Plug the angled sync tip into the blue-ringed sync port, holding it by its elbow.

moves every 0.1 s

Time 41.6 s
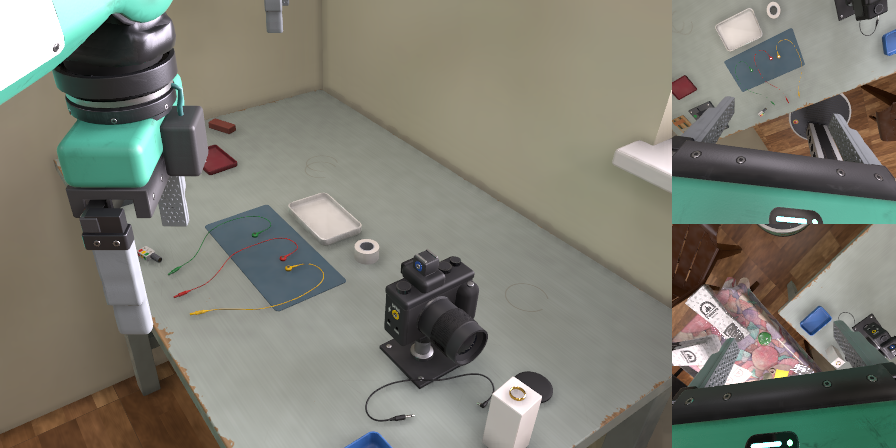C536 R468575339501600500500500600110e427534256 L481570468499600500499500400110e392532493

R499499499 L499499499
R499500500
R499502503502500501500
R499505508505501502500
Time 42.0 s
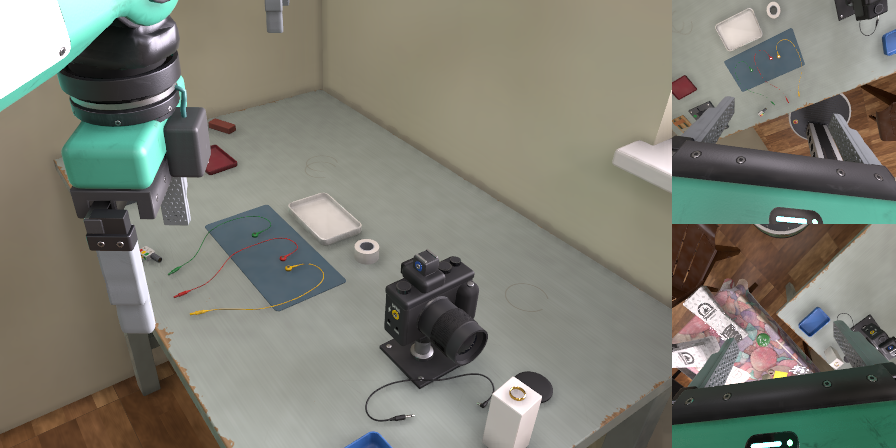C536 R468576340499600502501498600110e428535256 L481570468499600500499500400110e392532493

R500509514508501503500e506505502
R500512521510502504500e507505504
R500514528513503505500e510509505
R501516533516504507500e513512505 L498499499
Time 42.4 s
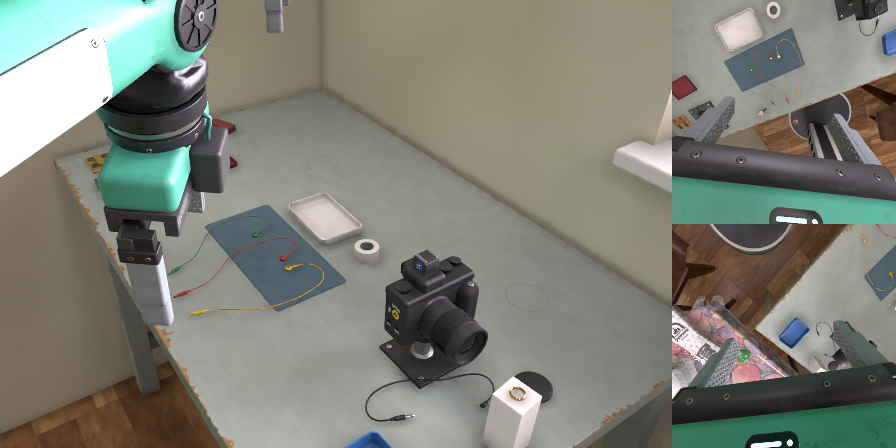C536 R468582351493598519505481598110e431537257 L481571468499600500499500400110e392533493

R502516537518506508500e515514505
R503515541520508509500e516516505
R505514545522510511500e517519506
R508513548524513513500e518521507
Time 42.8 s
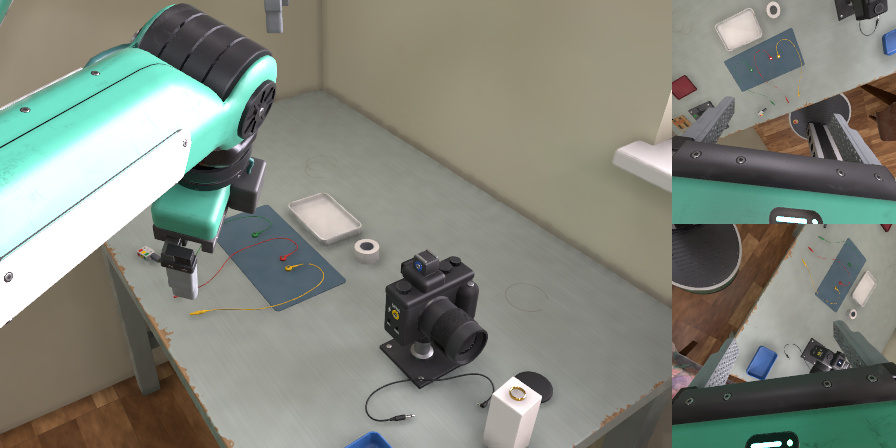C536 R471589371482585549522455586110e437543260 L481571468499600500499500400110e392532493

R511511547524516514500e518523507
R516510546524519515500e519526507
R522509544524521515500e519528507
R529509539524524516500e518529508
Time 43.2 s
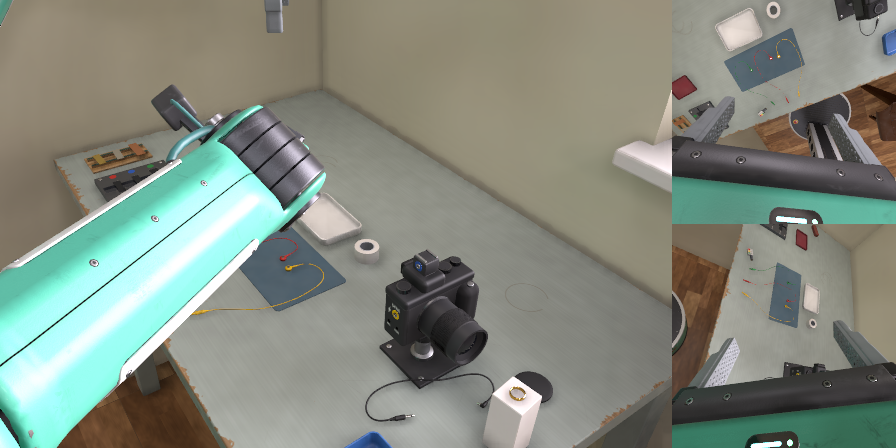C536 R479593391484558580556439556110e445553263 L481570468499600500499500400110e392532493

R535512534522527518500e517531508
R540516526520528519500e516532507
R544522519518530519500e515531508
R548529511516532519500e514533508
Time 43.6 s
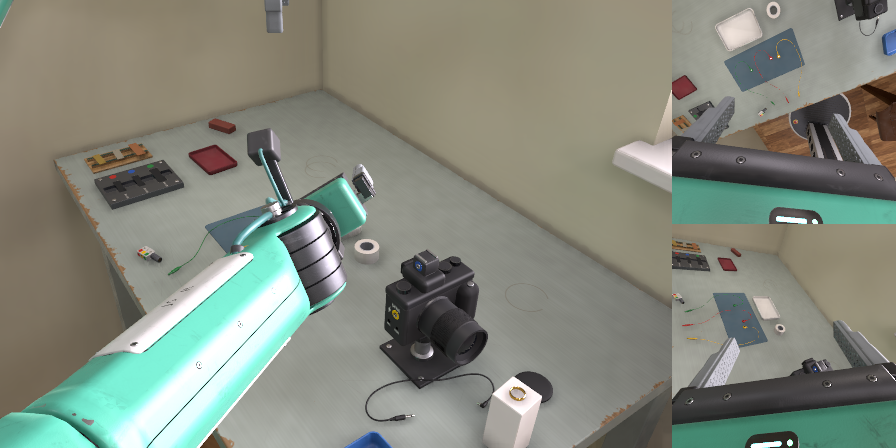C536 R497602402510532594587451507110e452565267 L481570468499600500499500400110e392532493

R548536503513533518500
R545543495510532518500
R541548488507532518500
R536552482505531517500e508530509
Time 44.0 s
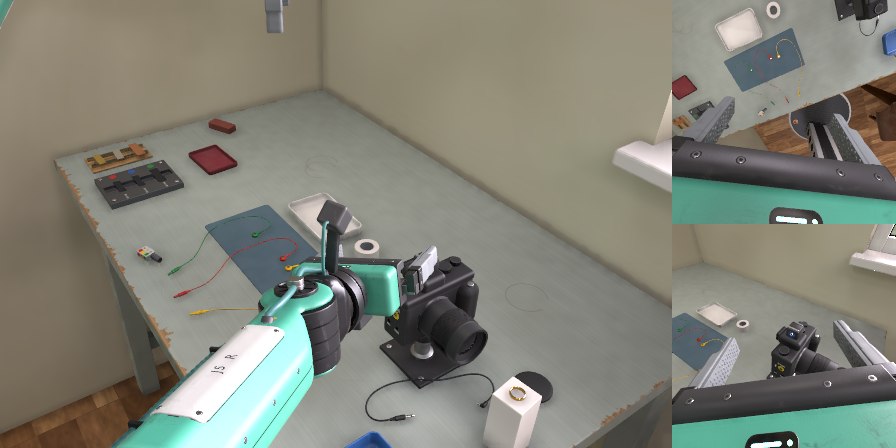C536 R517621400546527585589478459110e456578271 L481571468499600500499500400110e392532493

R529554479503529515500e507532508
R522556475501528515500e506529509
R516554473499526514500e504525507
R510550474498523512500
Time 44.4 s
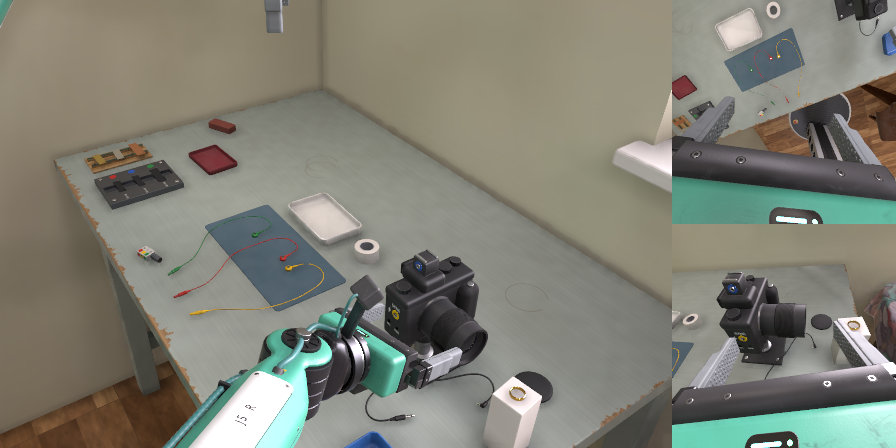C536 R527646390568539562568496427110e458591273 L481571468499600500499500400110e392532493

R505545475497520510500
R501538478497516509500
R498532481497513507500e501514504
R497524484497510505500e501511504
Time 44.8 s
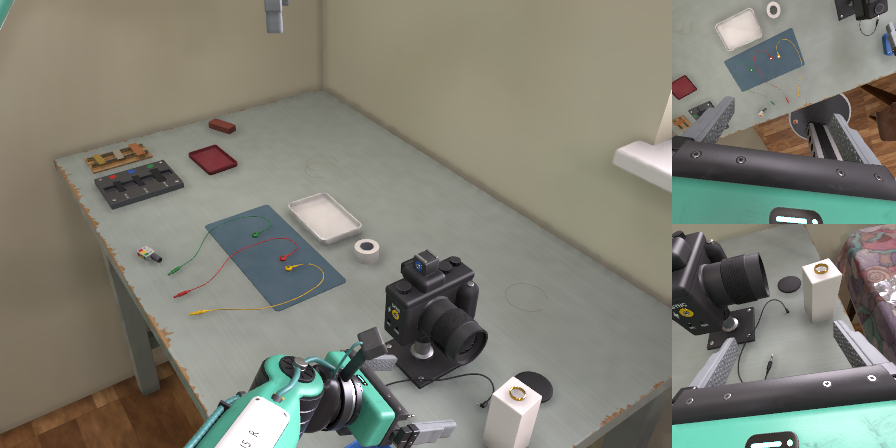C536 R527662381575550544551500414110e459598275 L481571468499600500499500400110e392533493

R498515489498507504500e501507505
R498507494499504502500
hold
R499500499
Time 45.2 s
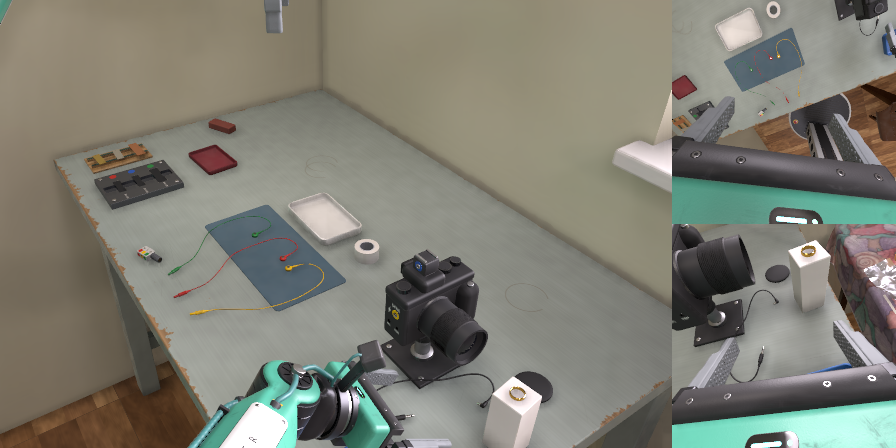C536 R527665379575553539546500411110e459600276 L481571468499600500499500400110e392532494

hold
hold
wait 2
R498498499
R498497498
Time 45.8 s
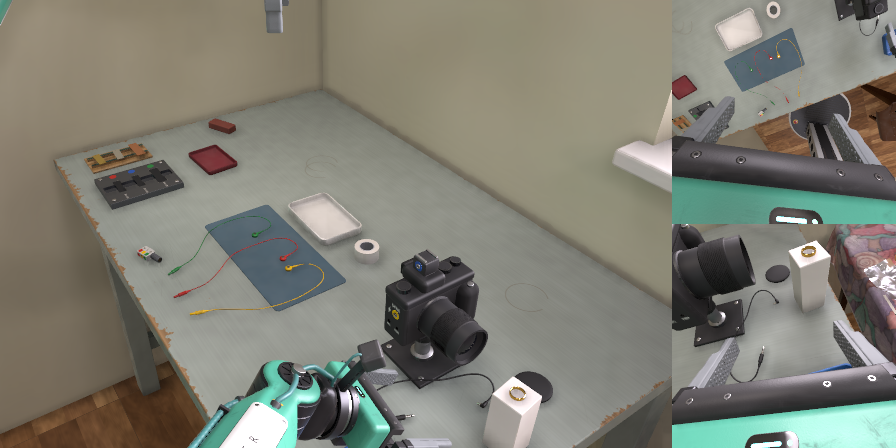C536 R527665379575553539546500411110e459600276 L481571468499600500499500400110e392532494

hold
hold
R499499500500500500460
R502502503500500500460
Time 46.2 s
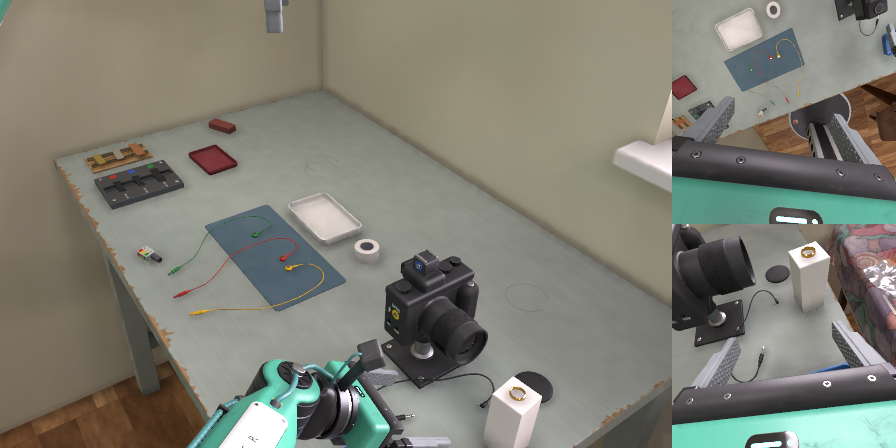C536 R527665379575553539546500411096e459599276 L481570468499600500499500400110e392532494

R506505507500500500460
R511508512501500499460
R515510516501500499460
R517512517500500499474
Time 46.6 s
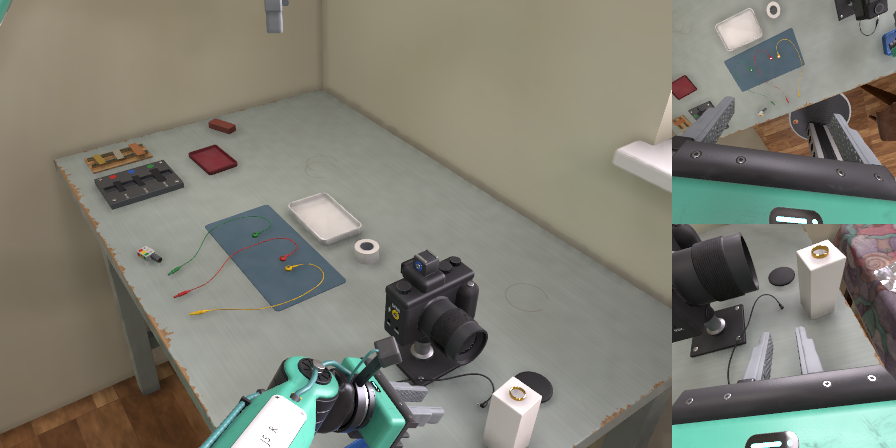C536 R533669385576552539546500411021e460603282 L481571468499600500499500400110e392532494

R519512516501499498500
R519512514
R519511513
R519511512500500498500
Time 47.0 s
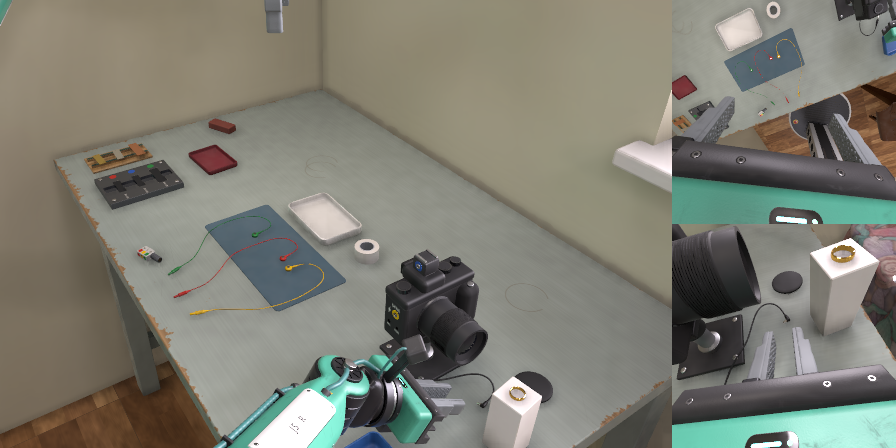C536 R542675392576551540547500412020e461609293 L481570468499600500499500400110e392532494

R519510509501500498500
R517509507
R514507506
R509504504500499499500
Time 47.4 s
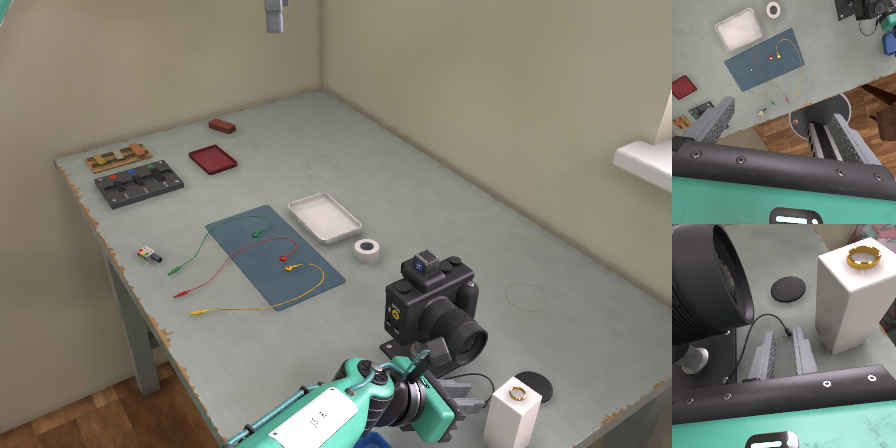C536 R550679396577549541547500412020e460614301 L481571468499600500499500400110e392532493

R506503502
hold
hold
hold
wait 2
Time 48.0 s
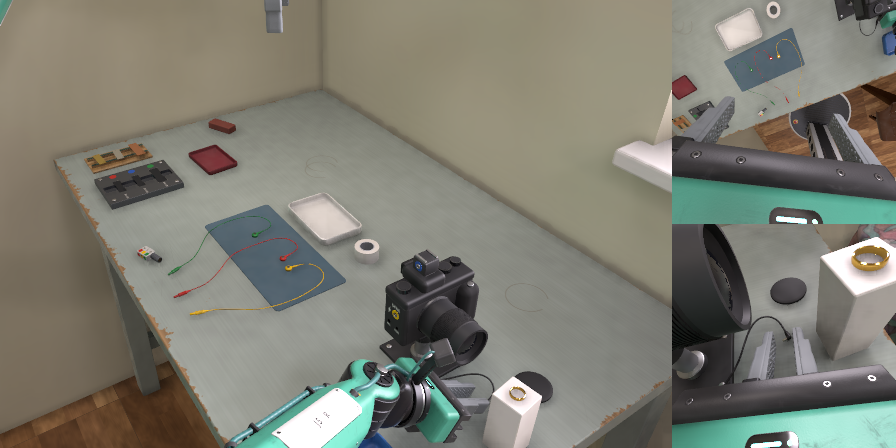C536 R551680396577549541548500412020e460615303 L481570468499600500499500400110e392532493

R501499500
R503500501
R503500501
R503500501
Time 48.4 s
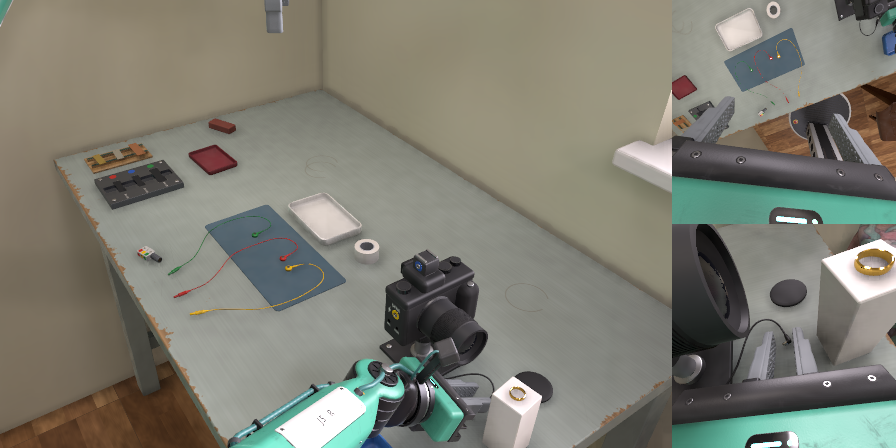C536 R552680397577549541548500412020e460615305 L481571468499600500499500400110e392532493

R503500501
R503500501
R503500500
R503500501
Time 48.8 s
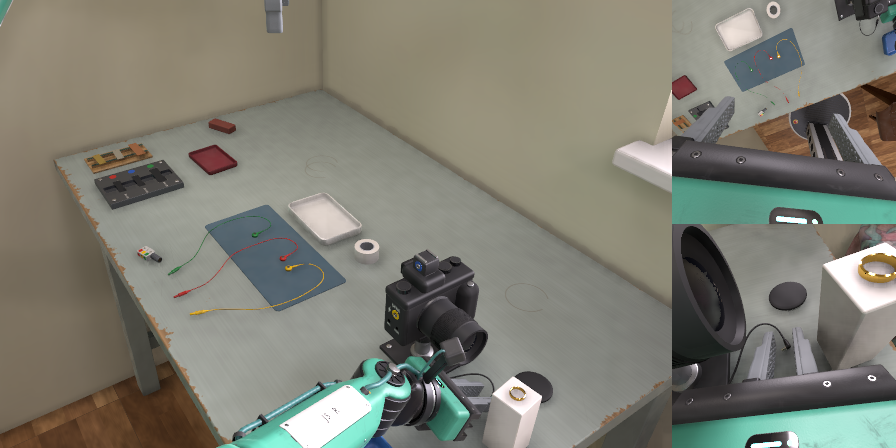C536 R554681398577549541548500412020e459616308 L481571468499600500499500400110e392532494

R503500501
R503500501
R502501501
R502501500
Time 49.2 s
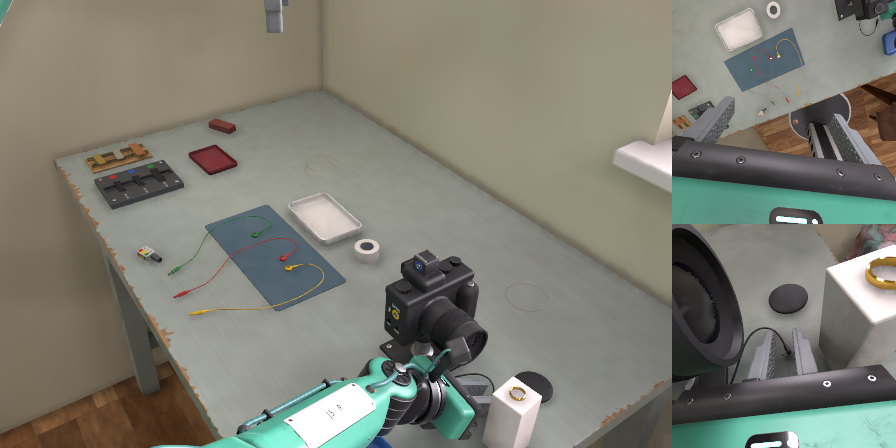C536 R556682399577549541548500412020e459616310 L481571468499600500499500400110e392532493

R501502500
R500502500
R498502500
hold
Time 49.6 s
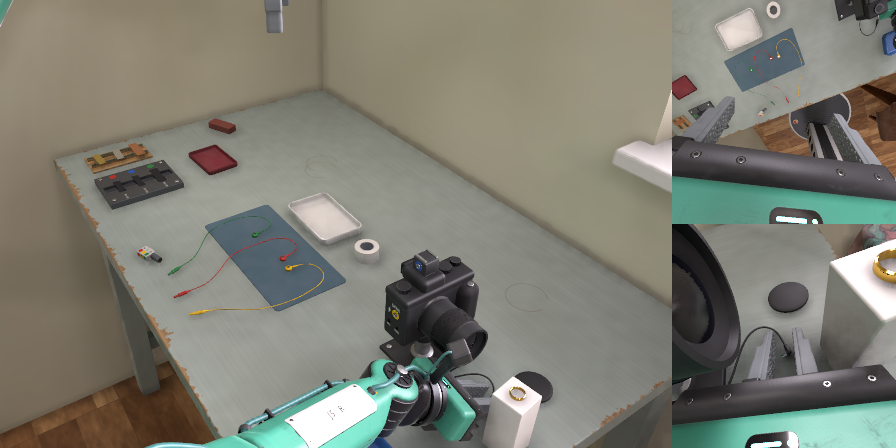C536 R557683399577549541548500412020e458618312 L481571468499600500499500400110e392532493

R499501498
R499501498
R499502499
R499499499
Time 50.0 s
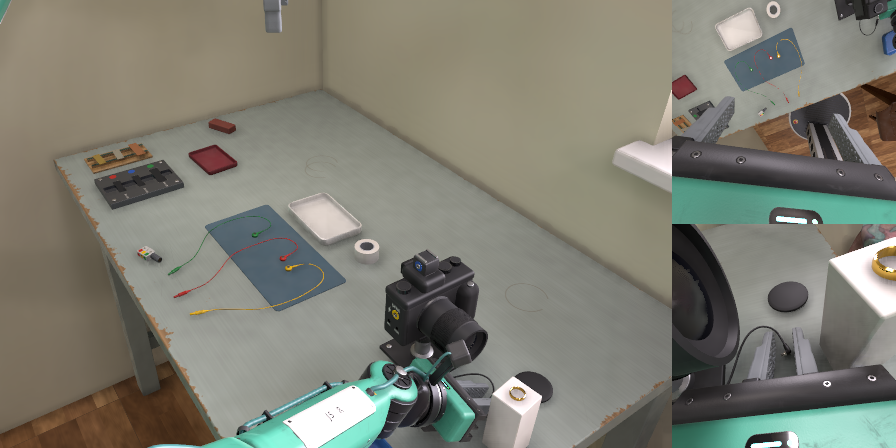C536 R557683399577549541548500412021e458618312 L480570468499600500499500400110e392532493

hold
hold
hold
hold
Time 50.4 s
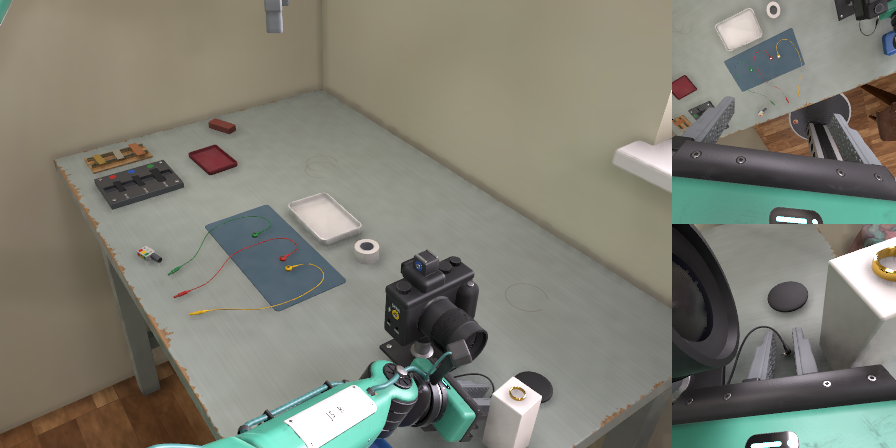C536 R557683399577549541548500412020e458618312 L481570468499600500499500400110e392532493

hold
hold
R499498499501500500495
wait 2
R498499499500500499495
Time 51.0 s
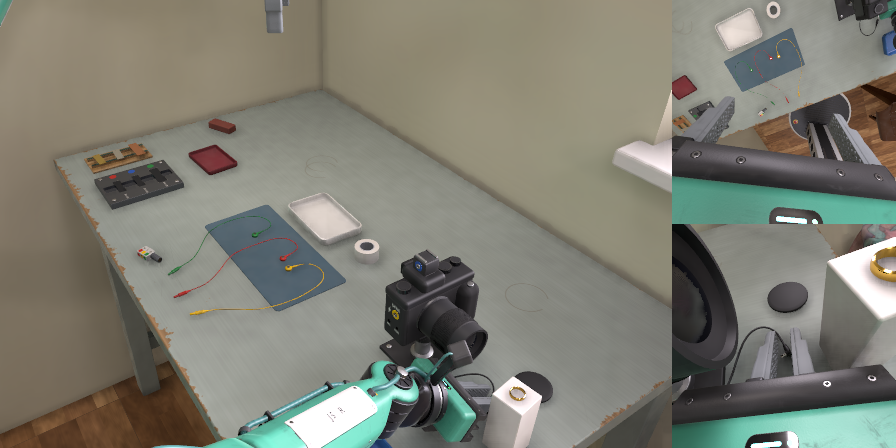C536 R557683399577549542548501412015e458618312 L481571468499600500499500400110e392532493

hold
R499499499500500500497
hold
R498499499500500500497
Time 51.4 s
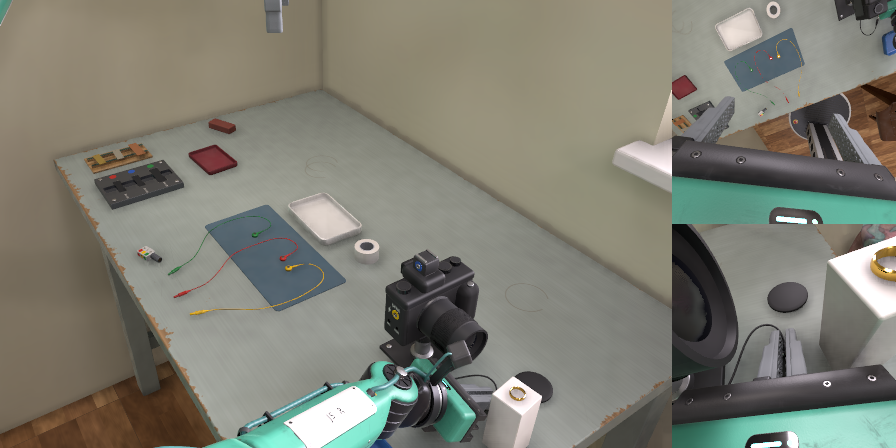C536 R557683399577548542547500412006e458618312 L481570468499600500499500400110e392532493

hold
hold
R499499499
hold
R499499499500500500504
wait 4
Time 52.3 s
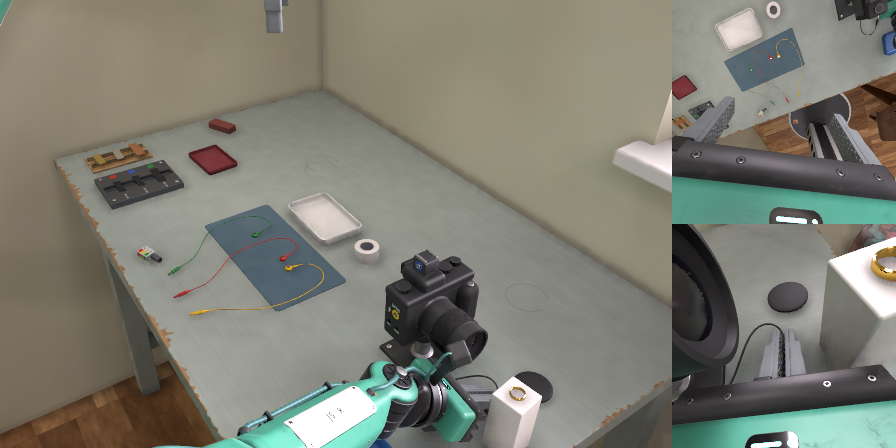C536 R557683399577549542547500412004e458618312 L481570468499600500499500400110e392532493

R496498497
R492496495
R488495492499500502500
R484494489498500505500
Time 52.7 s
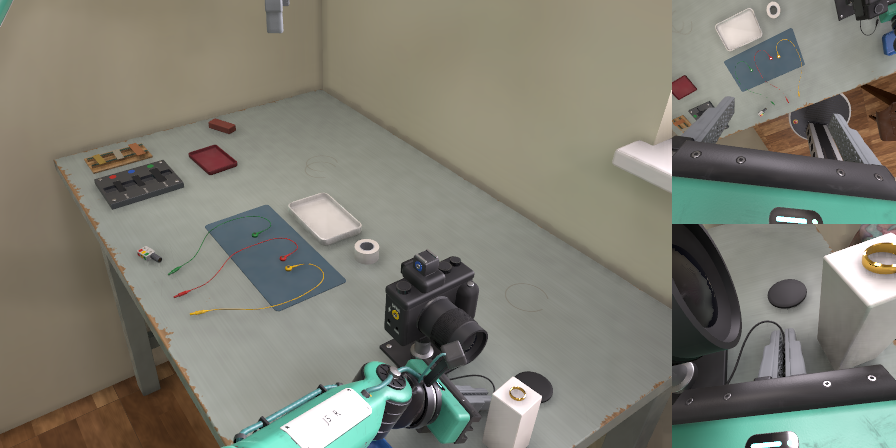C536 R554682397577550541547500412004e459616308 L481571468499600500499500400110e392532493

R480495488496500508500
R478496486495500510500
R476498485494500511500
R476499483494500510500
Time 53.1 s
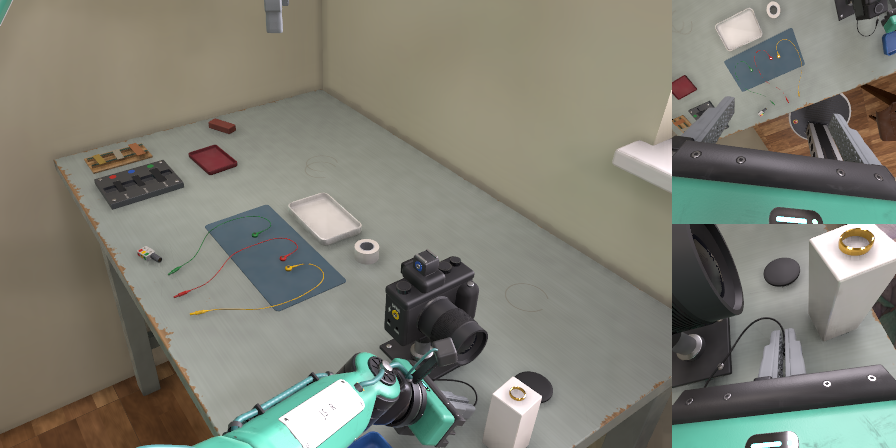C536 R545681392569562537547500412004e461604302 L481571468499600500499500400110e392532494

R477501485496500507500
R480503487498500504500
R485504490
R490504494
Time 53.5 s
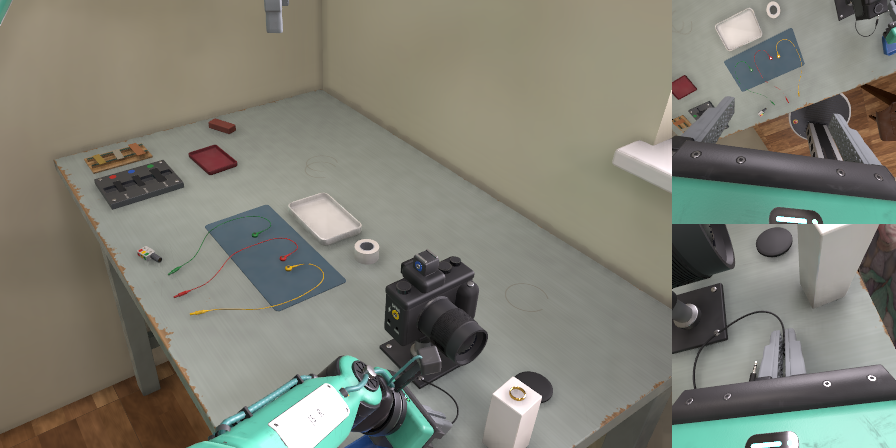C536 R537682386565568535547500412004e462600296 L481570468499600500499500400110e392532493

R494503497
hold
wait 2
R499499499
R499500499500500500522
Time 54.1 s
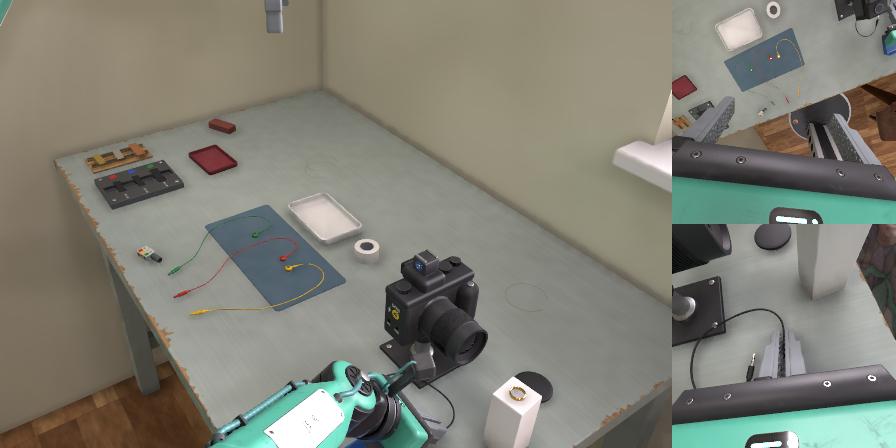C536 R536683386565568535547500412004e462600295 L481571468499600500499500400110e392532494

hold
hold
hold
hold
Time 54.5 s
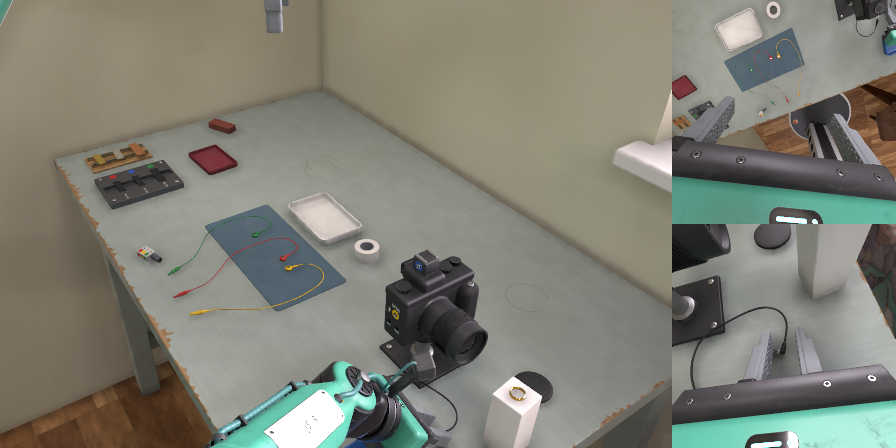C536 R536684386565568535547500412026e462600295 L481571468499600500499500400110e392532494

hold
hold
R499498499 L498500499500500500480
R498492498498501503500 L498504498497501498500
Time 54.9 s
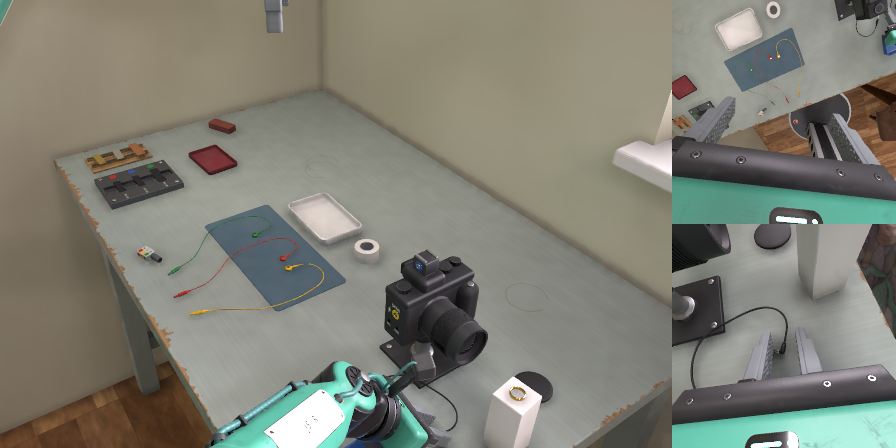C536 R536684386565568535547500412026e462600295 L481571468499600500499500400098e392532494

R496484498495503507500 L497510497494502496472
R492478500492503510500 L495516496491503494500
R488479500492504511495 L495520495489504492480
R491485500501511510500 L495522494488505491500
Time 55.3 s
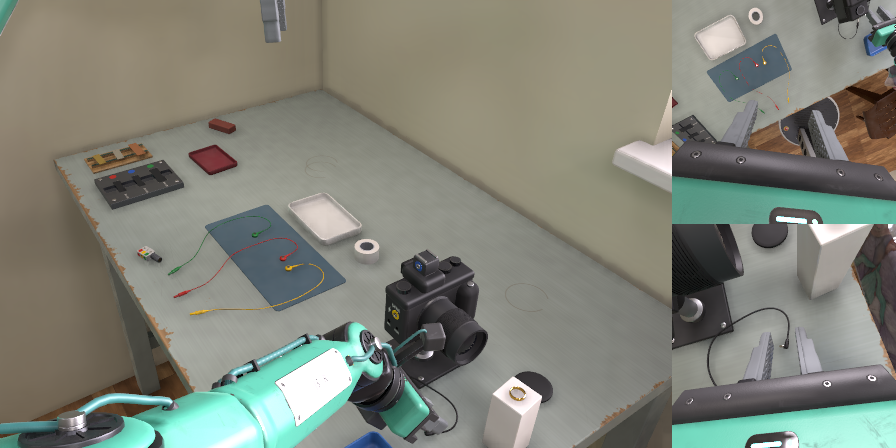C536 R533676386556579525543497410021e461589300 L480578467508599487494488401050e387540502

R496495499511521508500e500503502 L496522494488505492480
R499500498519530509500e500510497 L496522493488504492500
R499499499524536510500 L496521494488504491487
R499499498526539510500 L495521495488504490500
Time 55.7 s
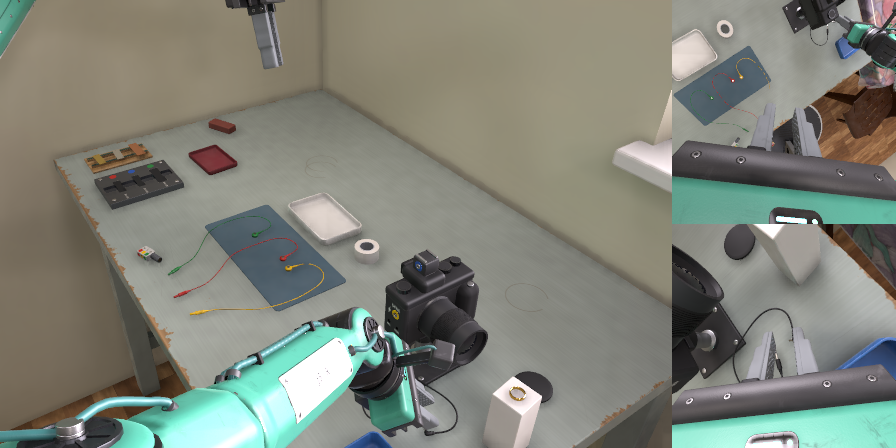C536 R532675386554581522501526403021e462591299 L478588465519593469485471405018e381555512

R499499499526539510500 L494520495488504491500
R499500499526538510500e501515497 L495520495489504491500
R500499499525538510500 L496521495489504490500
R499499499526539510500 L495521495489504490500
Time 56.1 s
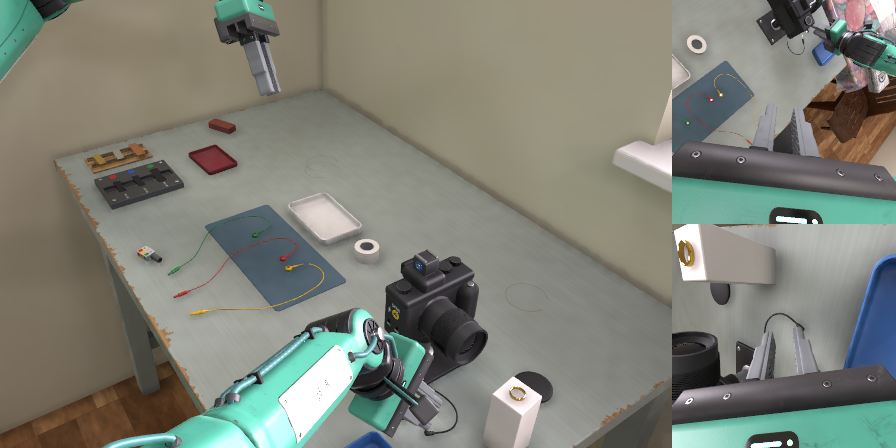C536 R532675386554581522445554437021e462598296 L477598463530582452474458413018e374574519

R498499499526540511500 L494520495489504490500
R498499499526539511500 L494519495489503490500
R499499499526539510500e498518497 L495520495489503490500
R499499499526539510500 L495520495489503489500
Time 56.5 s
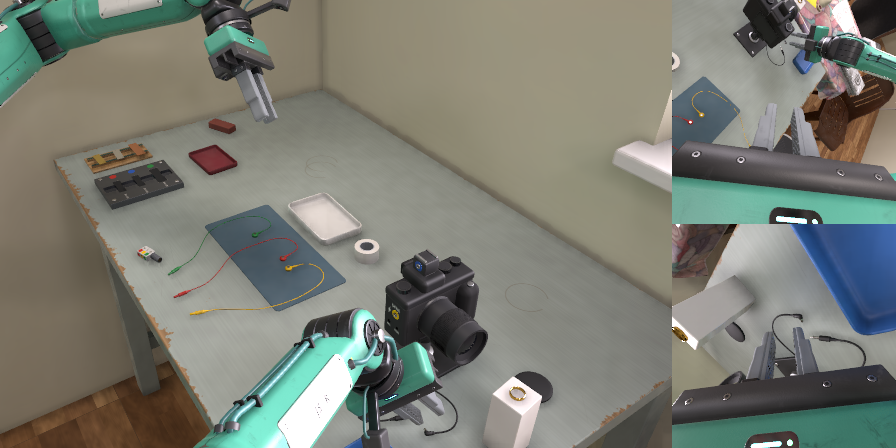C536 R532675385554581522416555504021e461606293 L475607461538567437462449423018e368595523

R499499500526539510500 L494520496490503489500
R499500500526539511500e497519500 L494520496490503489500
R499499500526539510500 L495519496490502489500
R499499499526539510500 L494520496489502489500
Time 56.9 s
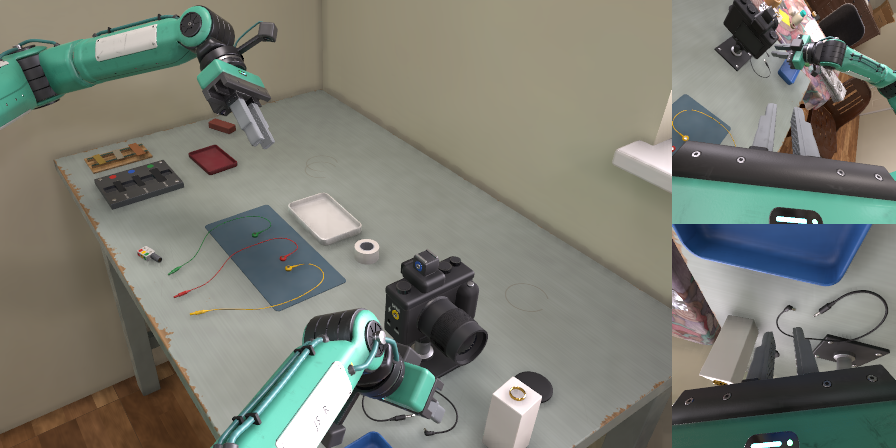C536 R532675386554581522432527568021e460614292 L473616460546549426450445433018e361616521

R499499499525538510500e496519501 L494519496489502489500e486542489
R499499499522533509500 L494519496490502489500e486540487
R499500499516525507500 L494519497490501489500e488541484
R502502499505515508500 L495516497492501490500
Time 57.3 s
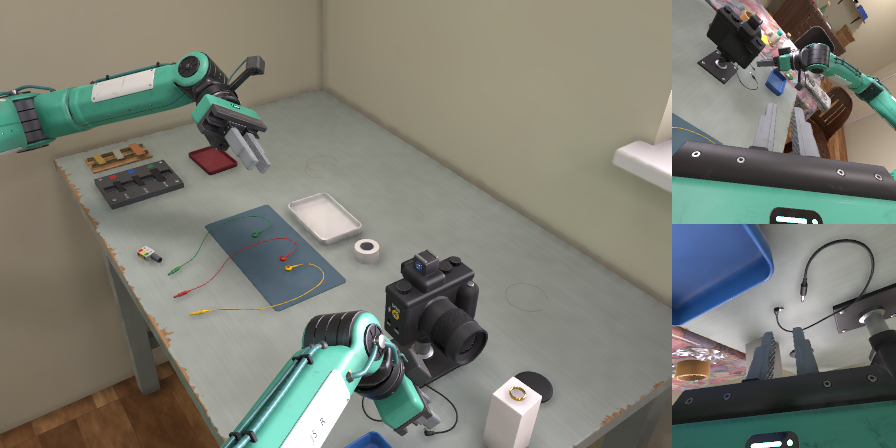C536 R532675385553582522473492596021e458621292 L471625459550528418439445443018e354635515

R504505499495507510500 L496512497494501493500
R504505499491504511500 L497508498495501495500
R503505498491503510500 L497505499497500497500
R501502498495501506500 L498501499499500498500
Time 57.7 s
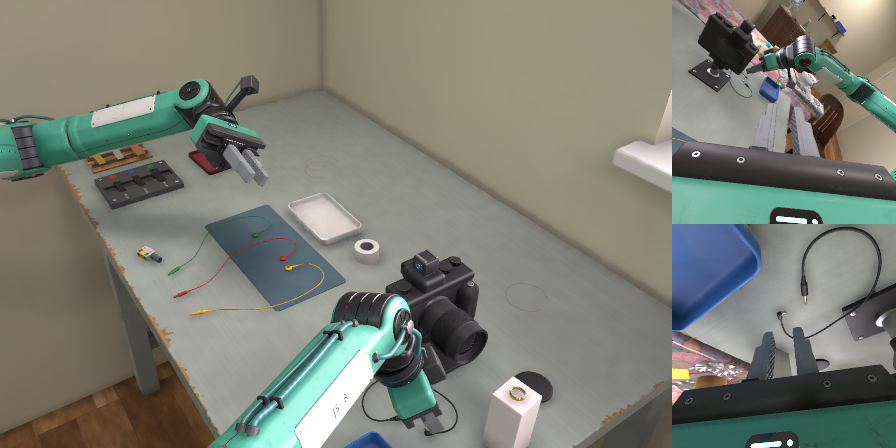C536 R534678385541591509482499598021e459619303 L470630458552518416434446448018e352645509

L498499498
hold
hold
hold
hold
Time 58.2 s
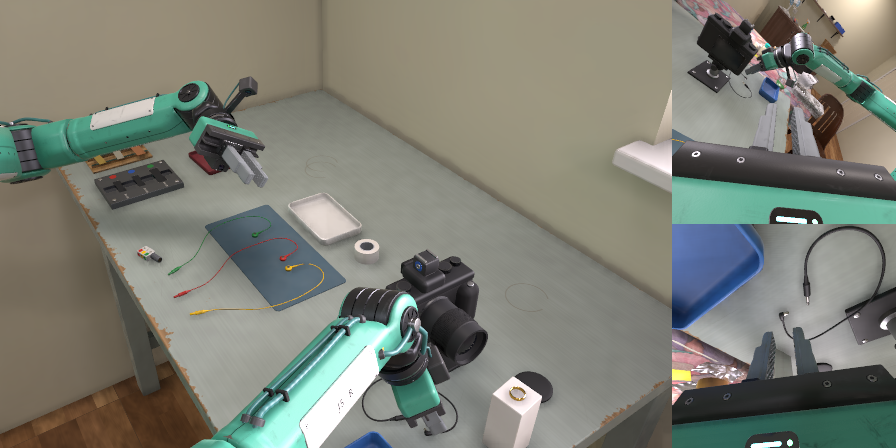C536 R534678385539592508482500598021e459619305 L470630458552517416433447448018e352646509

hold
L498498499
hold
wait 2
R500500499
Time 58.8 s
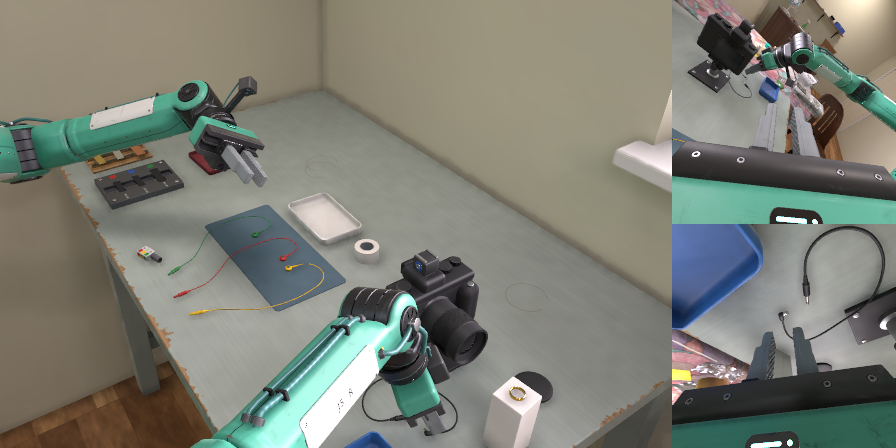C536 R534678385539592508482500598021e459619305 L469630458552517416433446448018e352646509

R501502500
R501504500
R501504500
R501503499
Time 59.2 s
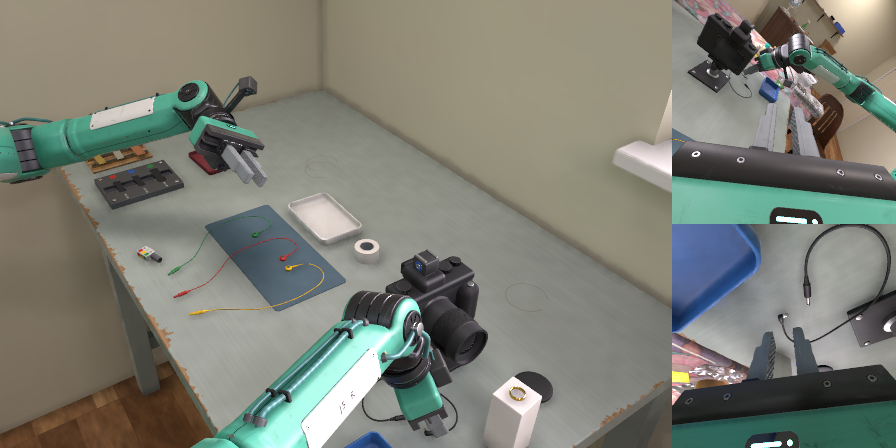C536 R535680385539592508482500598021e459620306 L469630458552517416433446448018e352646509

R501503499
R501504499
R501504500
R501504499
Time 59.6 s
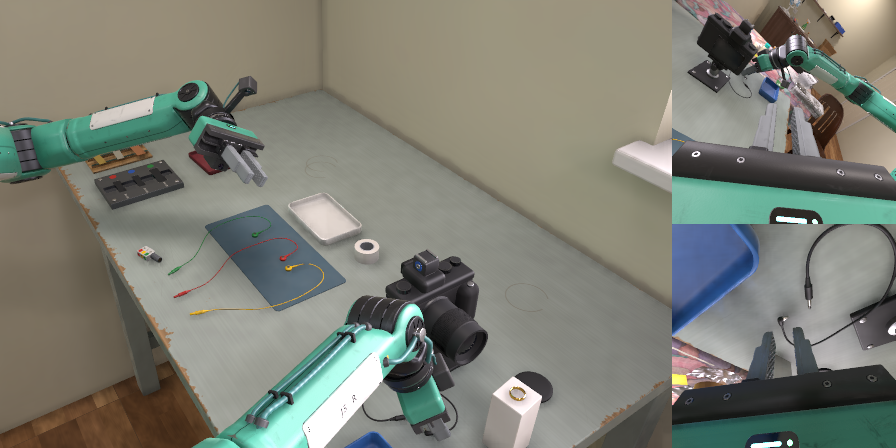C536 R536682386539592508482500598021e458621307 L469630458552517416433447448018e352646509

R500503499
R499502499
R499502499
R499502499
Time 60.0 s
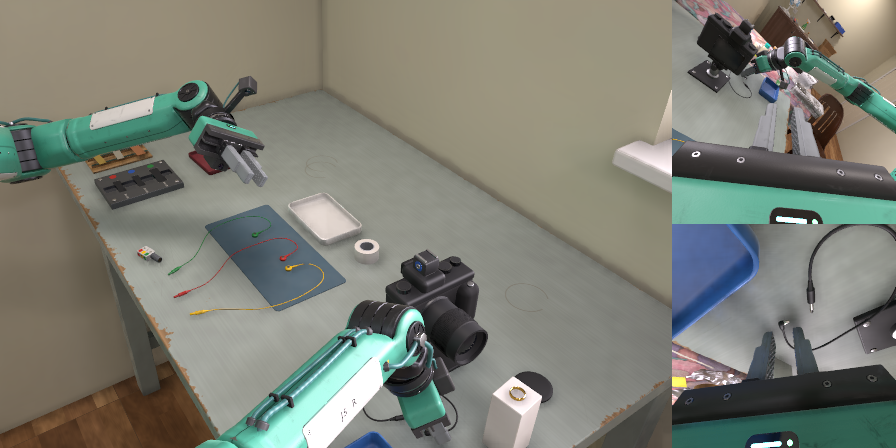C536 R537684385539592508482500598021e458622308 L469630458552517416433447448018e352646509

R499502500
R499502499
R499502499
R499499499
hold
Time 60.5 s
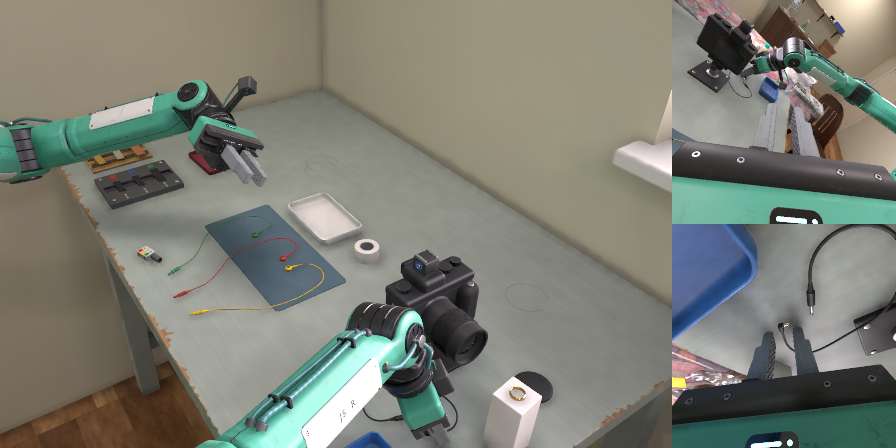C536 R537685386540592508482500598021e458622308 L469630458552517416433447448018e352646509

hold
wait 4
R498499499500500500495
hold
R499499499500500500495
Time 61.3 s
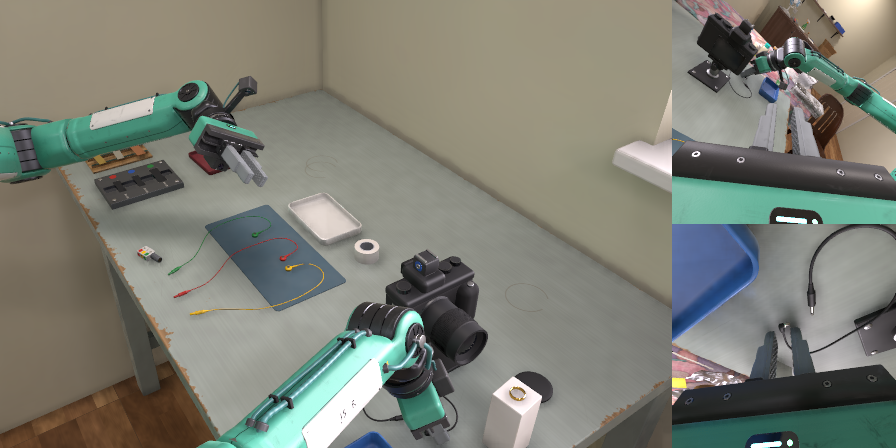C536 R536685385539592508482500598016e458622308 L469630458552517416433447448018e352646509

R499499499500500500495
hold
R499499499500500500497
hold
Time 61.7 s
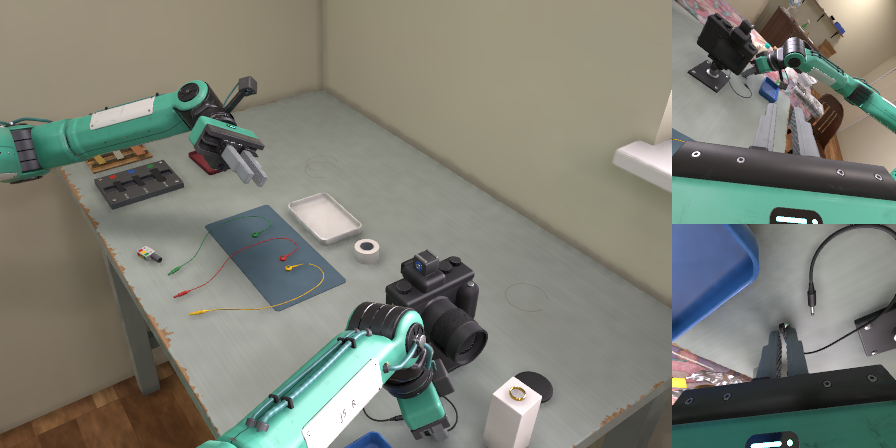C536 R536685385539592507482500598007e458622308 L469630458552517416433447448018e352646509

R499499499500500500497
hold
hold
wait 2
R496492499502502499500 L501500495
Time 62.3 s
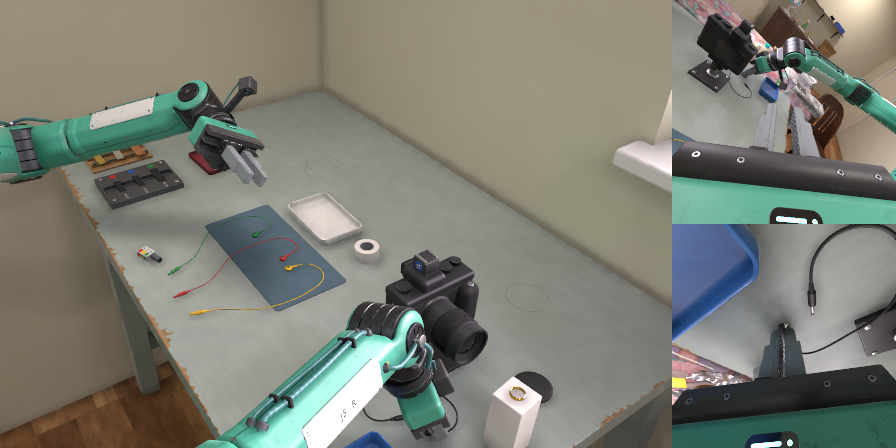C536 R536685385539592507482500598004e458622308 L469630458552517416433446448018e352646509

R494485498504504499500 L504501490
R494483498508508498500 L507501484
R494485499511511497500 L509501481
R493486500512512497500 L510502481
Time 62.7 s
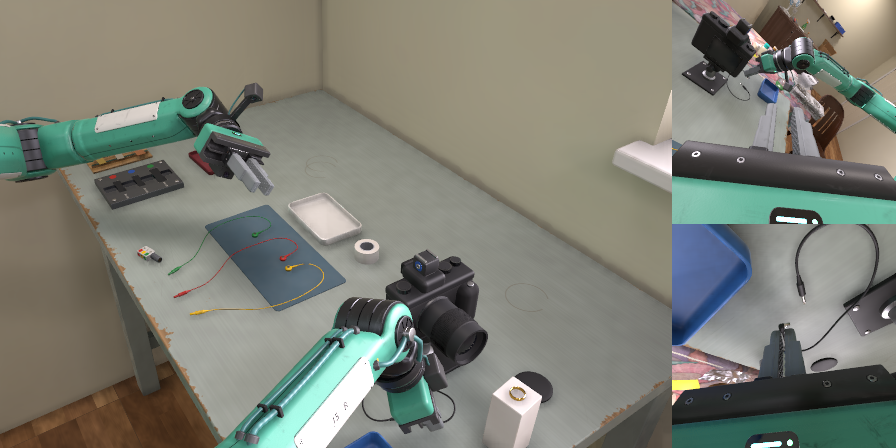C536 R534679385543589512493490599004e458622301 L473631452552517416433446448018e355645510

R492485502513512498500 L510503481
R492485503513512498500 L510503481e515496503
R492485503513512498500 L510502481
R490485503514512498500e498505487 L510502481
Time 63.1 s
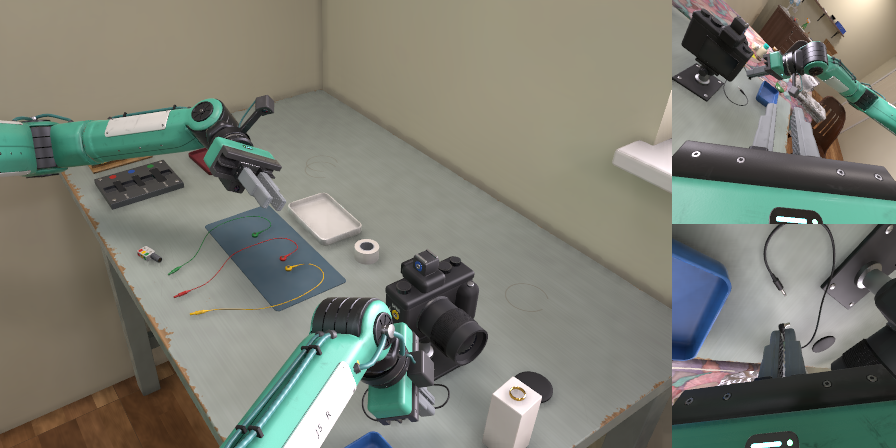C536 R531672387549585521510470595004e458625294 L478632444551517416433446448018e361644511

R490484503514512499500 L510503481
R489484504514511499500 L510503481
R488484505514511499500 L510503481
R487484506514510500500 L510502481
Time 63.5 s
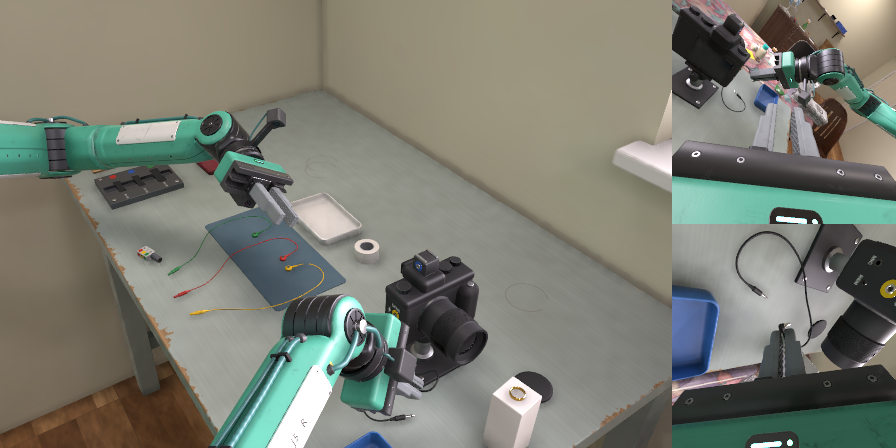C536 R527665389555578530526450583004e456628288 L483634436552517416433446448018e368645510

R487483506514510500500 L509502481
R487483506515510500500 L510502481
R486482507515510501500 L510503481
R485482508515509501500e496510498 L510503481e518504495
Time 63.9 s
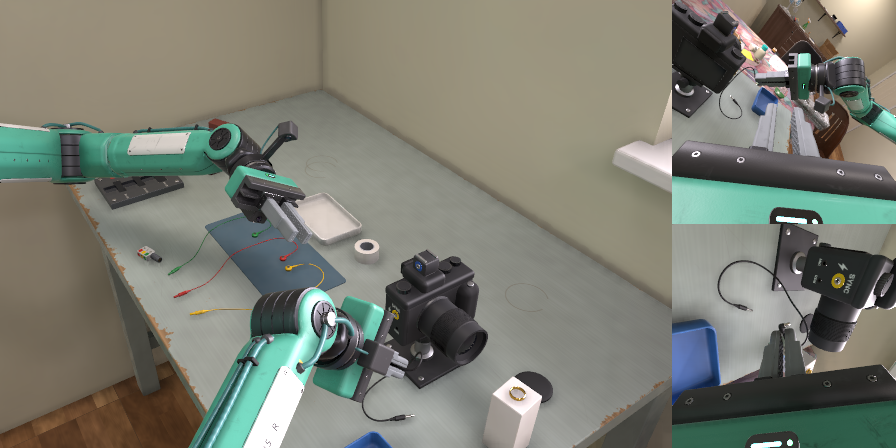C536 R521658392559571538538434565004e454633285 L488636428552517416433446448018e376647508

R484482509515509501500 L509503481
R483482509515509502500 L509502481
R483482510515509502500 L510502481
R482481510516508502500 L510502481
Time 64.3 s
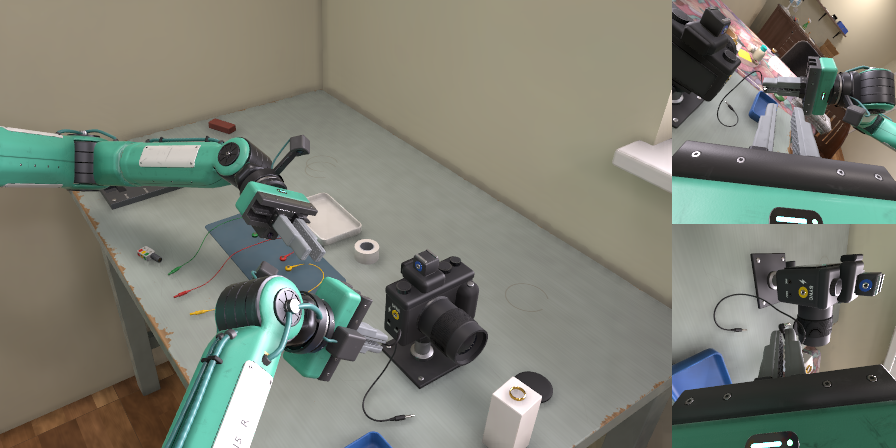C536 R514651396563564545548423542004e451639286 L493637420552517416433446448018e383649505

R482481511516507502500 L510503481
R484483509513506502500e495511506 L510503481
R487487507510505501500e496508505 L509503482
R490490505507504501500e497507505 L508502484
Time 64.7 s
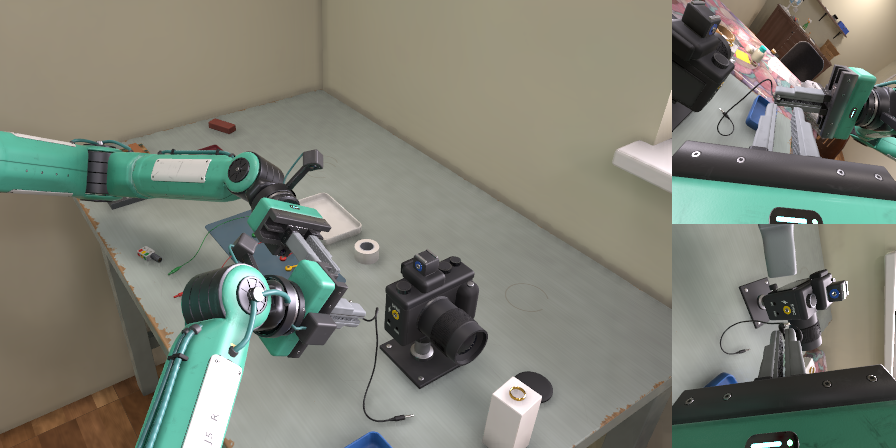C536 R507644400566556551553418521004e449645288 L498639412552517416433446448018e390652501

R493494503505502501500e497505504 L506501487
R496497501 L504500491
L502500494
hold
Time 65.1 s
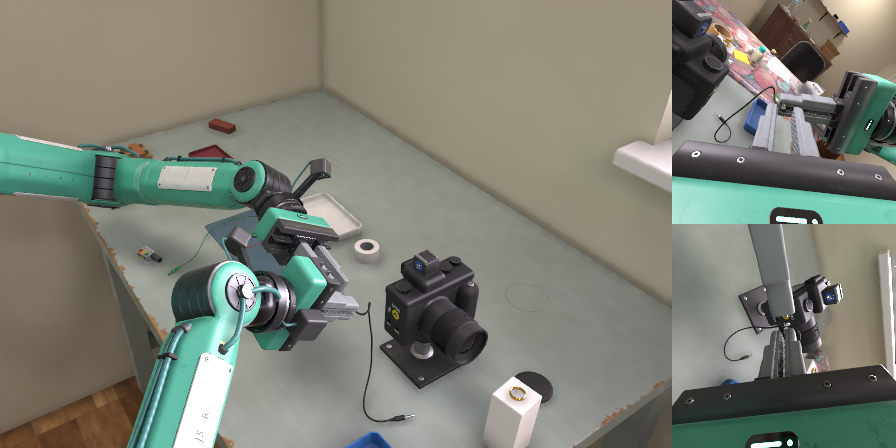C536 R506642401566554552554418517004e448646288 L500640408552517416433446448018e394653499

hold
L499498499
hold
hold
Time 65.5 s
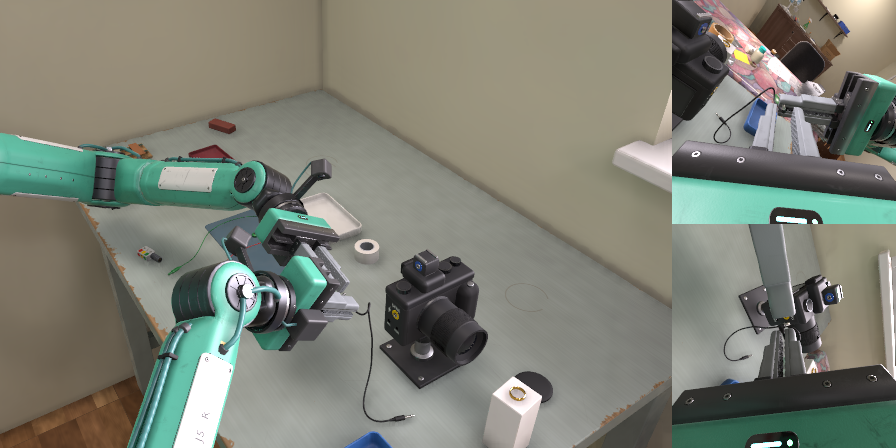C536 R506642401566554552554418517004e448646288 L501640407552517416433447448018e394653499

hold
L499499498
hold
hold
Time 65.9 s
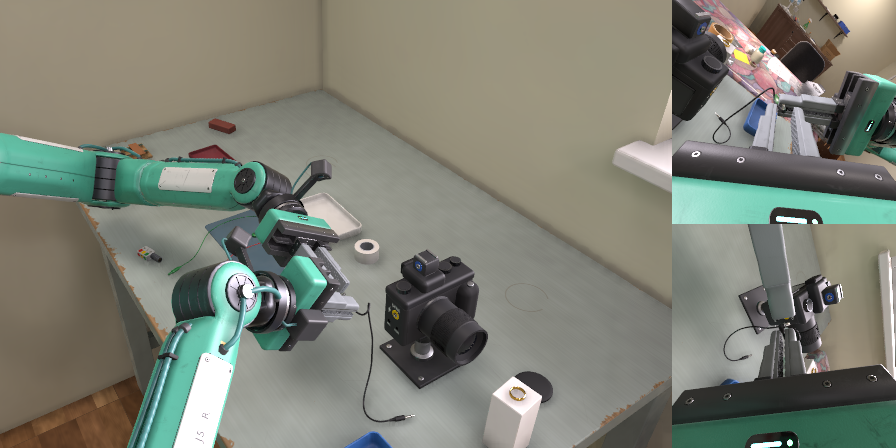C536 R506642401566554552554418517004e448646288 L501640407552517416433447448018e394653498

hold
L500501496
L502504493
L502504493
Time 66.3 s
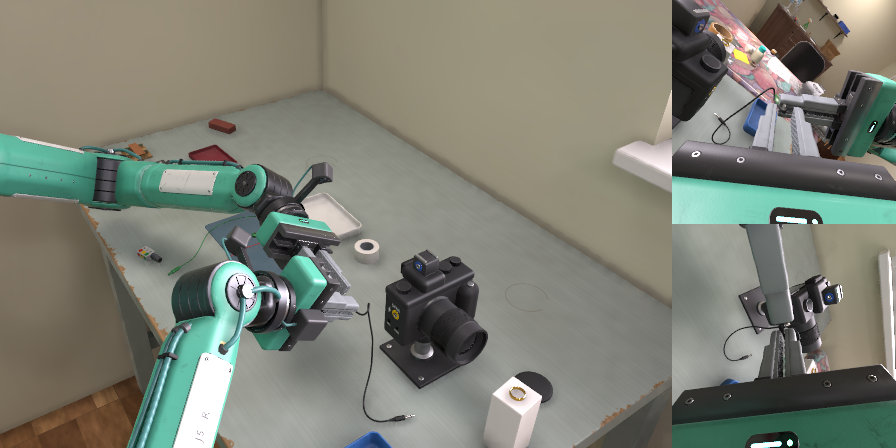C536 R506642401566554552554418517004e448646288 L501641406552517416433446448018e395654497

L502502493
L501501495
L501500497
hold
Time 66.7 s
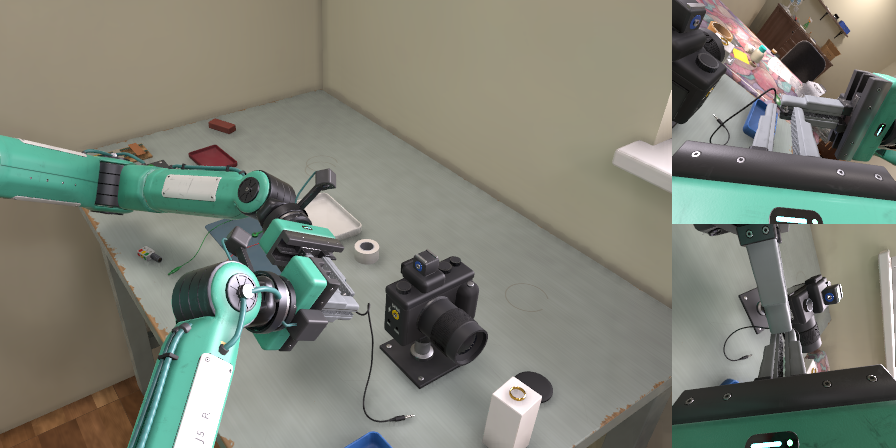C536 R506642401566554552554418517004e448646288 L502642404552517416433447448018e396655496

L499499498
L499499499500500500493
L499499499
L499499499500500500496
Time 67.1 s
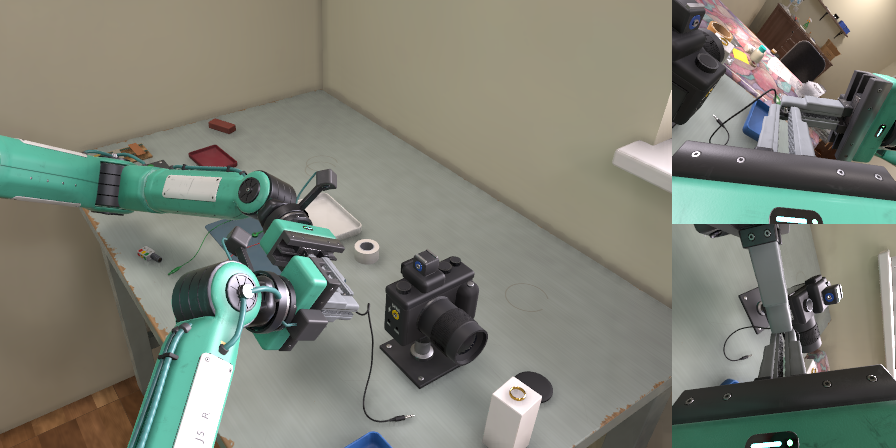C536 R506642401566554552554418517004e448646288 L502642404552517416433446448011e396655496

hold
L499499499500500500497
hold
hold
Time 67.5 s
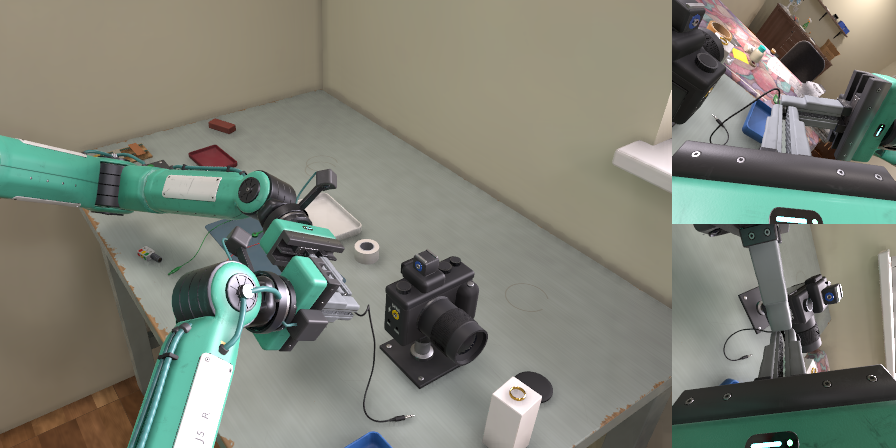C536 R506642401566554552554418517004e448646288 L502642404551517416433446448005e396655496

L499499499501500500504
hold
hold
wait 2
R499498499500500500524
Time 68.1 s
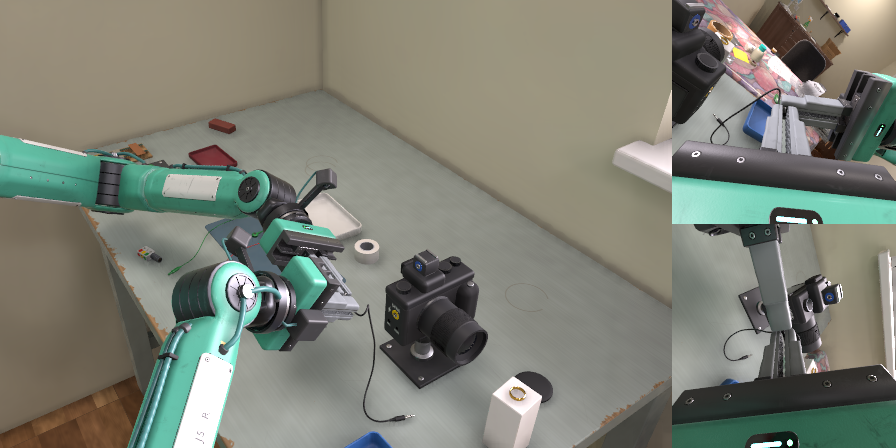C536 R506642401566554552554418517004e448646288 L502642404551517416433446448005e396655496

hold
hold
hold
L499499499494498509500
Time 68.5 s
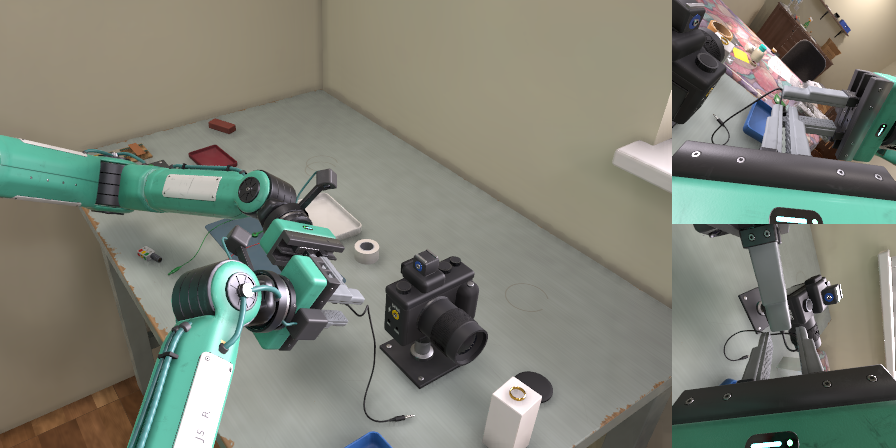C536 R506642401566554552554418517028e448646288 L502642404551518416433446448005e396655496

L499499499483494527500
L499499499476492539500e503490507
L499499499474491542500
L499498499474491542500
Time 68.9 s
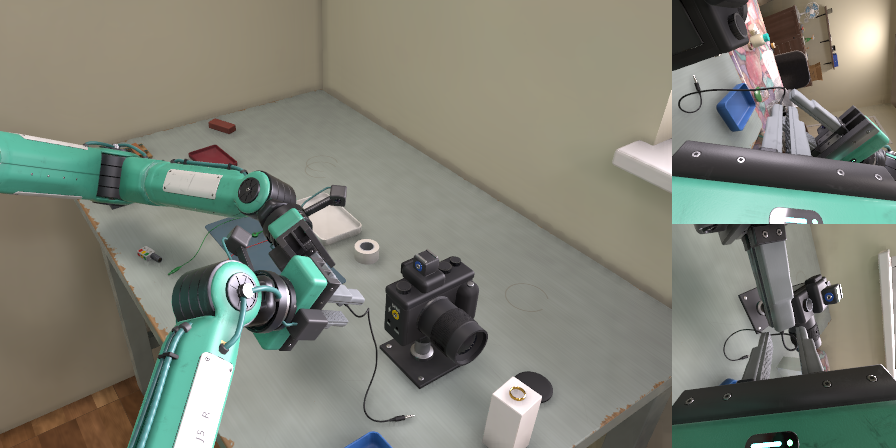C536 R506642401566554552554418517028e448646288 L502642404552517416477408467005e397651499

L499498499474492542500
L499499499474492543500
L499500499474492543500e504486507
L499499499480493533500
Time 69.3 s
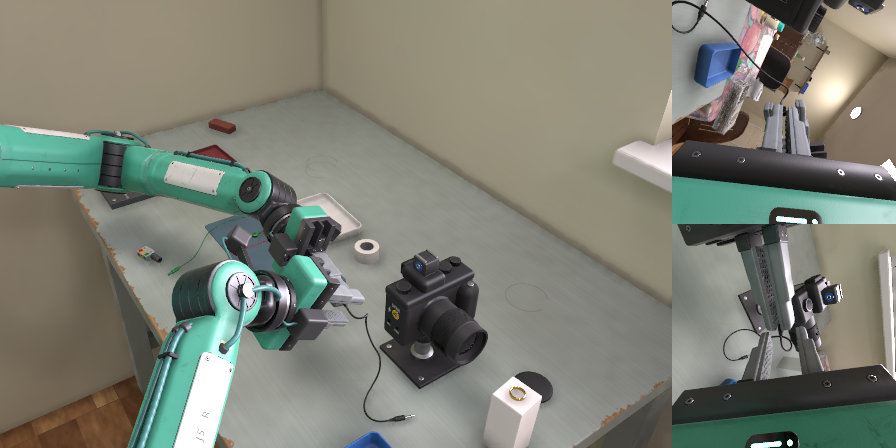C536 R506642401566554552554418517028e448646288 L502642404551517416542409507005e398645502

L499498499491496515500
hold
hold
hold
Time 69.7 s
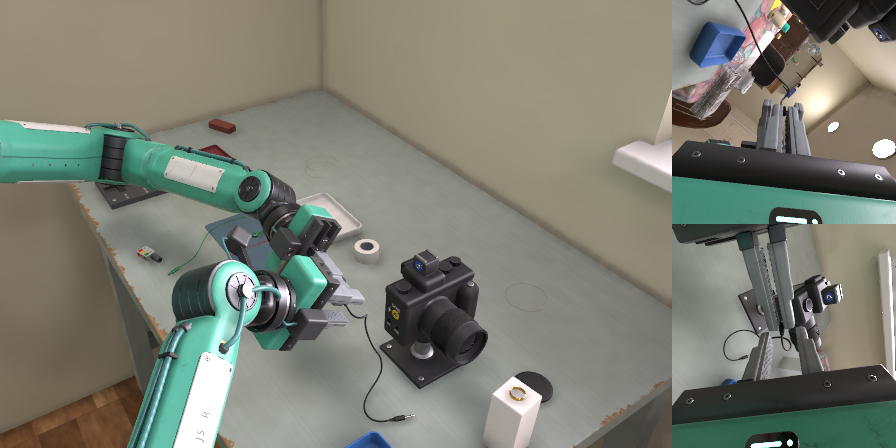C536 R506642401566554552554418517028e448646288 L502642404552517416553417516005e398643503

R497498501
R496498502501500500472
R496498501
R498498500
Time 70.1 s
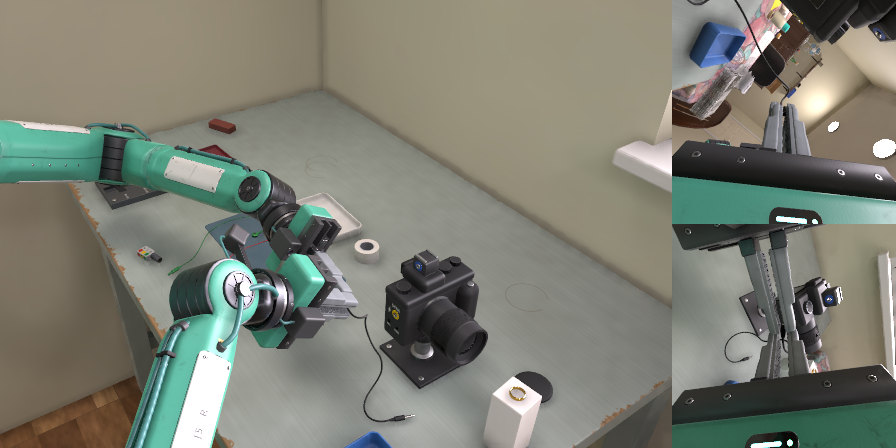C536 R505642402566554552554418516005e448646289 L502642404552517416553417515005e398643503

L499499499
hold
hold
L499499499500500500511
hold
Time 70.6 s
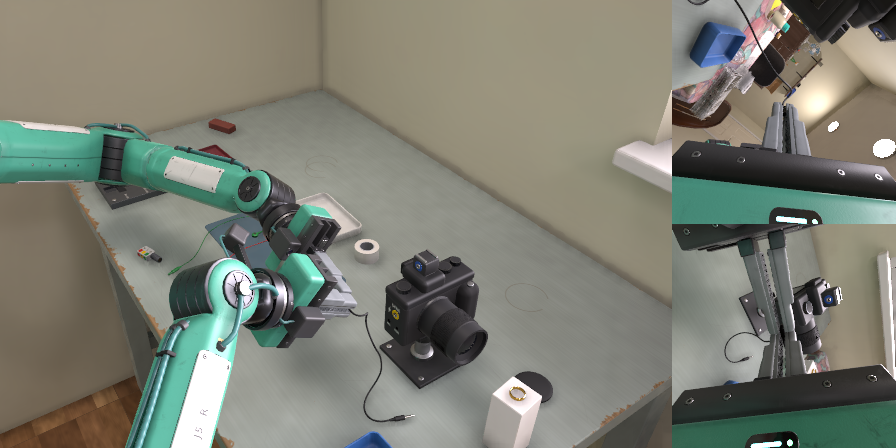C536 R505642402566554552554418516005e448646289 L502642404552517416553417516008e398643503

hold
hold
L497498501
L495497506
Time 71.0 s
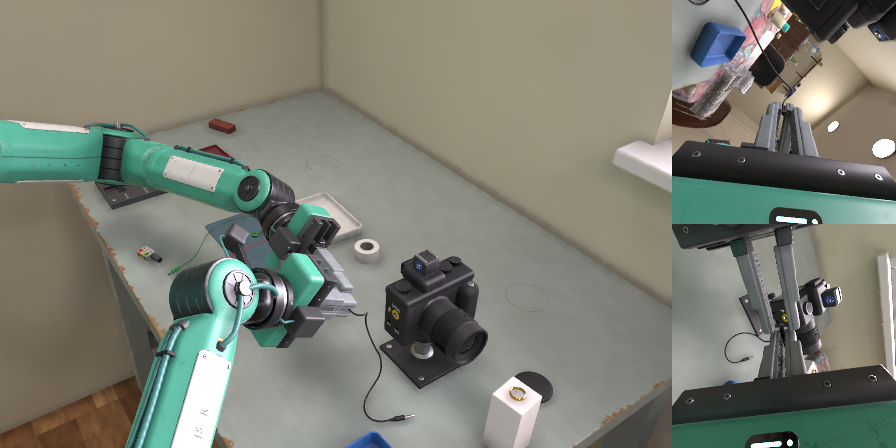C536 R505642402566554552554418516005e448646289 L502642405552517416553417516016e398643503

R501498500499500497500 L492496512
R504497502498498494500 L488494519500499500500
R508495503497496490500 L487492525500496502500
R512493504496495486500 L489490530499492504500
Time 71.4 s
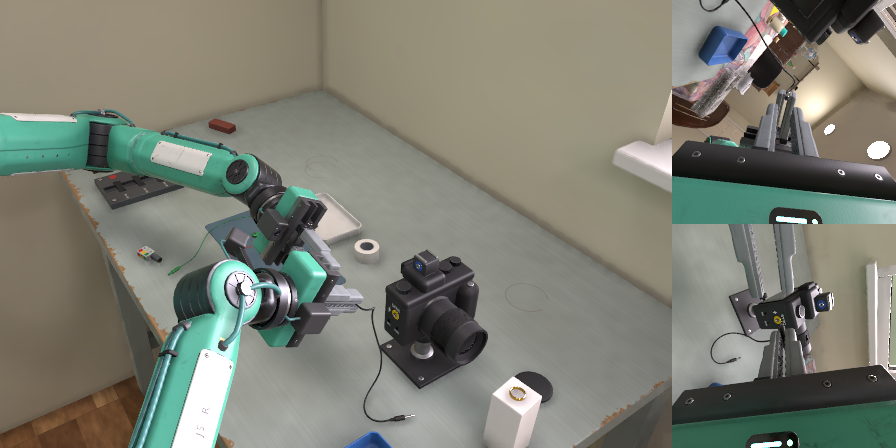C536 R508640403570548553544413521005e448646289 L497640414555518419554418518016e391639509

R513493505495494484500e504493497 L493488530499488506500
R513494506495494483500e504493498 L498488528499486506500
R512494505495495484500e503495500 L504489522498486506500
R511495504495496485500e502497501 L509491514498487505500
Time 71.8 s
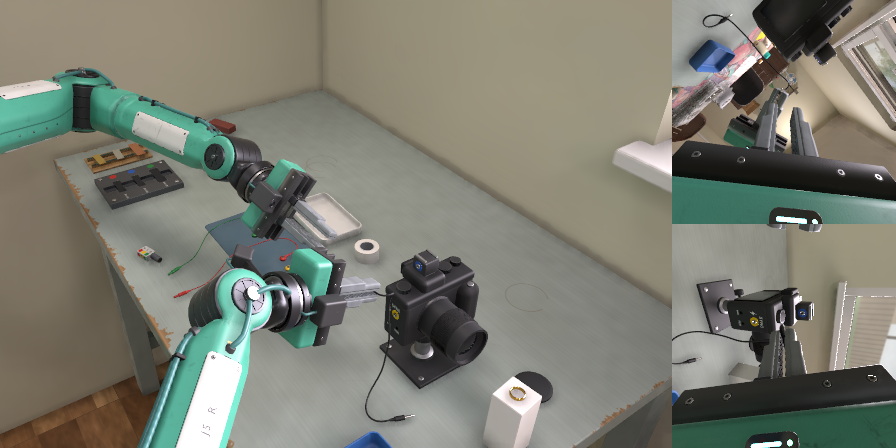C536 R514638406576534556519407531005e450643288 L498635426569522431556424532016e384623517

R510496504495497485500e501498501 L511492508498488505500
R509496504495497485500e501499502 L514494504497488505500e508511494
R509496504495497485500e500500503 L517495501497487504500e511530488
R509496505494498484500e500501504 L517498499497487504500
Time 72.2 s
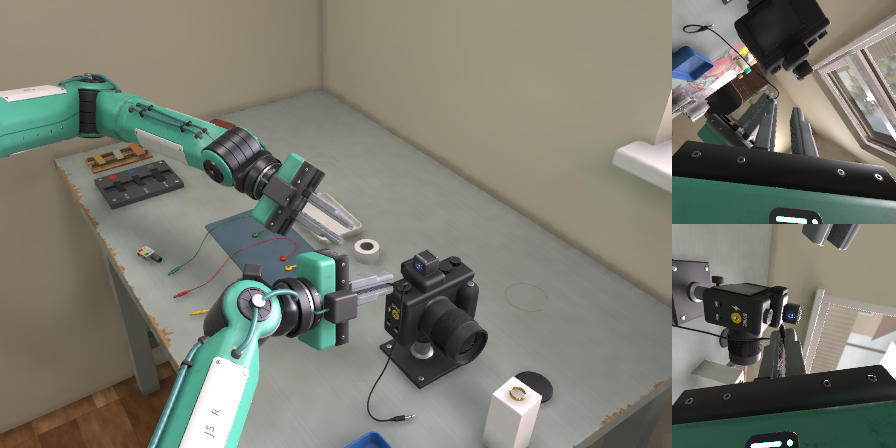C536 R519637409580521557496408539005e450642289 L505633428579525444554429545016e387625515

R509496504494499483500e500502506 L515499497498489503500
R508497504494499483500 L511501496498492502500e511533483
R508498504494499484500 L507500497499495501500e508527485
R506498503494500486500 L503500499500497501500
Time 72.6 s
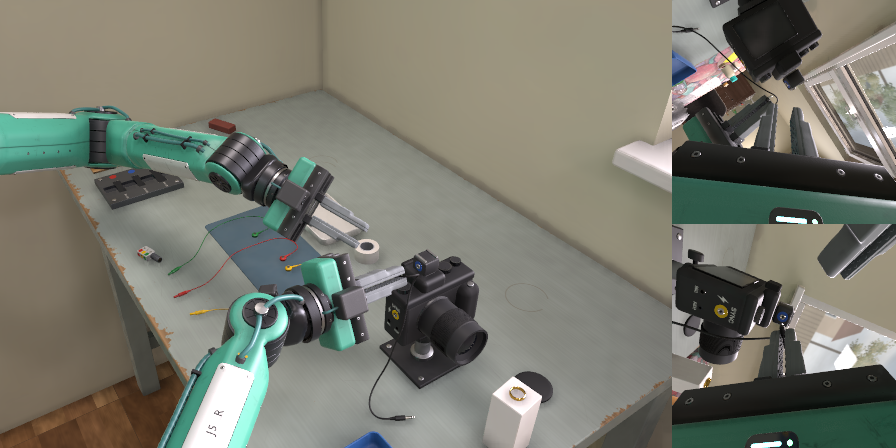C536 R523636411582506557473416548005e450643291 L510634427584526452551431552016e391638509

R504499502496500489500
R504500502498500493500
R504500502499500496500
R502499501
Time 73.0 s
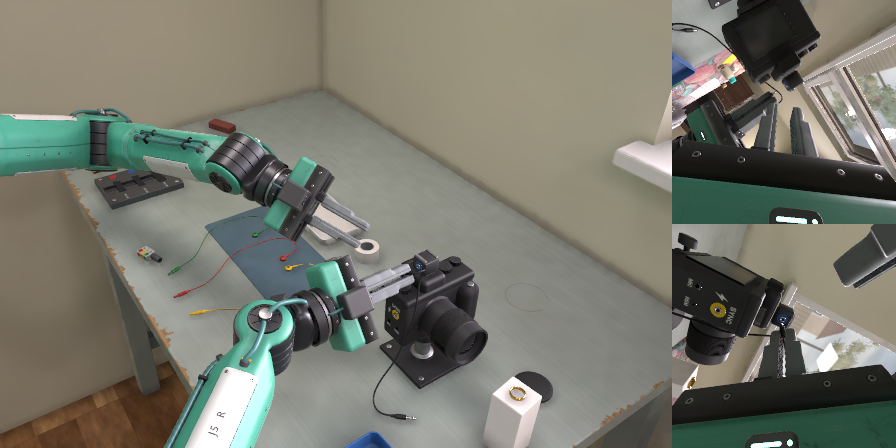C536 R525637412583500556466421551005e449645294 L510634427584526452551432552016e392639508

R500499500
hold
hold
hold
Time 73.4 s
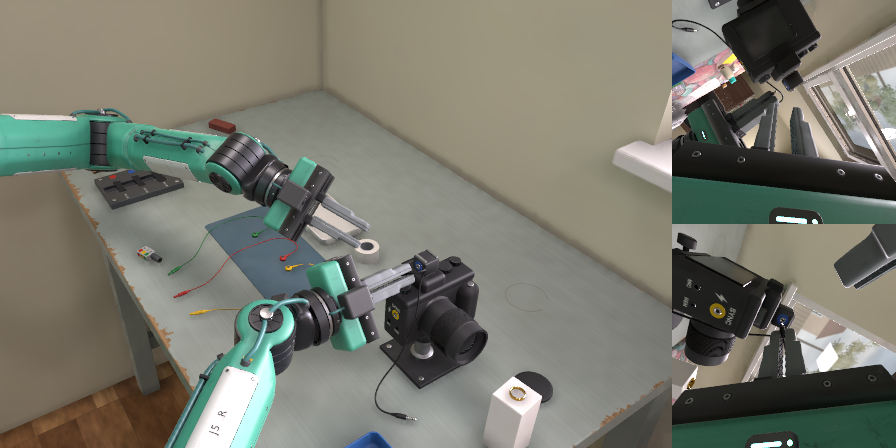C536 R525636413583500556466421551005e449645294 L510634427584526452551432552016e392639508

hold
hold
hold
hold
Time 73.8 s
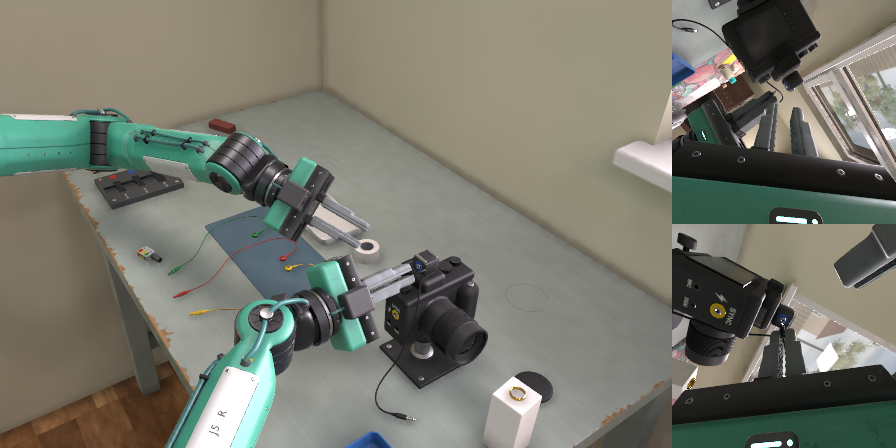C536 R525637413583500556466421551005e449645294 L510634427584526452551432552016e392639508

hold
R501498500500501500500
R504498502
R505498503500502500500
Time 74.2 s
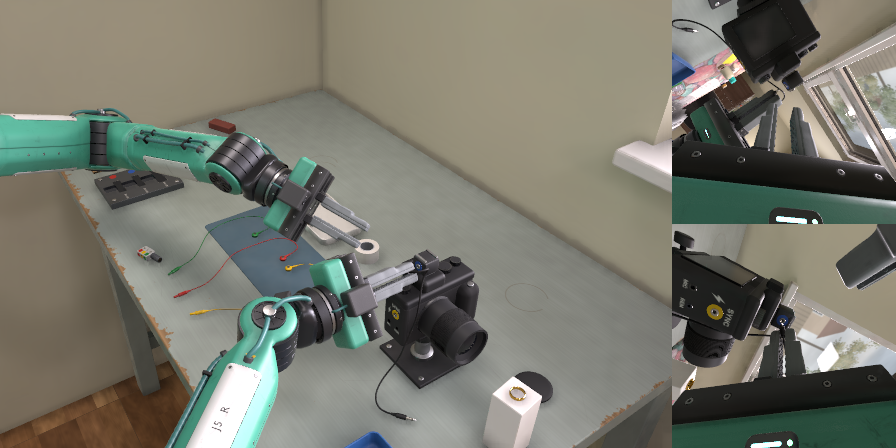C536 R527636413583500555467421551005e449645295 L510634427584526452551432552016e392639508

R505498502
R503498502500501500500
R502498500
R501499500
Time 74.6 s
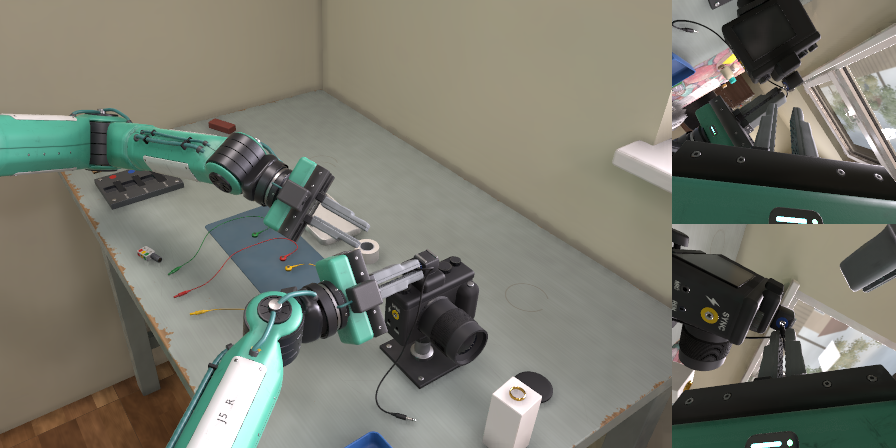C536 R528636414584501554467421552005e449645298 L510634427584526452551432552016e392639508

hold
R500498500
R500498500
R501499500
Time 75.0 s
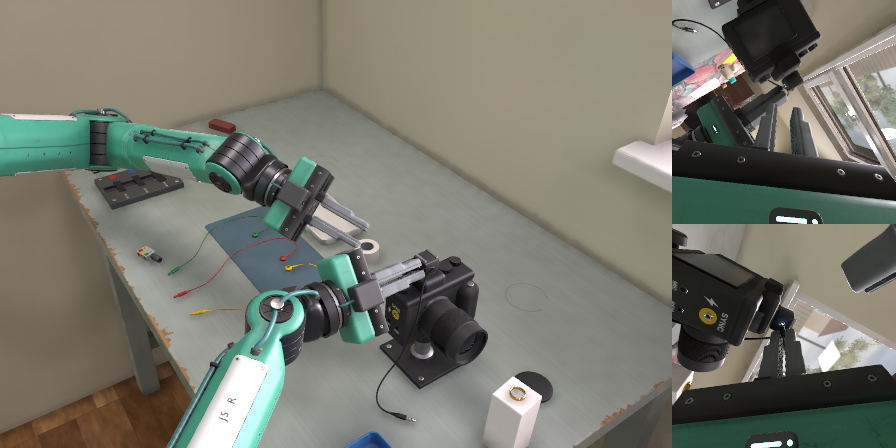C536 R529636415584501554467421552005e449645298 L510634427584526452551432552016e392639508

hold
hold
hold
R501499500
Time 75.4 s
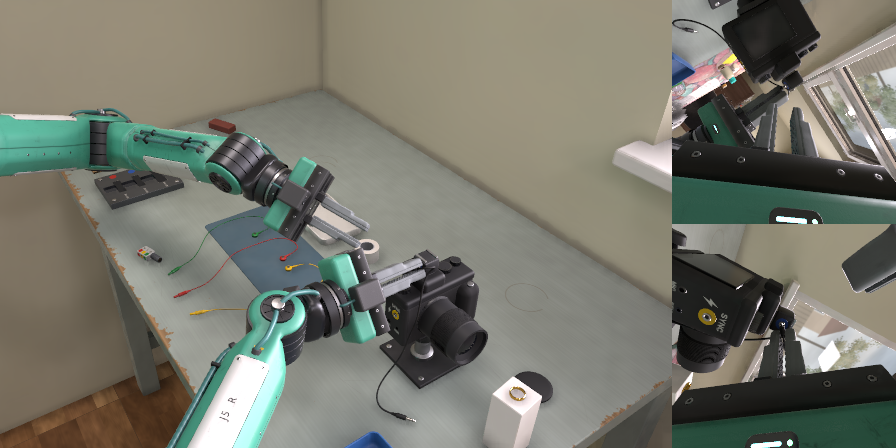C536 R529636415584501554467421552005e449645298 L510634427584526452551432552016e392639508

R502499501e502496504
R502499501
R503499502
R503499502
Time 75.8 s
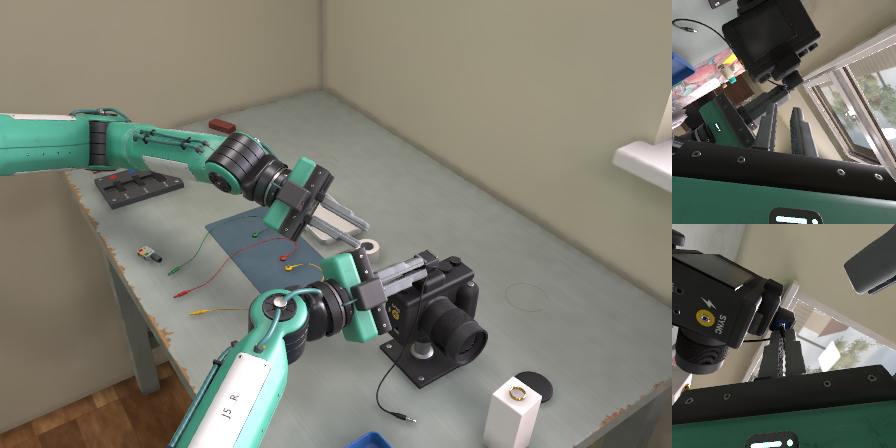C536 R530636415584501554467421552005e450644299 L510634427584526452551432552016e392639508

R503499502
hold
L499499499
hold
hold
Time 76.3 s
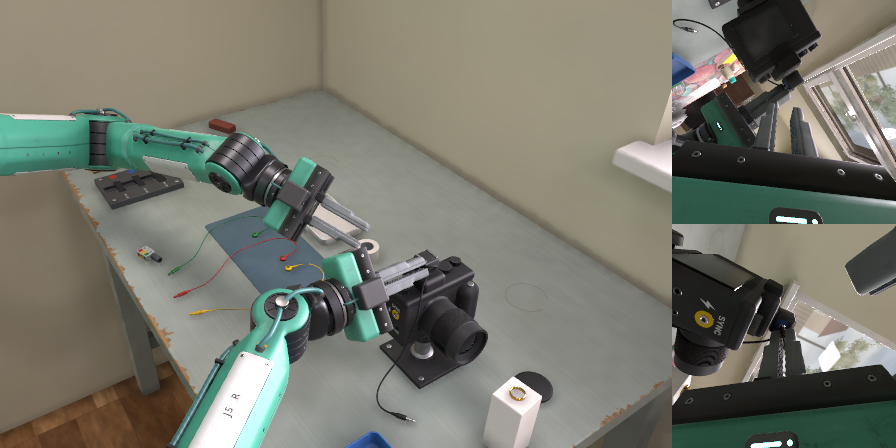C536 R530636416584501554467421552005e450644299 L510634427584526452551432552016e392639508

R500499500
R499499499
hold
hold
R498499499
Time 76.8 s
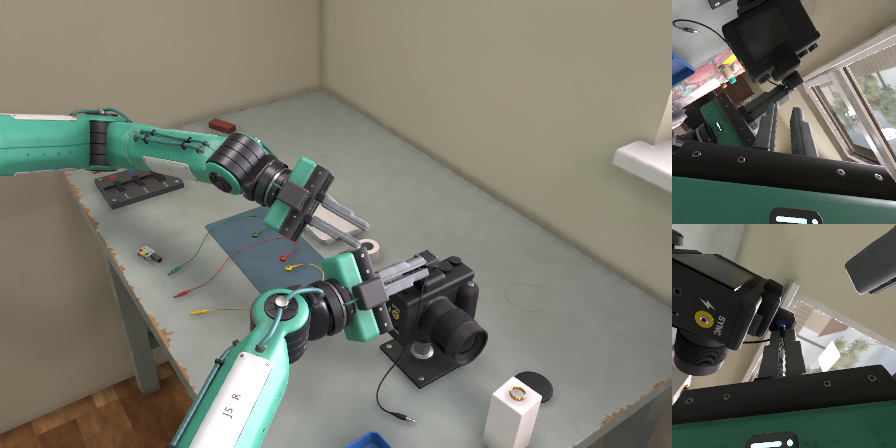C536 R530636416584501554467421552005e450644299 L510634427584526452551432552016e392639508

hold
hold
R498499498500500500512
hold
hold
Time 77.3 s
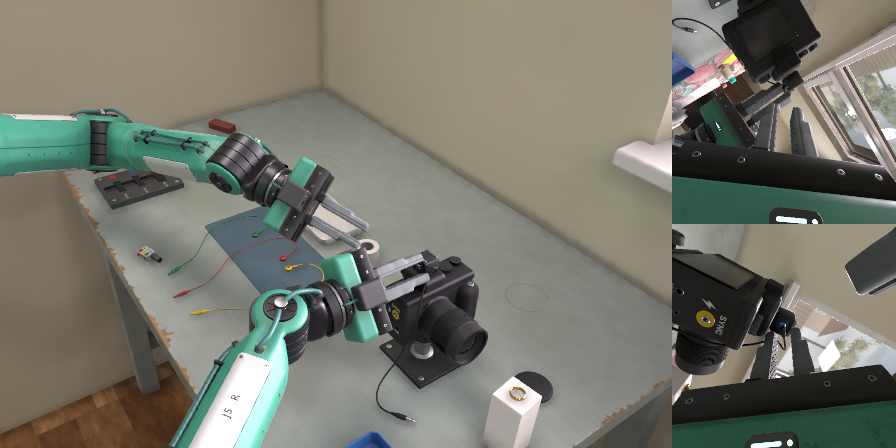C536 R530636415584501554467421552017e450644299 L510634427584526452551432552016e392639508

hold
R498498499
R497498498 L498499500
R494498496 L496498500e498505498
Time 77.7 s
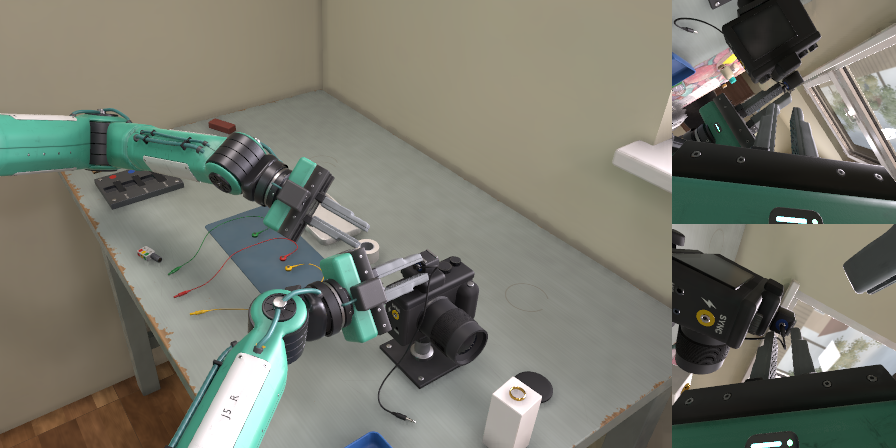C536 R529636415584501554467421552017e449644299 L510634427584526452551432552016e391639508

R489499493 L492496502e494506499
R484499489 L488496504e490502503
R477499484 L484494507e486499505
R472499481 L481493510e481498506
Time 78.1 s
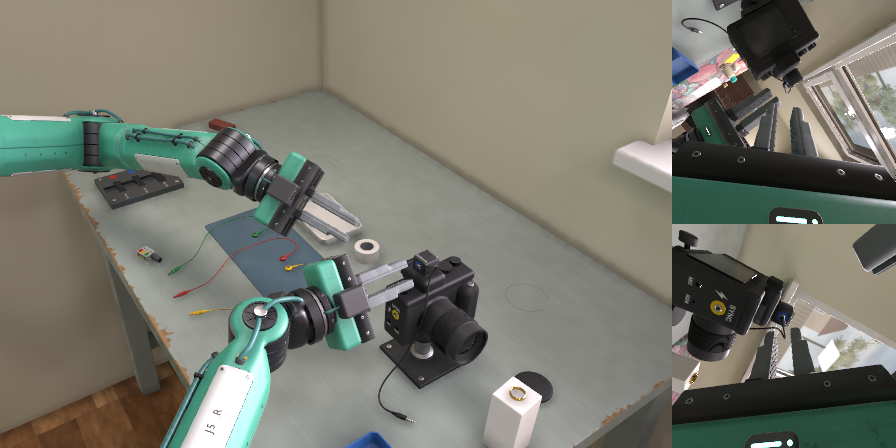C536 R523636411584501554467421552017e448646293 L505632430584526452551432552016e387640510

R471500481 L480493509e480494508
R474500483 L482494508e483494507
R482500487 L487496506e488499503
R489499492 L493497504e493502501
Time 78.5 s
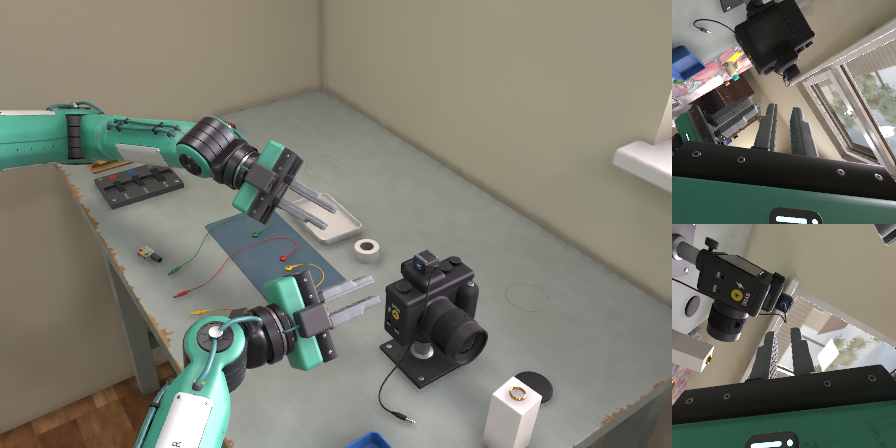C536 R512636404584501554467421552017e445649284 L498630433584526452551431552016e379638512

R495498496 L497498501
R498499498
hold
hold
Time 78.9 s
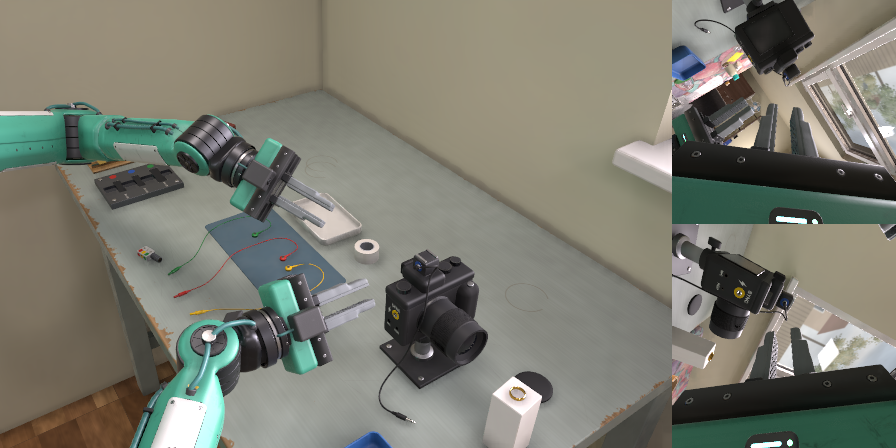C536 R511637403584501554467421552017e445650283 L497630434584526452551432552016e378638512

hold
hold
hold
hold
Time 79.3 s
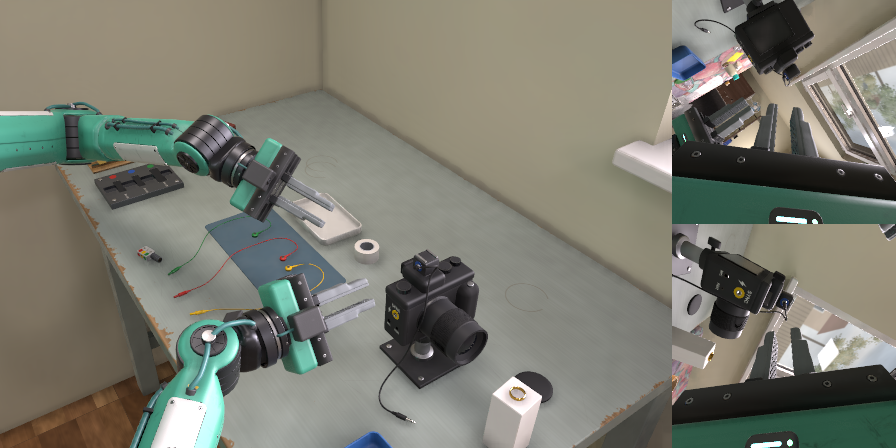C536 R511636403584501554467421552017e445650283 L497630434584526452551432552016e378638512

hold
hold
hold
hold
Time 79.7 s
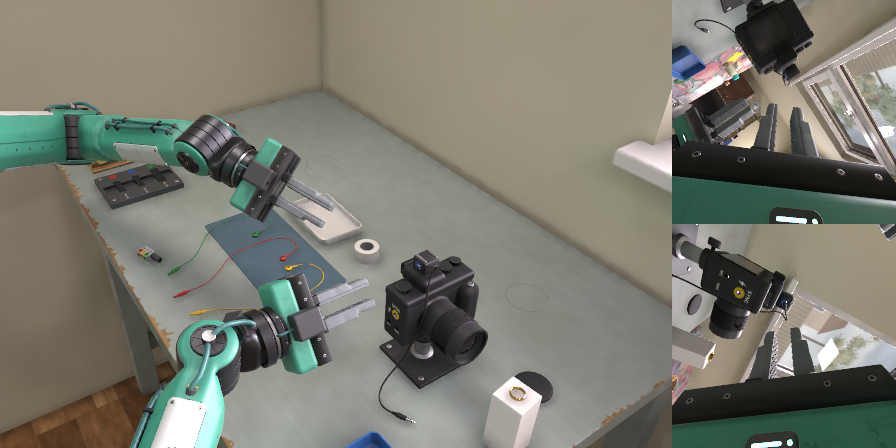C536 R511636403584501554467421552017e445650283 L497630434584526452551432552016e378638512

done
